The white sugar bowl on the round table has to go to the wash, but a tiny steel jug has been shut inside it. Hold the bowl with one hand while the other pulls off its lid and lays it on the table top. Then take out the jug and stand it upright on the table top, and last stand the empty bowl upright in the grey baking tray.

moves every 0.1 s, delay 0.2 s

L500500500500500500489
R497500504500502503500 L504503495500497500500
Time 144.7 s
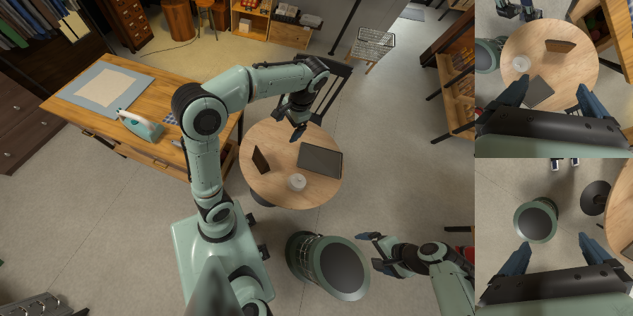C564 R615665236500600500463500593094e562573195 L544626341500600500463500593094e479560305

R493501512501505507500 L511508488500493500480
R488502522502508512500 L521515478500487500500
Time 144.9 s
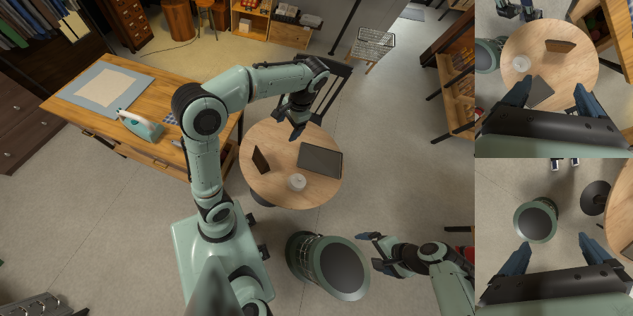C564 R615665236500600500463500593094e562573195 L545626341500600500463500593083e479560305

R483503530503511516500 L529520470500482500485
R480504536503513519500 L534527464500478500500
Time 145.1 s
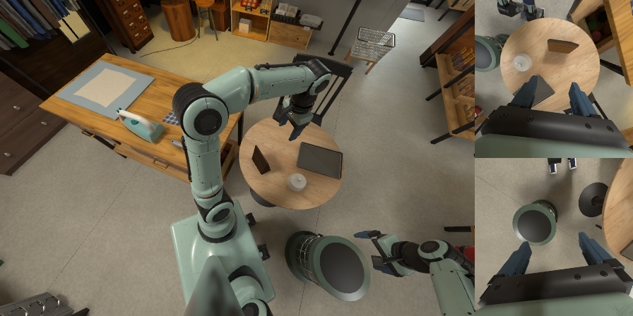C564 R620669237496600501466498594094e569577195 L553631338500600500459500591063e486564305

R478503538503514520500 L535533462500477500493
R478503539503515521500 L534541463500477500500
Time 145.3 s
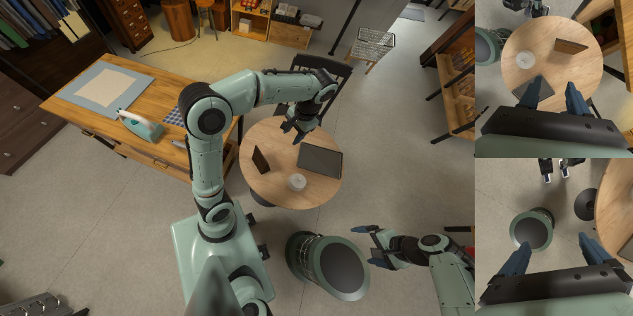C564 R611666243487599503472494596094e565576198 L551631334500600500450500586048e482561306

R479502539504515521500 L532548465500478500500
R479503539504515521500 L528554469500479499500
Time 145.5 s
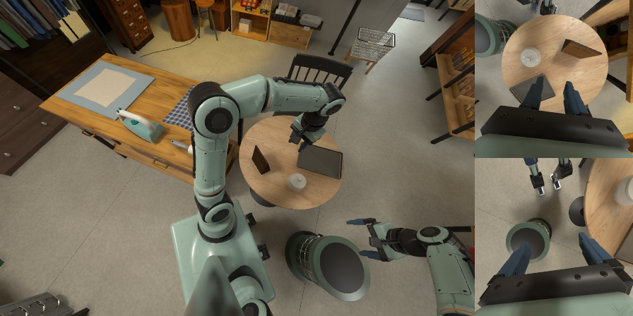C564 R608666249476597506481490598094e568579201 L557636327500600500439500579041e486561307

R479503538504514521500 L525558472500481499500
R479504538504514521500 L522561475500482499500
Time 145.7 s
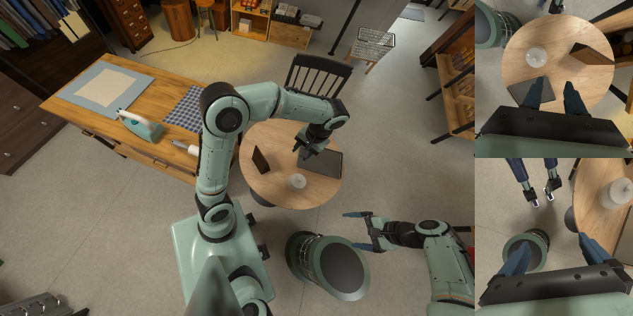C564 R604667256465593510491486599094e571582205 L562644322499600500429499571041e491563308

R480504538504514521500 L520562477500483500500
R481504538503515521500 L518555481499485500500
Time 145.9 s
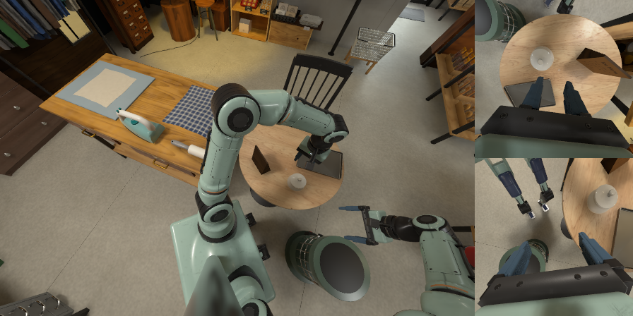C565 R605668261456588515500483599094e578586206 L570654316500600500421500562041e500565308

R482505537503515521500 L514544484499489499500
R482506537503515521500 L509529490500493499500
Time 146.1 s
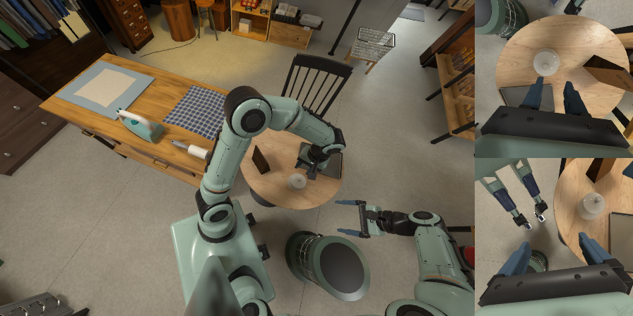C564 R598668268447582521511482598094e576590210 L570664314499600500416499555041e503568312

R482507536504515521500 L504516494
R483507535504515521500
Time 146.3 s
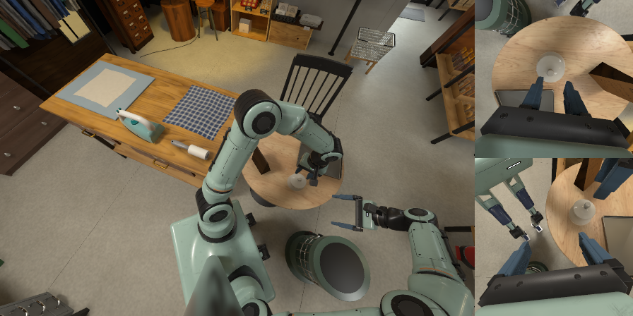C565 R599669273439575527521483596094e582595211 L576672310500600500413500548041e513571311

R484508535504515521500 L501502500500499500500
R484509535504515521500 L500500500
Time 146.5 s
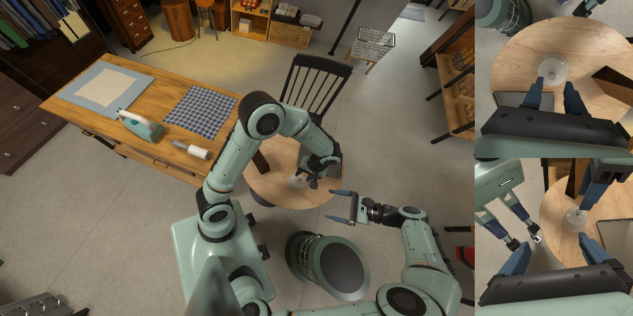C565 R592670280434567534531484594094e580598214 L573674310500600500412500548041e511572312

R485511534504515521500
R486511533504515521500
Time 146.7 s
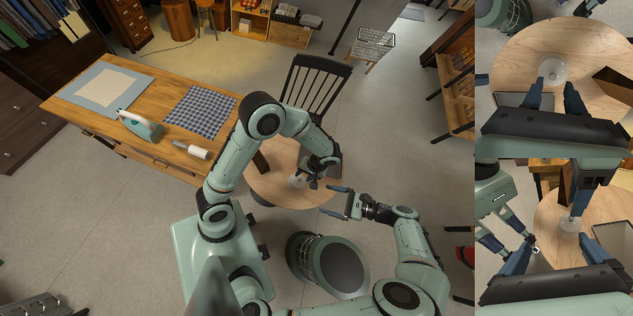C565 R593671285429558540540486591094e586603214 L577674309500600500412500547041e515572311

R487511533503515520500
R488509529503513518500
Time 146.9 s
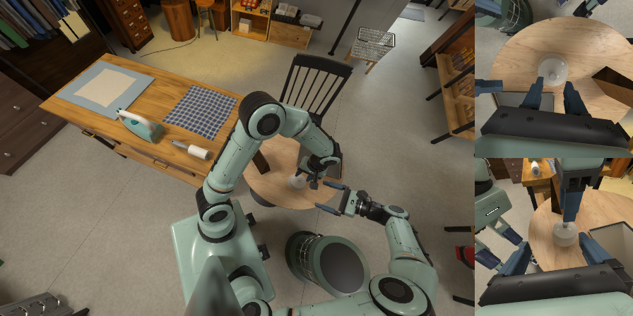C565 R586673292427548548550490586094e583607216 L573674310500600500412500547041e511572312

R491507524502511515500
R494505516502507510500
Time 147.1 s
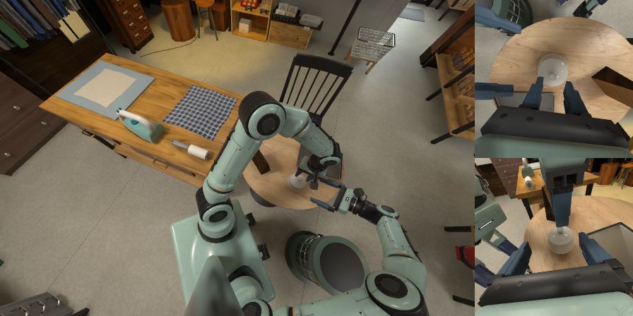C564 R584675297426539555558494581094e584612217 L573674310500600500412500547041e511572313

R497503508501504506500
R499501503
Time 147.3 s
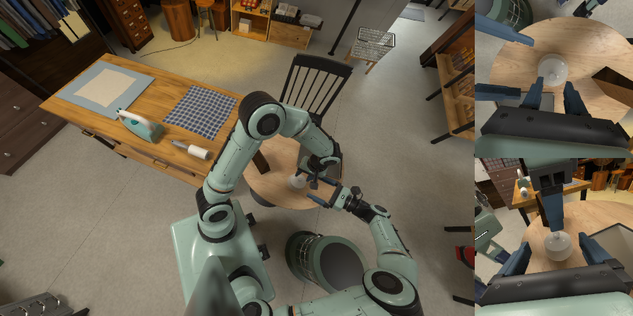C565 R583676301427532560563498578094e585615218 L573674310500600500412500547041e511572312

hold
hold
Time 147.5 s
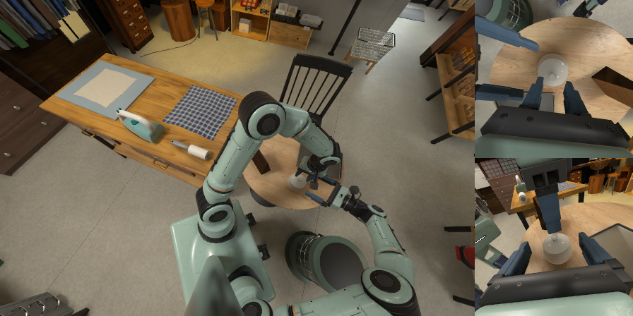C564 R582676302427529562564500577094e585617218 L573674310500600500412500547041e511572313

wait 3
R496510503
R492521506
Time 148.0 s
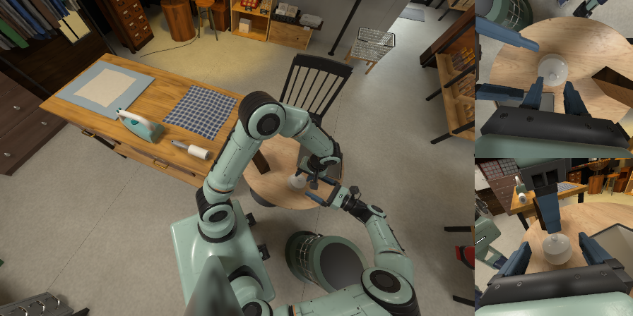C564 R582676302427529562565500576094e586617218 L573674310500600500412500547041e511572313

R488533510
R486539512 L501502500
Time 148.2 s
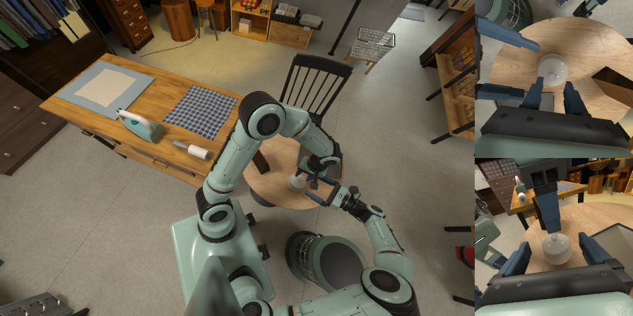C564 R582678303427529562565500576094e586618218 L573674310500600500412500547041e511572313

R485538513 L501510499
R484533513 L501518499
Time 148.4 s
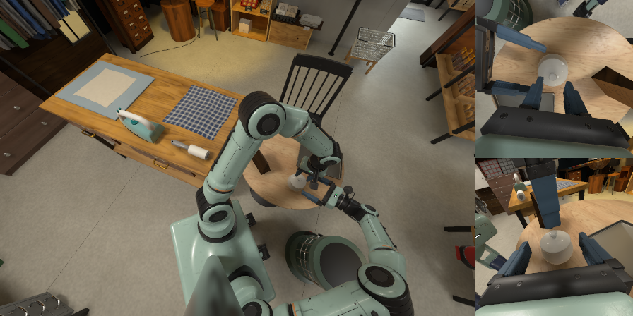C564 R580683304427529562565500576094e586621219 L573674310500600500412500547041e511572313

R484525513 L501523499
R484519513 L501522499
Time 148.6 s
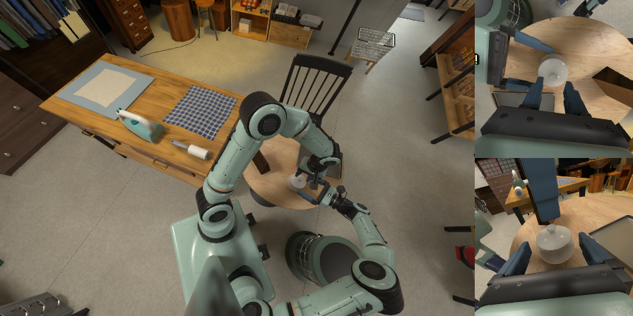C564 R577689306427529562564500576094e586625222 L573675310500600500412500547041e512572313

R484514513 L501520500
R486510512 L500517499
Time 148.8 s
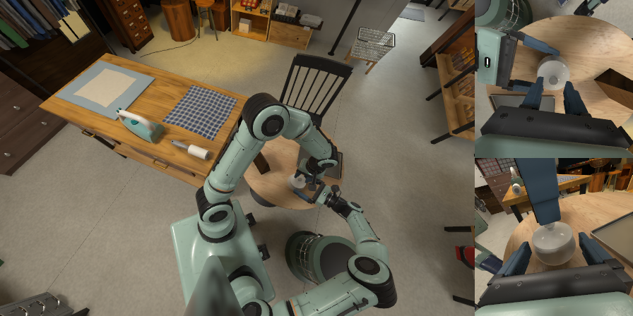C564 R575693309427529562564500576094e585629224 L573679310500600500412500547041e514574313

R490506509 L500512500
hold
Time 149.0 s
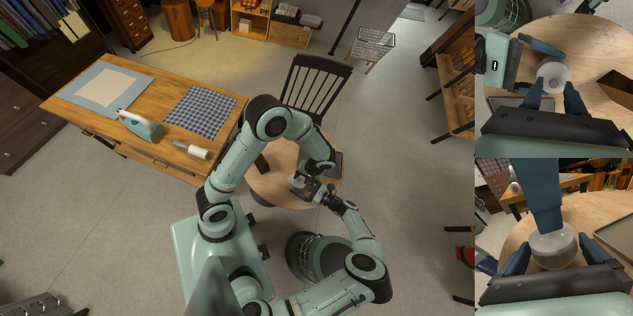C564 R572696311427529562565500576094e585630225 L573682310500600500412500547041e516575313

hold
R500500500500500500460 L500501500500500500460
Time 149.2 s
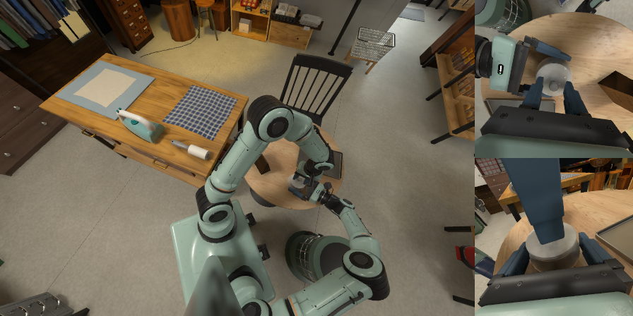C564 R570697312427529562564500576094e584631226 L573684310500600500412500547041e517576314

R500500500500500500460
R500501500500500500490
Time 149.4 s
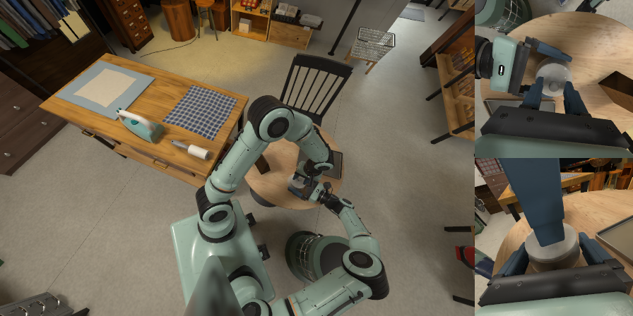C564 R570697312427529562565500576091e584631227 L573685310500600500412500547041e517576314

R500501500500500500490 L500500500
R500501500500500500490
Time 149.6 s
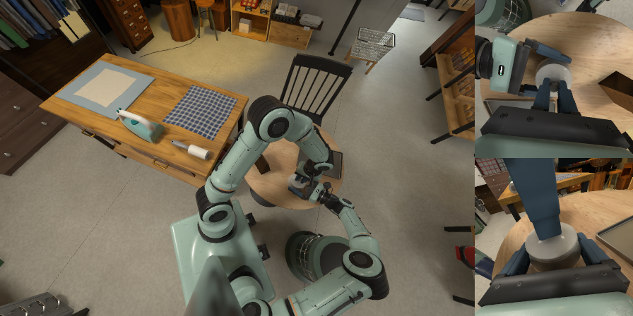C564 R570697312427529562565500576088e584631227 L573685310500600500412500547019e517576314

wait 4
L500494500
L500488500
L500480500
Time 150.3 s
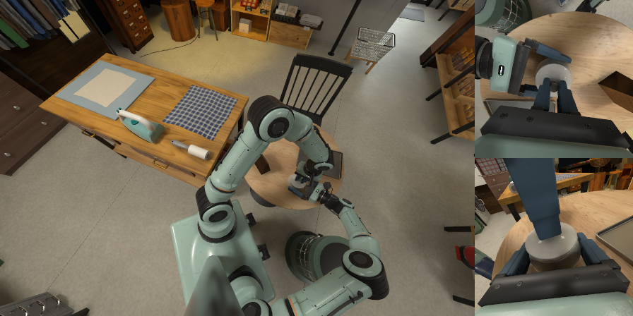C564 R570697312427529562564500576088e584631227 L573685310500600500412500547018e517576314

L500477500
L500482500
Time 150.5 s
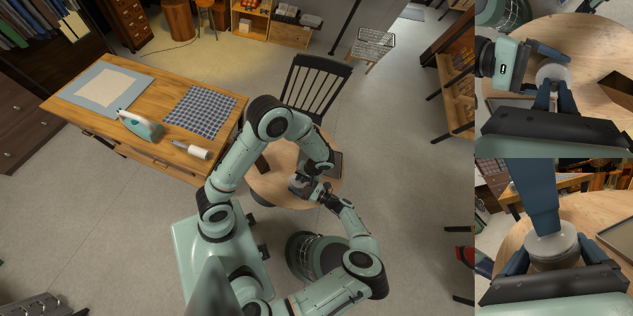C564 R570697312427529562564500576088e584631227 L573683310500600500412500547018e517576314

L500490500
hold
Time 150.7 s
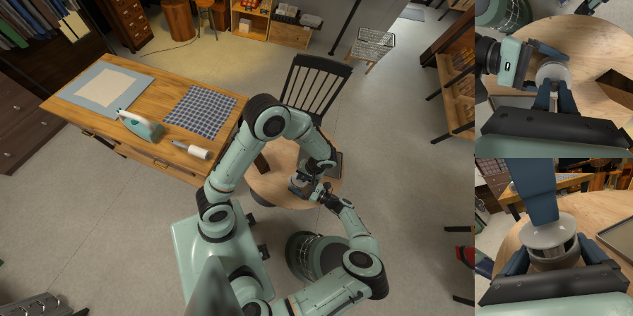C564 R570697312427529562564500576088e584631227 L573679310500600500412500547018e515574313

hold
hold
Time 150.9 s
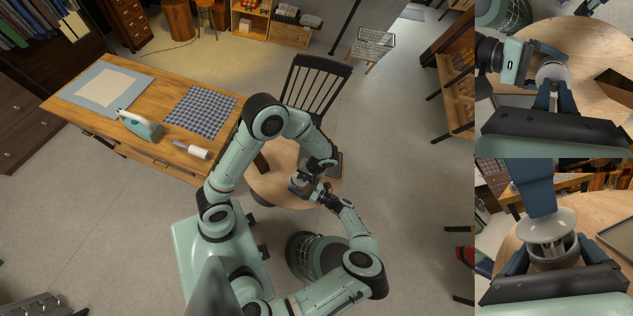C564 R577700312427529562565500576088e590635226 L579681309500600500412500548018e520577313

L496501511
L491502524
L484503540
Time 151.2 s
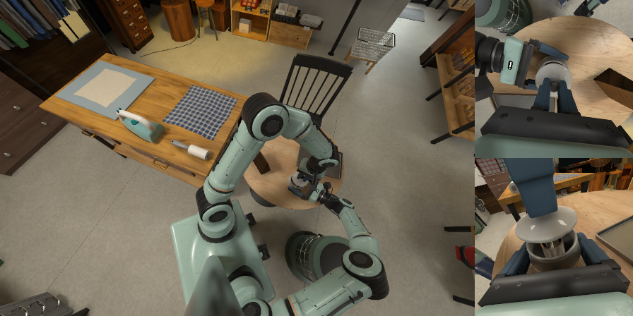C564 R570697312427529562564500576088e584631227 L573677310500600500412500547018e514573313

L480505551
L477508558
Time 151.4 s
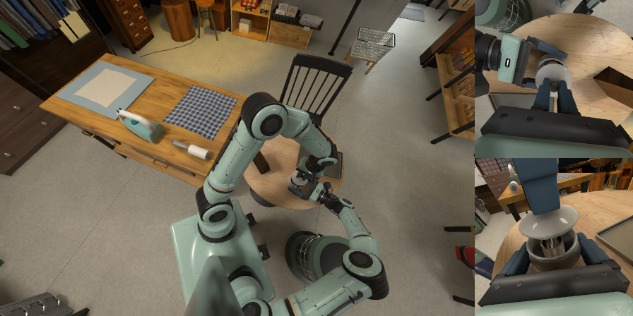C564 R576696313427529562564500577088e590630227 L577676313500600500412500547018e518572314

L477513558
L481528545
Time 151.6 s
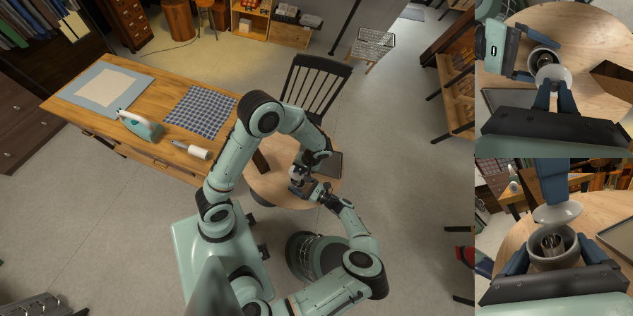C564 R570697312427529562564500576088e584631227 L569678320500600500412500547018e510573315

L487542530
L493548515
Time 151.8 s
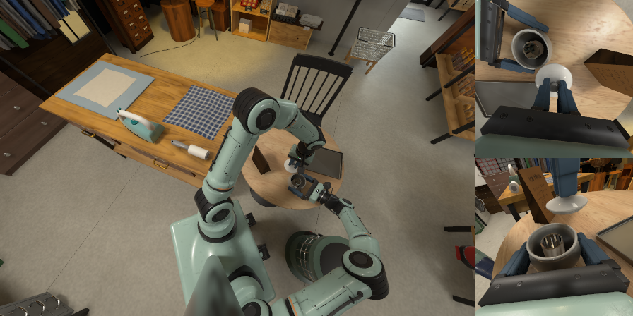C564 R570697312427529562564500576088e584631227 L565680330500600500412500547018e508574318

L498544507
L499533502
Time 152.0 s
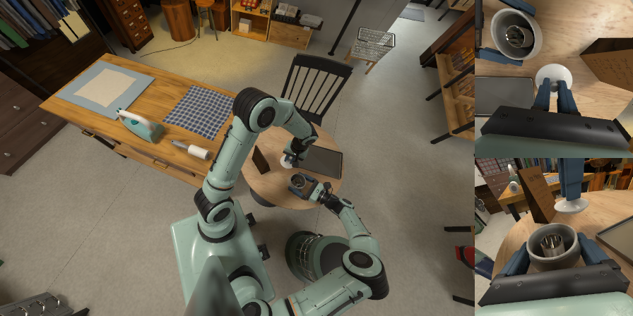C564 R570697312427529562564500576088e585631227 L563686336500600500412500547018e510577321

L500522500
L500512500
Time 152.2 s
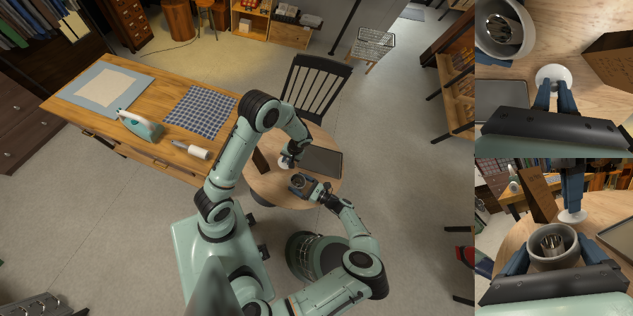C564 R570697312427529562564500576088e584631227 L562694337500600500412500547018e513580323

hold
hold
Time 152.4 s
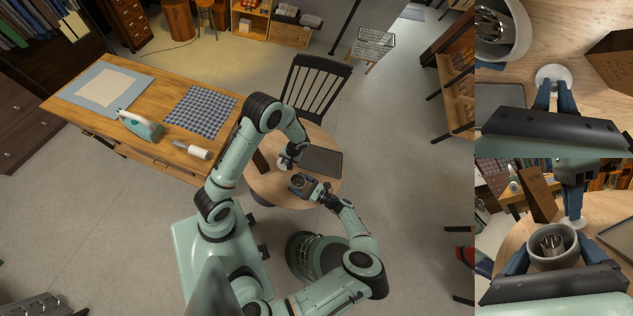C564 R570697312427529562564500576088e584631227 L562698338500600500412500547018e515583324

hold
L500500500500500500520
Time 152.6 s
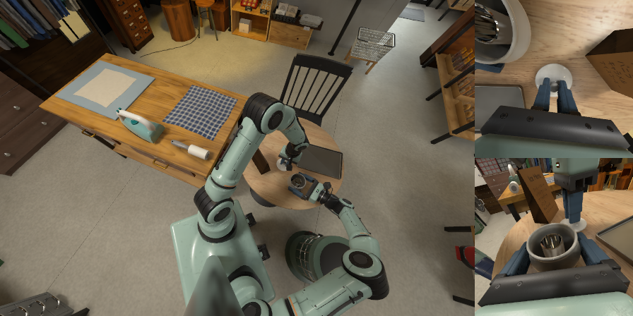C564 R570697312427529562564500576088e584631227 L562699338500600500412500547018e516583324

hold
hold
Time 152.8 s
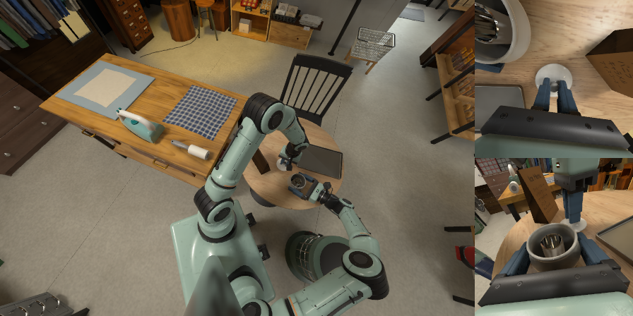C564 R577700312427529562565500576088e590635226 L569703337500600500412500548018e522587324

hold
L500493500
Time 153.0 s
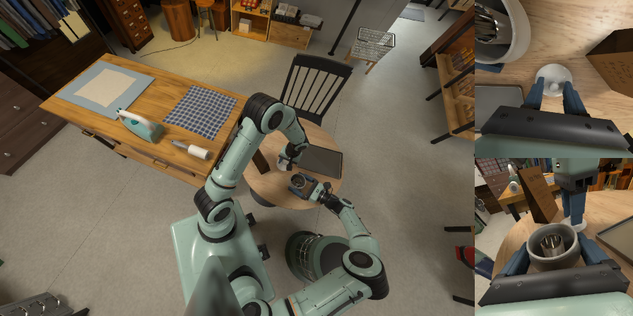C564 R577700312427529562565500576088e590635226 L569703337500600500412500548038e522587324

L500480500
L502465495
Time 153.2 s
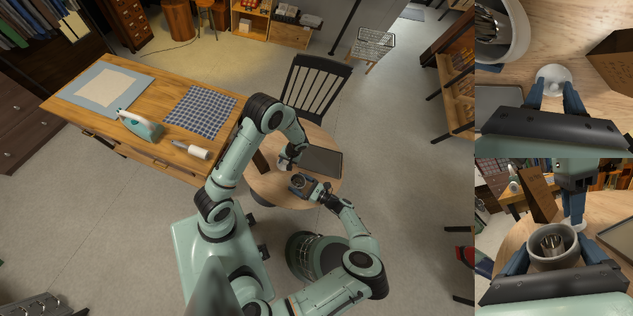C564 R570697312427529562564500576088e584631227 L562699338500600500412500547038e516583324

L506453486
L512456471e485479485
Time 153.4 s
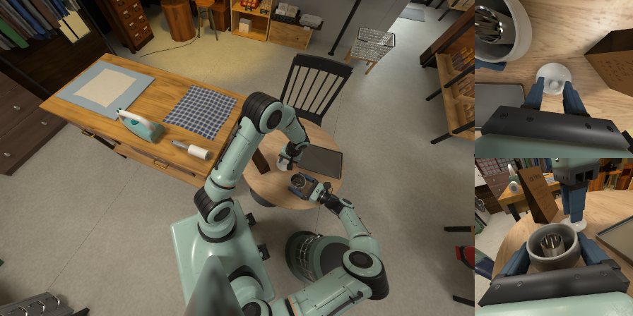C564 R570697312427529562564500576088e584631227 L562696338500600500412500547038e515582324

L519470454
L522487443
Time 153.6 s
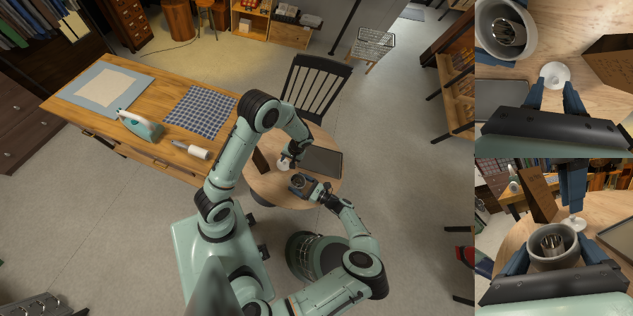C564 R570697312427529562564500576088e584631227 L563688335500600500412500547038e512579322

L525496439
L521502446
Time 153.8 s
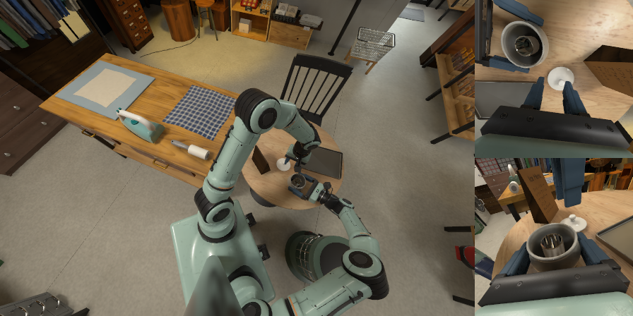C564 R577700312427529562565500576088e591635226 L573687327500600500412500548038e516579319

L515508462
L508511478
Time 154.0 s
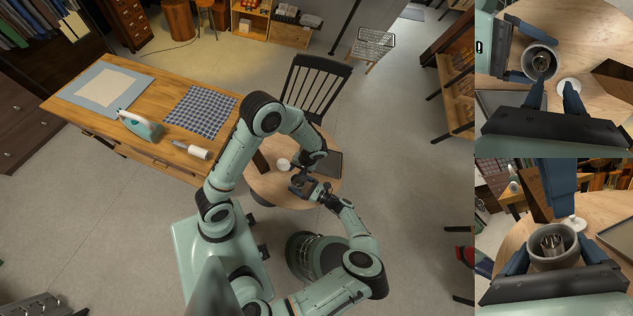C564 R577700312427529562565500576088e590635226 L576687317500600500412500548038e519579316

L504509490
hold
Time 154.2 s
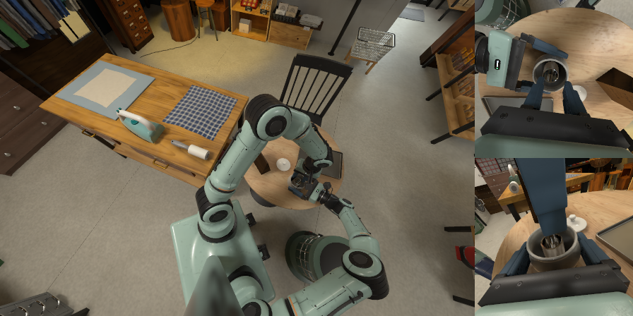C564 R576696313427529562564500577088e590630227 L578683312500600500412500547038e521574315

hold
hold
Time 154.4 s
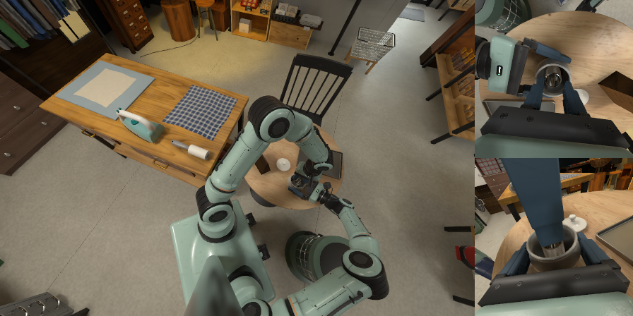C564 R570697312427529562564500576088e584631227 L573686310500600500412500547038e518576314

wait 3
L501505501
L501511502
L501516502
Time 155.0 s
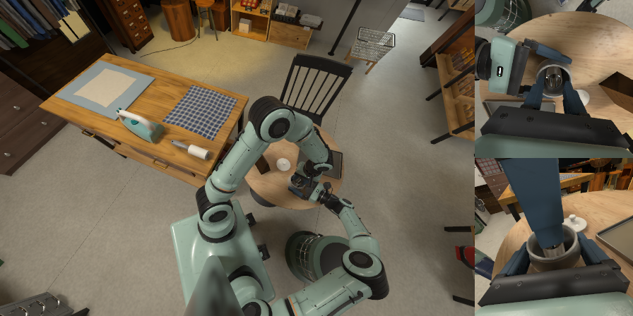C564 R570697312427529562564500576088e584631227 L573686310500600500412500547038e518577314

L500517501
L500517500
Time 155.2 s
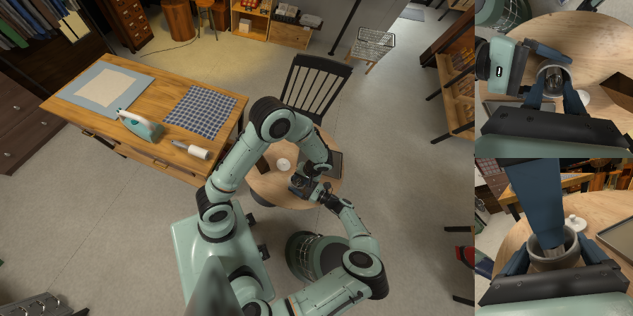C564 R577700312427529562565500576088e590635226 L580691309500600500412500548038e525581314

L500515500
L500511500
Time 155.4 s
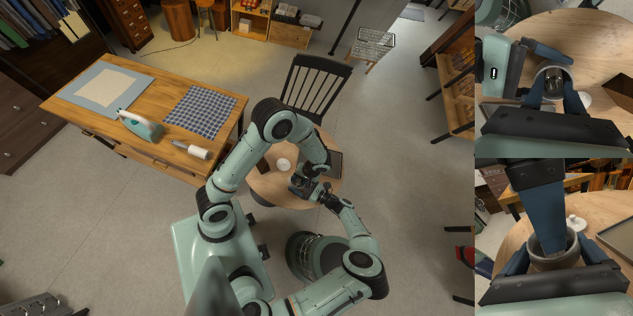C564 R570697312427529562564500576088e584631227 L573690310500600500412500547038e520579314

hold
L500502500
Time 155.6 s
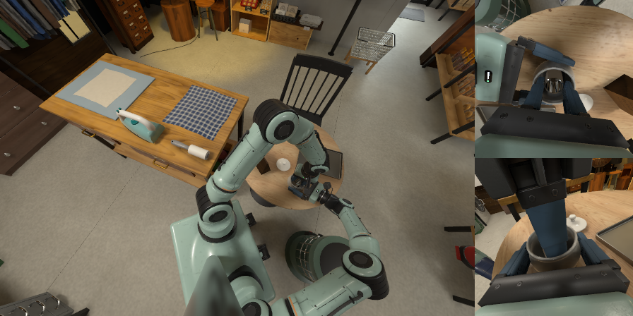C564 R570697312427529562564500576088e584631227 L573693310500600500412500547038e522580314

hold
hold
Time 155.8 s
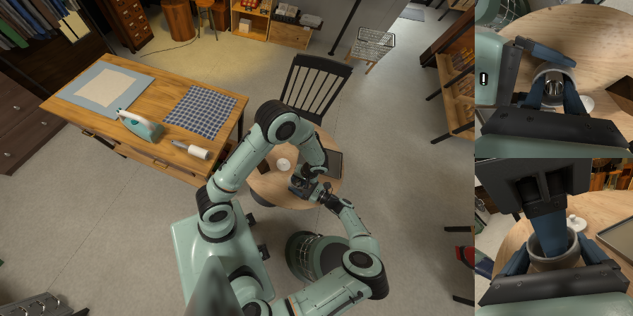C564 R570697312427529562564500576088e584631227 L573694310500600500412500547038e522580314

L500500500500500500461
hold
hold
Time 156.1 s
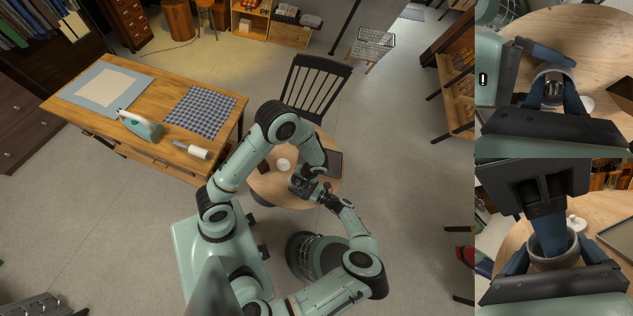C564 R570697312427529562564500576088e584631227 L573694310500600500412500547038e522580314

hold
L500496500
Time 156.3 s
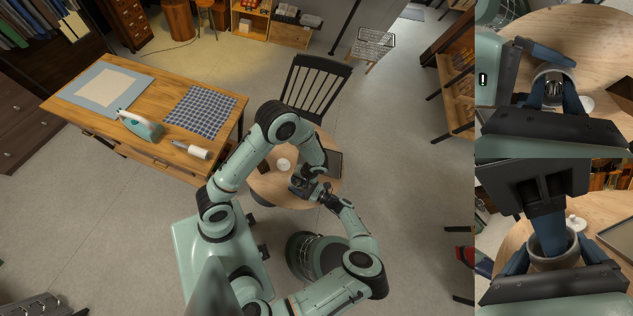C564 R577700312427529562565500576088e590635226 L580698310500600500412500548035e529584314

L500488500
L500475500
L500462500
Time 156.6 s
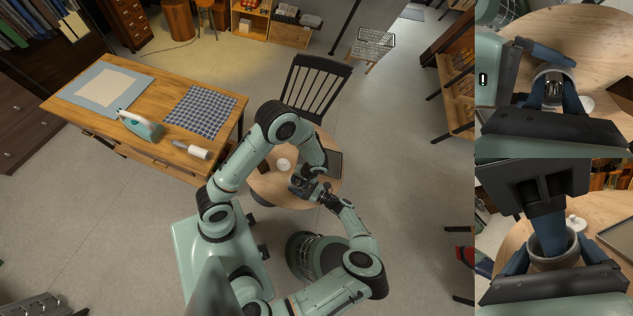C564 R570697312427529562564500576088e584631227 L573694310500600500412500547035e522580314

L500456500
L500458500
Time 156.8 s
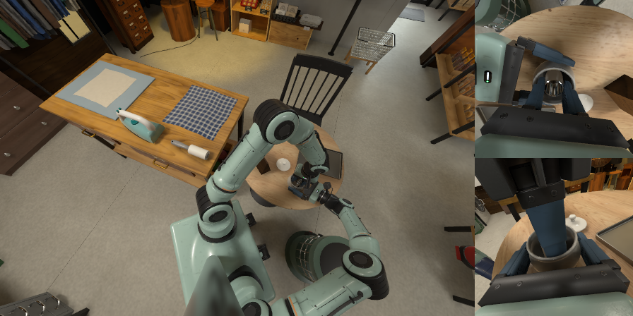C564 R570697312427529562564500576088e584631227 L573691310500600500412500547035e521579314

L500468500
L500481500
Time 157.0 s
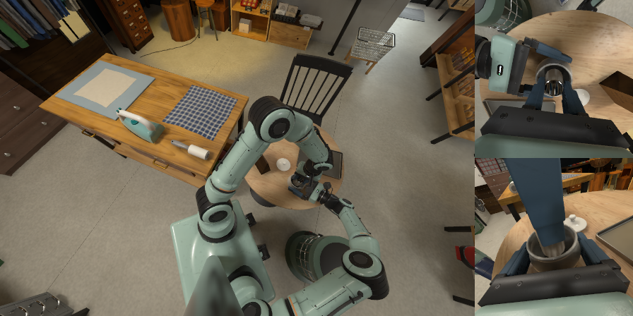C564 R570697312427529562564500576088e584631227 L573684310500600500412500547035e517576313

hold
hold
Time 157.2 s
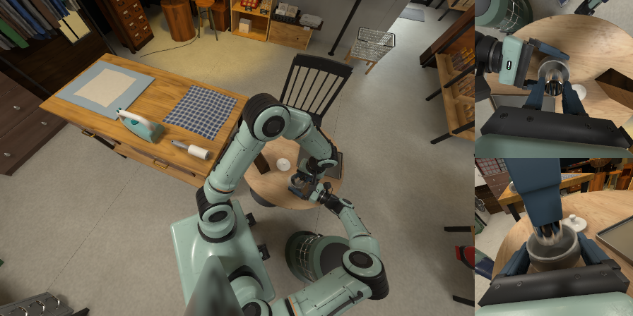C564 R577700312427529562565500576088e590635226 L580681310500600500412500548035e520577312

hold
hold
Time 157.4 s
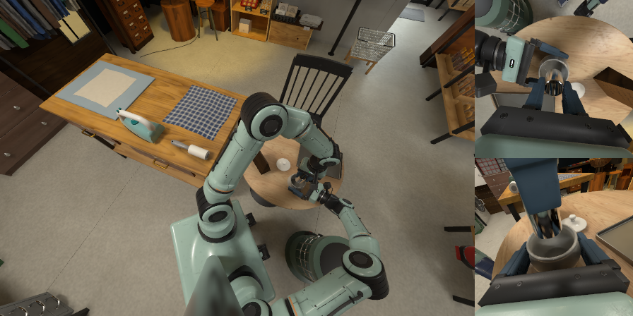C564 R577700312427529562565500576088e590635226 L580679310500600500412500548035e519576312

L487500500
L471501498
L451501497
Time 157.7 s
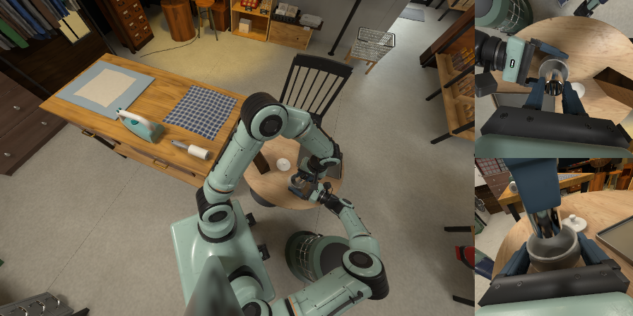C564 R570697312427529562564500576088e584631227 L573675310500600500412500547035e513572312

L440505496
L445520497
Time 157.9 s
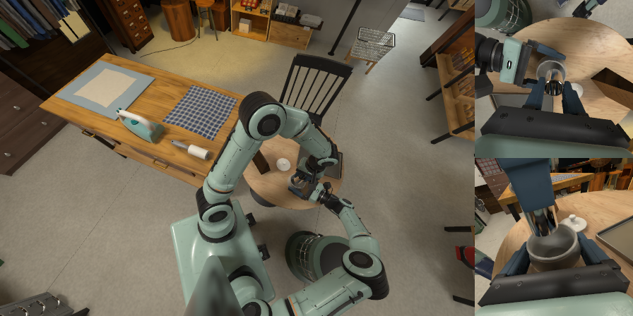C565 R574697311426529561564500577088e589632226 L574676309500600500411500546035e514572310

L457538497
L475549498
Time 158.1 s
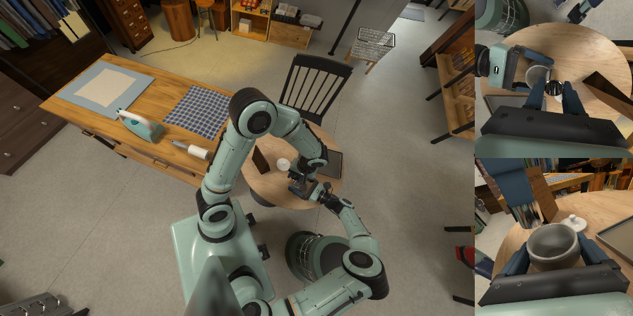C564 R570697312427529562564500576088e584631227 L561676309500600500412500547035e504568311

L488550498
L496539499
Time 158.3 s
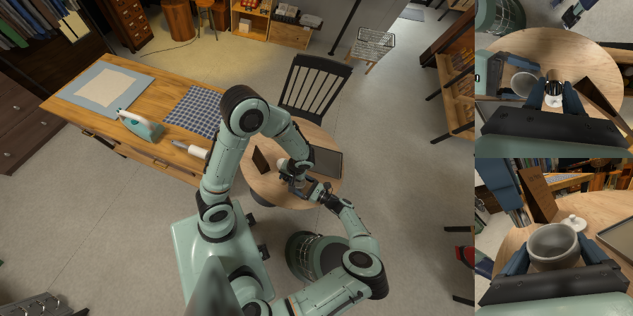C564 R577700312427529562565500576088e591635226 L559684309500600500412500548035e508571312

L499526499
L500513500
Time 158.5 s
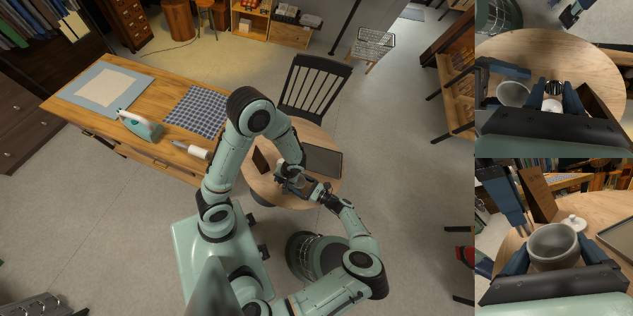C564 R577700312427529562565500576088e590635226 L556693308500600500412500548035e513573313

hold
hold
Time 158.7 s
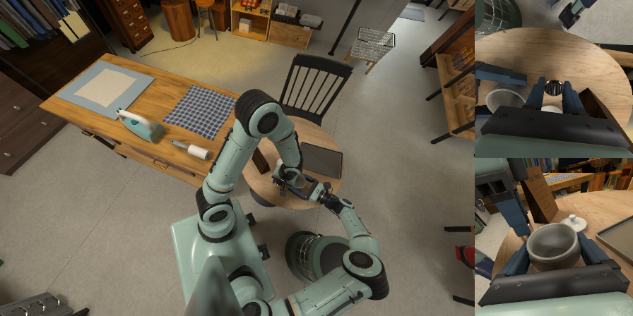C564 R570697312427529562565500576088e584631227 L550695308500600500412500547035e510572314

hold
L500501500500500500515
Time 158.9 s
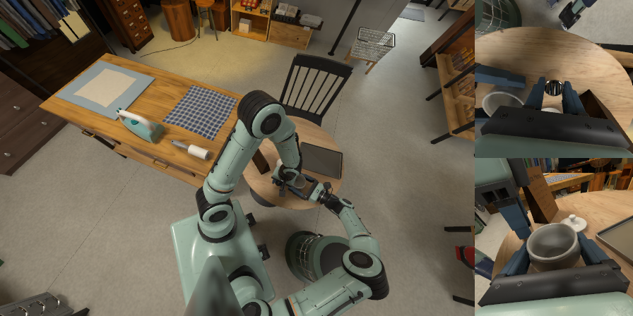C564 R570697312427529562565500576088e584631227 L550696308500600500412500547035e512573314

hold
hold
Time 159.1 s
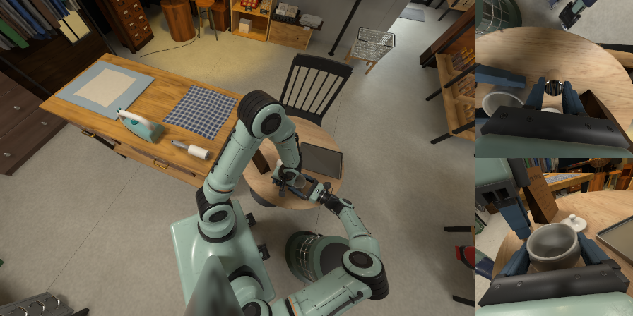C564 R577700312427529562565500576088e590635226 L556700308500600500412500548035e518577314

L500500500
L500498500
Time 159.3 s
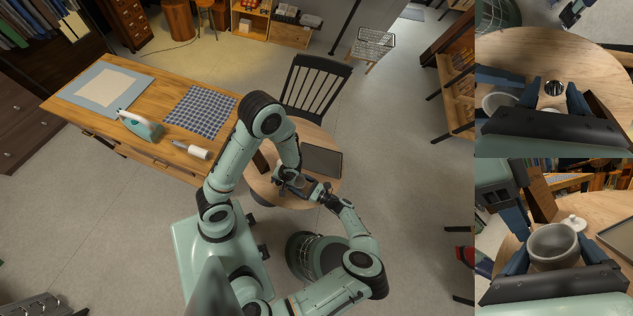C564 R577700312427529562565500576088e590635226 L556700308500600500412500548050e518577314

L500488500
L501476502
L504463511
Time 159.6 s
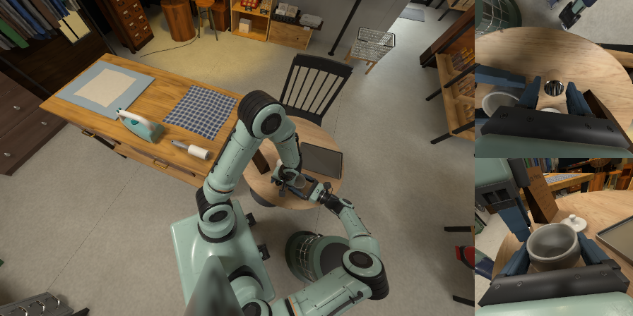C564 R570697312427529562565500576088e584631227 L550696308500600500412500547050e512573314

L508456521
L513456534
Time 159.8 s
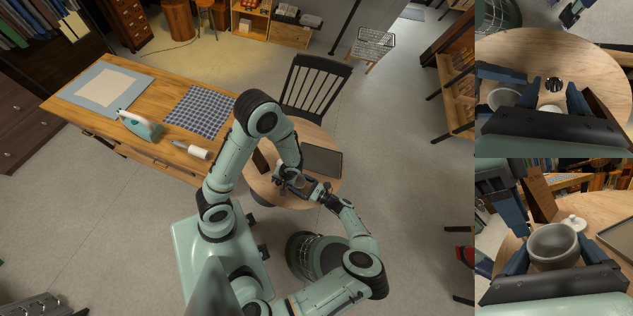C565 R574697311426529561564500577088e589632226 L554692307500600500411500546050e513572312

R500499500 L517460544
R500493500 L519465549
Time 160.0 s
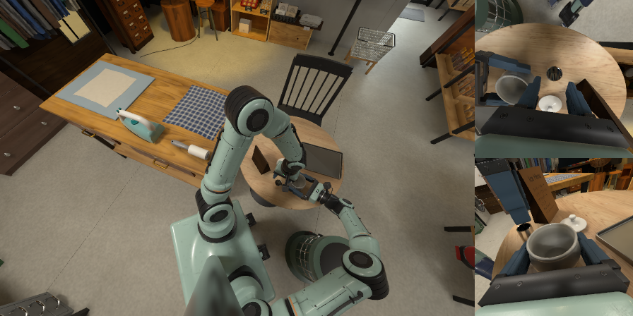C564 R577700312427529562565500576088e590635226 L557688312500600500412500548050e510573313

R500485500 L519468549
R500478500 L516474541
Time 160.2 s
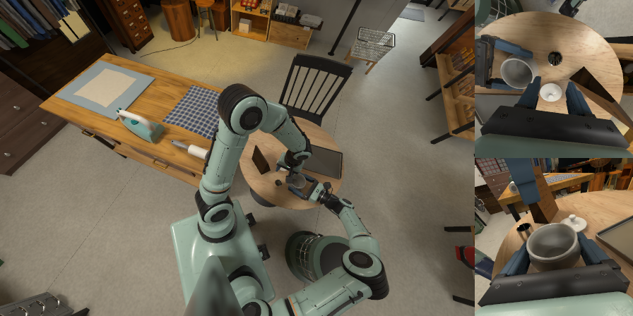C564 R577700312427529562565500576088e590635226 L560681319500600500412500548050e507571313

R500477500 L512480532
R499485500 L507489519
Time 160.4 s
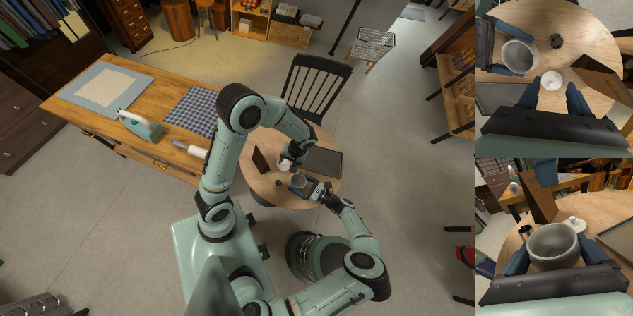C565 R574695311426529561564500577089e589630225 L561673326500600500411500546050e503568312

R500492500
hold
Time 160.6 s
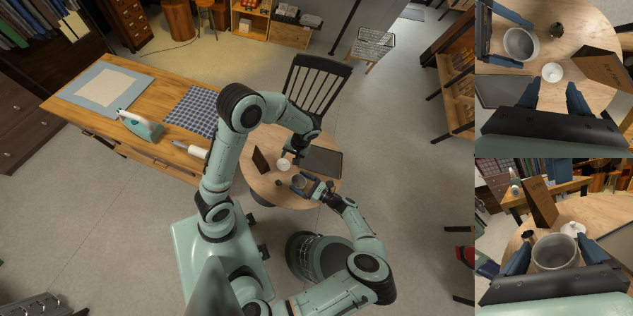C564 R570691312427529562565500576089e585627226 L559669333500600500412500547050e500568315

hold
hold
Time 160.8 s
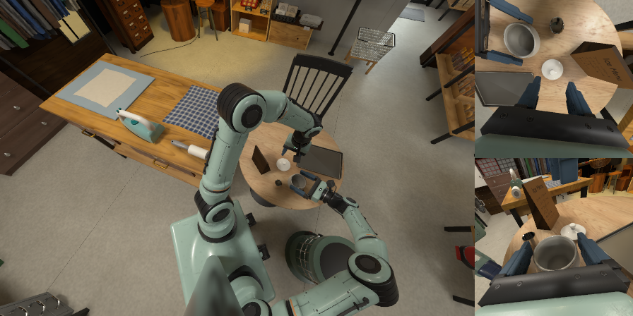C565 R570690312427529562565500576089e584625225 L559669334500600500412500547050e500569315

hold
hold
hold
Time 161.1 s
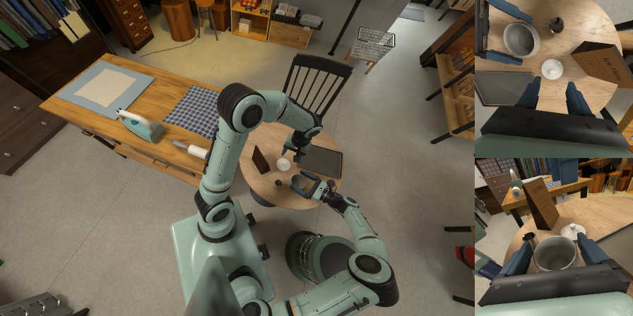C564 R570689312427529562565500576089e584625225 L560669334500600500412500547050e500569315

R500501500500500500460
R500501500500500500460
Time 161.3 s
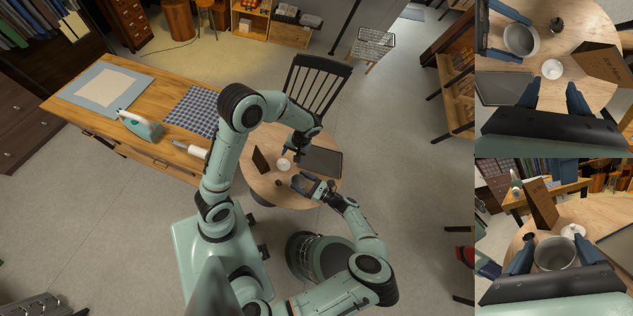C564 R570689312427529562565500576078e584625225 L560669334500600500412500547050e500569315

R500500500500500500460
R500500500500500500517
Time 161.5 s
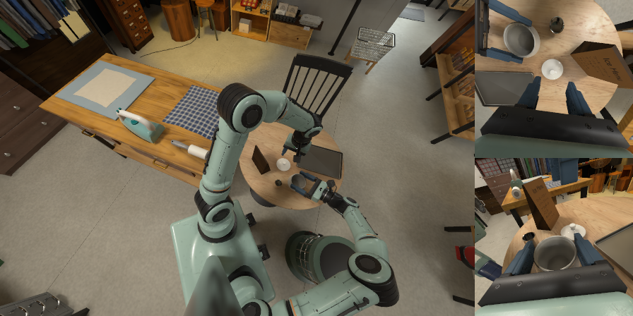C564 R570689312427529562565500576077e584625225 L560669334500600500412500547050e500569315

hold
hold
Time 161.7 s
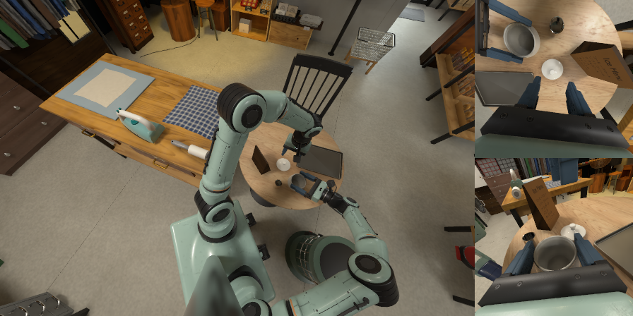C564 R570689312427529562565500576077e584625225 L560669334500600500412500547050e500569315

hold
R500504500
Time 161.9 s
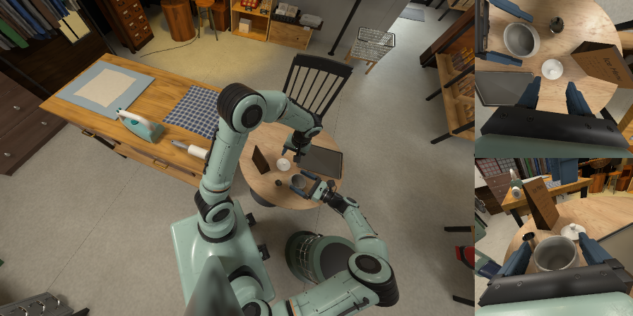C564 R570689312427529562565500576094e584625225 L559669334500600500412500547050e500569315

R501512500
R501519500
R501522500
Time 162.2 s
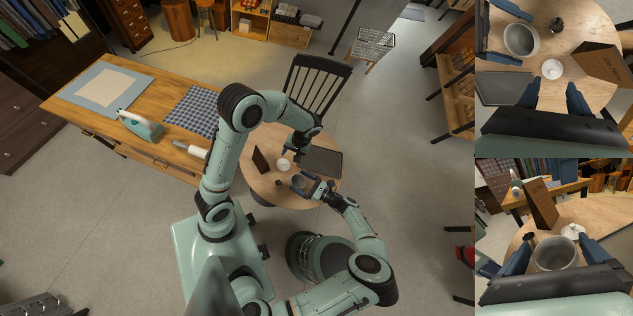C564 R570690312427529562564500576094e584625225 L560669334500600500412500547050e500569315

R501518500
R500511500
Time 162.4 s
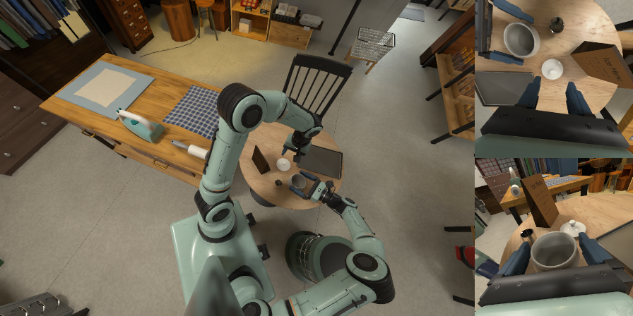C564 R570693312427529562564500576094e584628226 L560669334500600500412500547050e500569315

R500505500
hold
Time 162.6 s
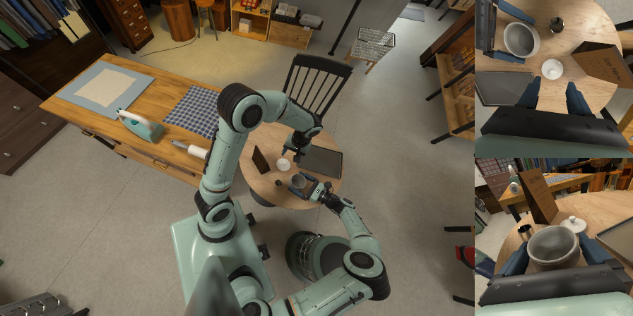C564 R570696312427529562564500577094e584631226 L559669334500600500412500547050e500569315

R500501500500500500460
R500500500500500500460
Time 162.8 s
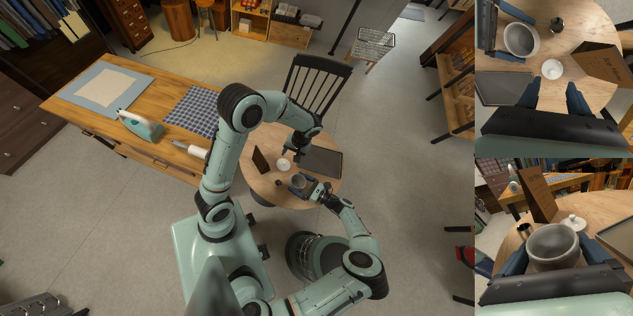C564 R570697312427529562564500576094e584632227 L560669334500600500412500547050e500569315

R500500500500500500460
R500500500500500500490
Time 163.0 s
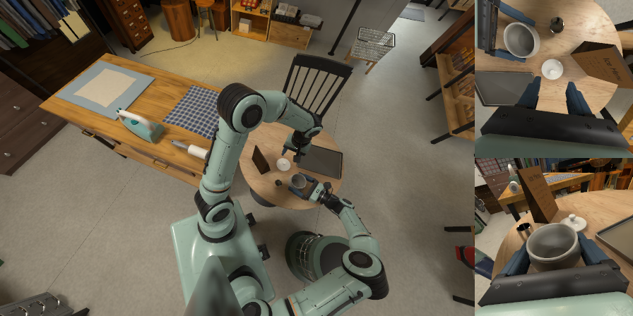C564 R570697312427529562564500577087e584632227 L560669334500600500412500547050e500569315

R500496500500500500490
R500488500500500500490
R500481500
R500477501 L500499500
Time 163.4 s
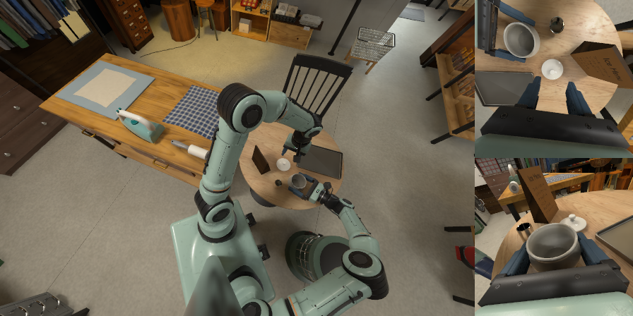C564 R570697312427529562564500577088e584632227 L560669334500600500412500547050e500569315

R500481500
hold
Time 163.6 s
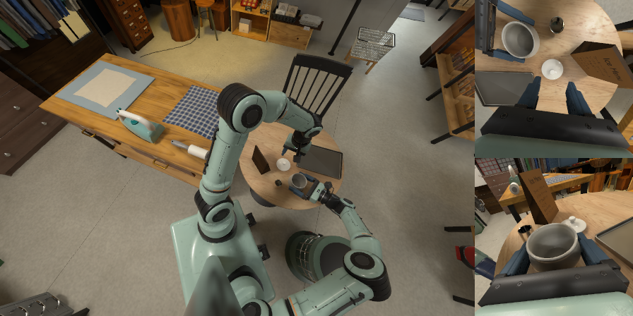C565 R574695311426529561564500577088e589630225 L563669333500600500411500546050e504569313

hold
R500498500
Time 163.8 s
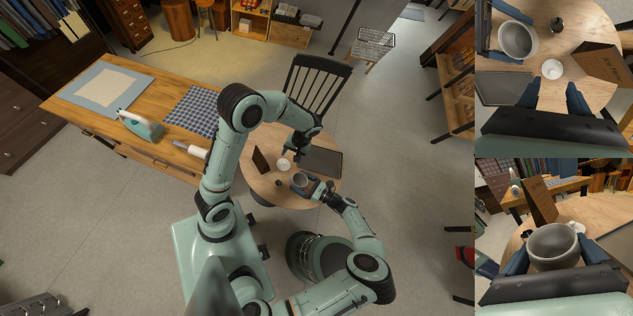C564 R571691312427529562565500576088e584627226 L560669334500600500412500547050e500569315

hold
hold
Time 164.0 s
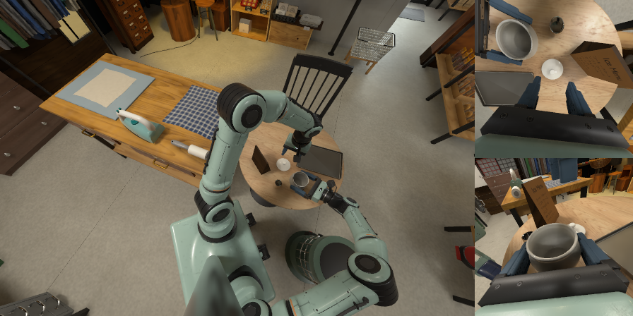C564 R571690312427529562564500576088e584626225 L560669334500600500412500547050e500569315

R509492507500503500500
R518486515500506500500
R530484525500512500500
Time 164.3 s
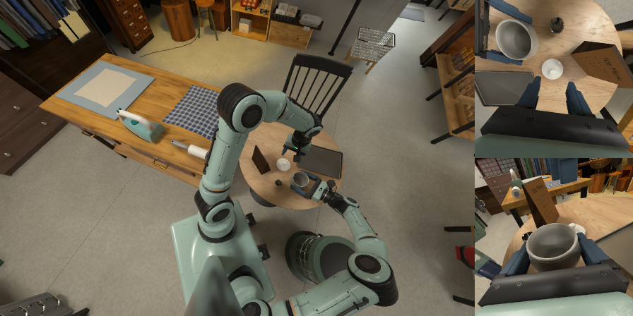C565 R570690312427529562564500576088e584626225 L560668334500600500412500547050e500569315

R537488532500518500500
R541494535500523500500
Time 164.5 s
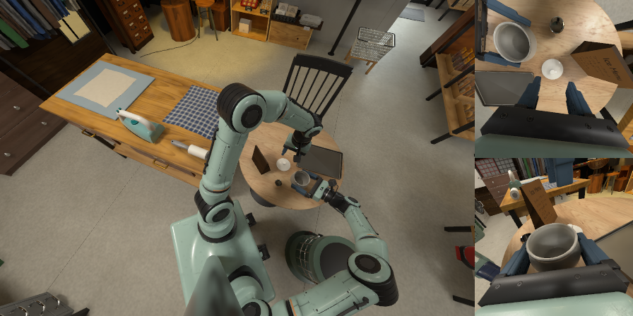C564 R573688314428529563566500575088e584625226 L560668334500600500412500547050e500569315

R543497535500525500500
R543499534500526500500
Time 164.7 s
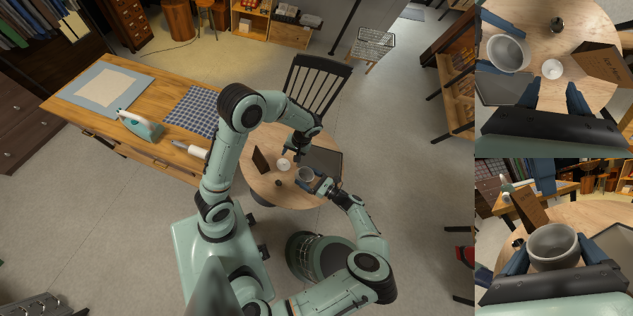C564 R578686319434529569572500569088e584626226 L560669334500600500412500547050e500569315

R543499534500526500500
R543500533500526500500
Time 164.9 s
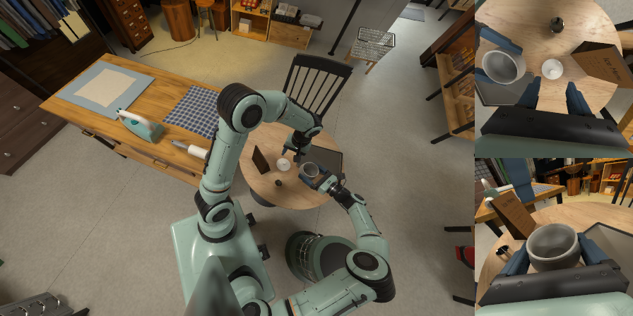C565 R585685325444529577581500559088e584626227 L560669334500600500412500547050e500569315

R544501533500526500500
R545504533500526500500
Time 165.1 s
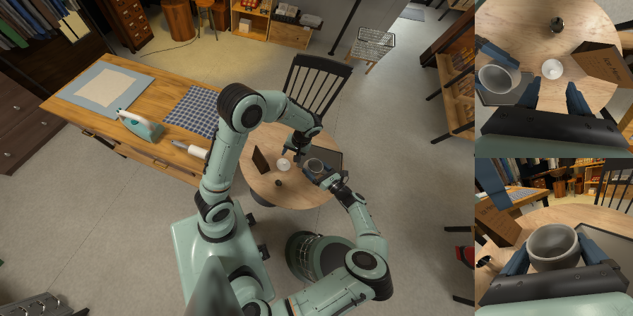C564 R592685330455529585588500547088e584627227 L560669334500600500412500547050e500569315

R544509532500525500500
R536519527500519500500
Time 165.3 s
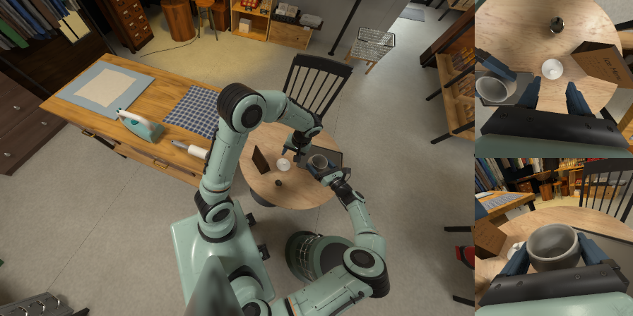C564 R599685336468529590594500534088e583629229 L560669334500600500412500547050e500569315

R525529519500512500500
R513530510
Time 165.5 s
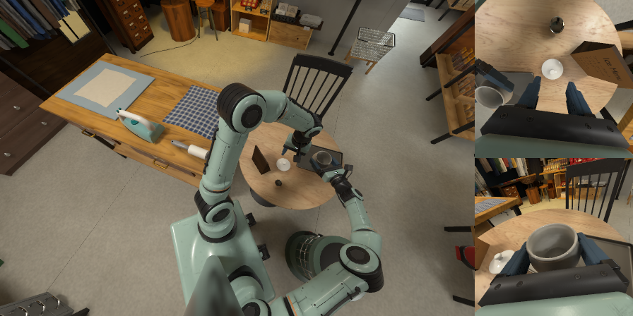C564 R606686341481529594598500520088e582632231 L560669334500600500412500547050e500569315

R506524504
R502514501
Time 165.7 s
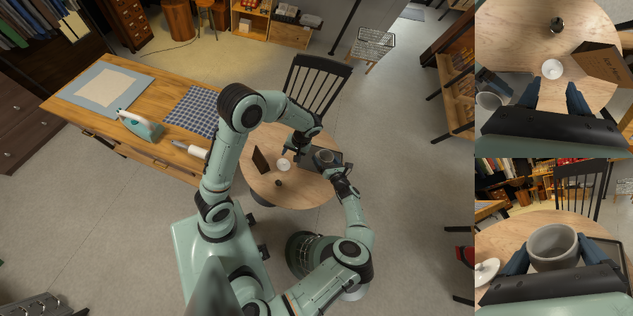C565 R611690345489529595599500512088e580637235 L560669334500600500412500547050e500569315

hold
hold
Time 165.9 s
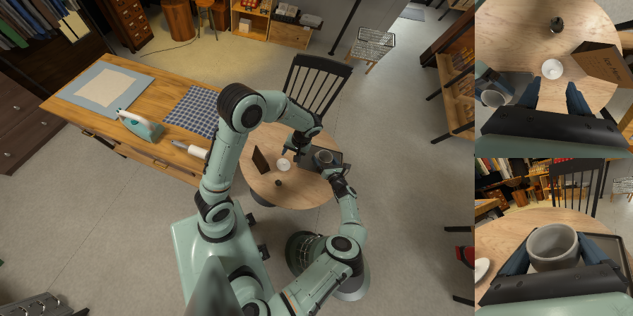C565 R613694346491529595600500510088e579642236 L560669334500600500412500547050e500569315

hold
hold
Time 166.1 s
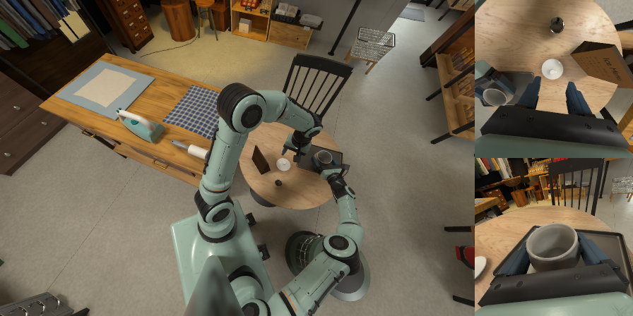C565 R616696345490529595599500510088e583644236 L563669333500600500411500546050e504569313

R500500500500500500510
hold
hold
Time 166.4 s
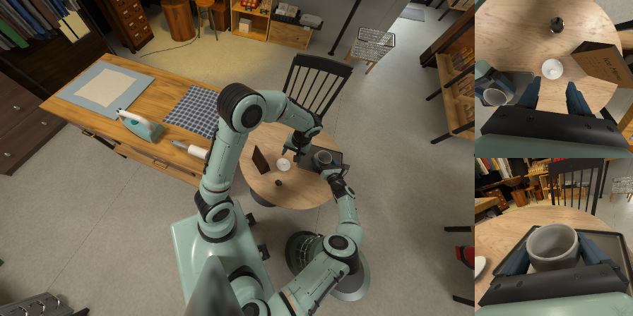C564 R613696346491529595600500510088e578644237 L560669334500600500412500547050e500569315

hold
R501497494
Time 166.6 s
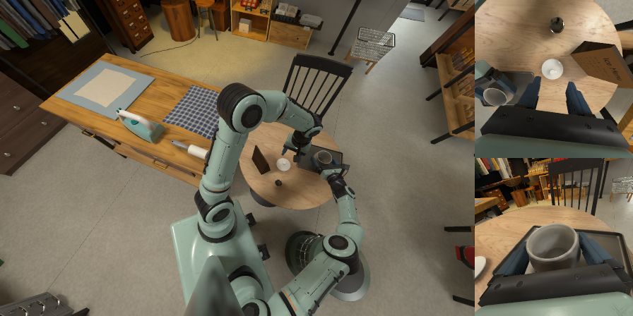C564 R613696346491529595600500510094e578644237 L560669334500600500412500547050e500569315

R502491484
R503480473
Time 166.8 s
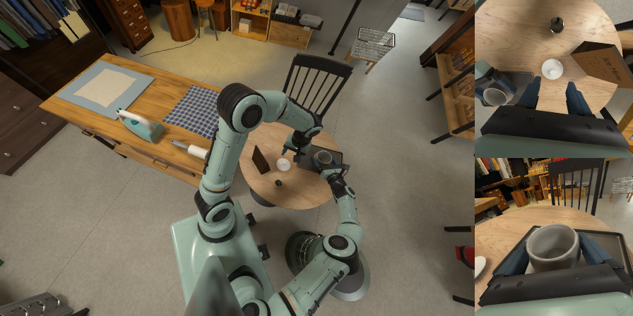C564 R613696346491529595600500510094e578644237 L560669334500600500412500547050e500569315

R504470465
R503459462
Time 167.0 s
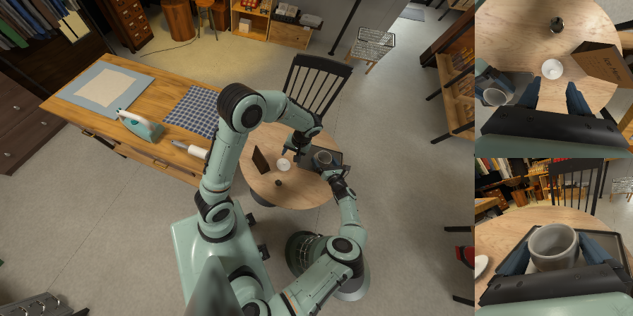C565 R613694343491529595600500509094e580642235 L560669334500600500412500547050e500569315

R503450461
R502449465
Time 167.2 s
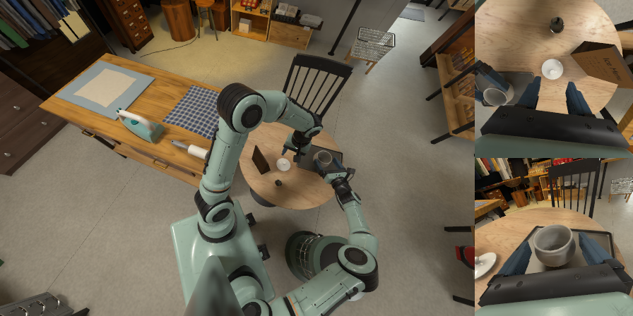C565 R617690337490529595599500510094e588636228 L563669333500600500411500546050e504569313

R502456471
R501469480
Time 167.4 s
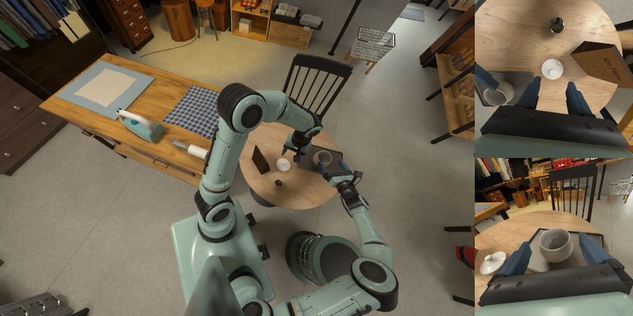C564 R614681331491529595600500509094e586628222 L560669334500600500412500547050e500569315

hold
R500493496
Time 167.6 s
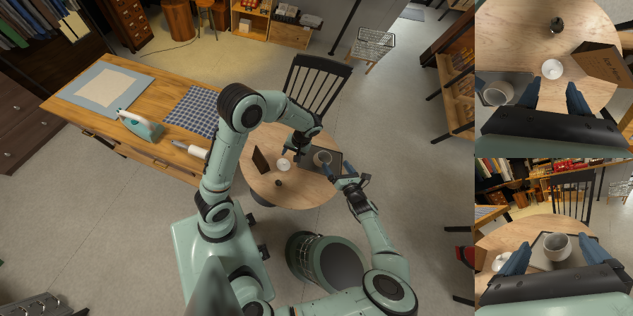C564 R621678326492529595600500509094e593624216 L566672334500600500412500548050e506572315

hold
hold
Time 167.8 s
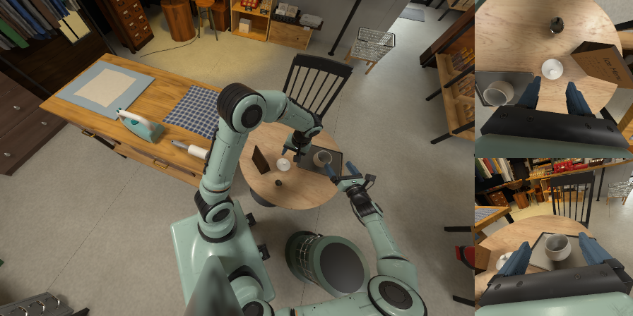C564 R615671325491529595600500509094e587617214 L560669334500600500412500547050e500569315

hold
hold
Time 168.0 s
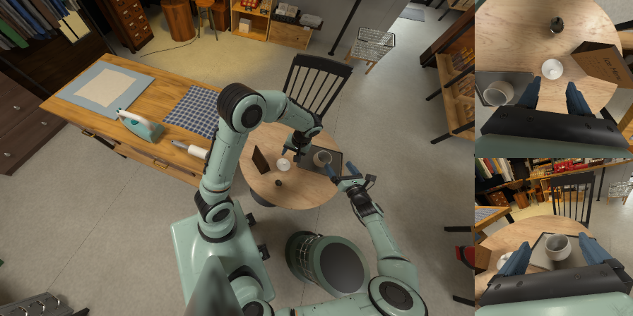C564 R615671325491529595600500509094e587616213 L560669334500600500412500547050e500569315

hold
hold
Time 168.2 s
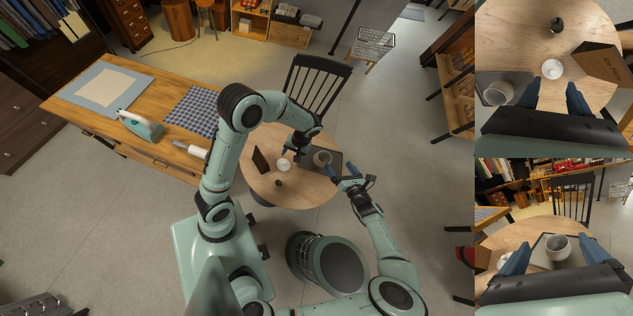C564 R615671325491529595600500510094e587616213 L560669334500600500412500547050e500569315

hold
hold
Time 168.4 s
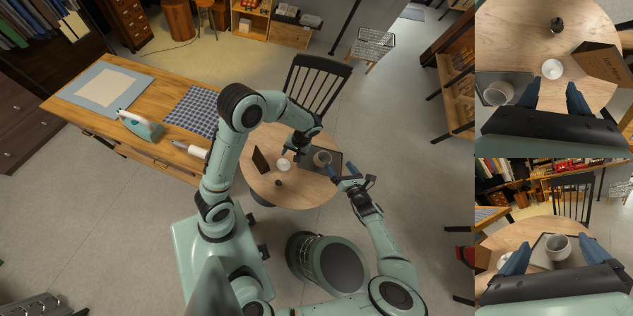C564 R615671325491529595600500510094e587616214 L560669334500600500412500547050e500569315

hold
hold
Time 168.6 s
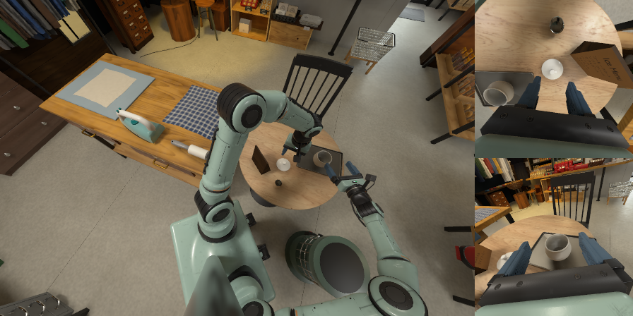C564 R615671325491529595600500510094e587616214 L560669334500600500412500547050e500569315

done
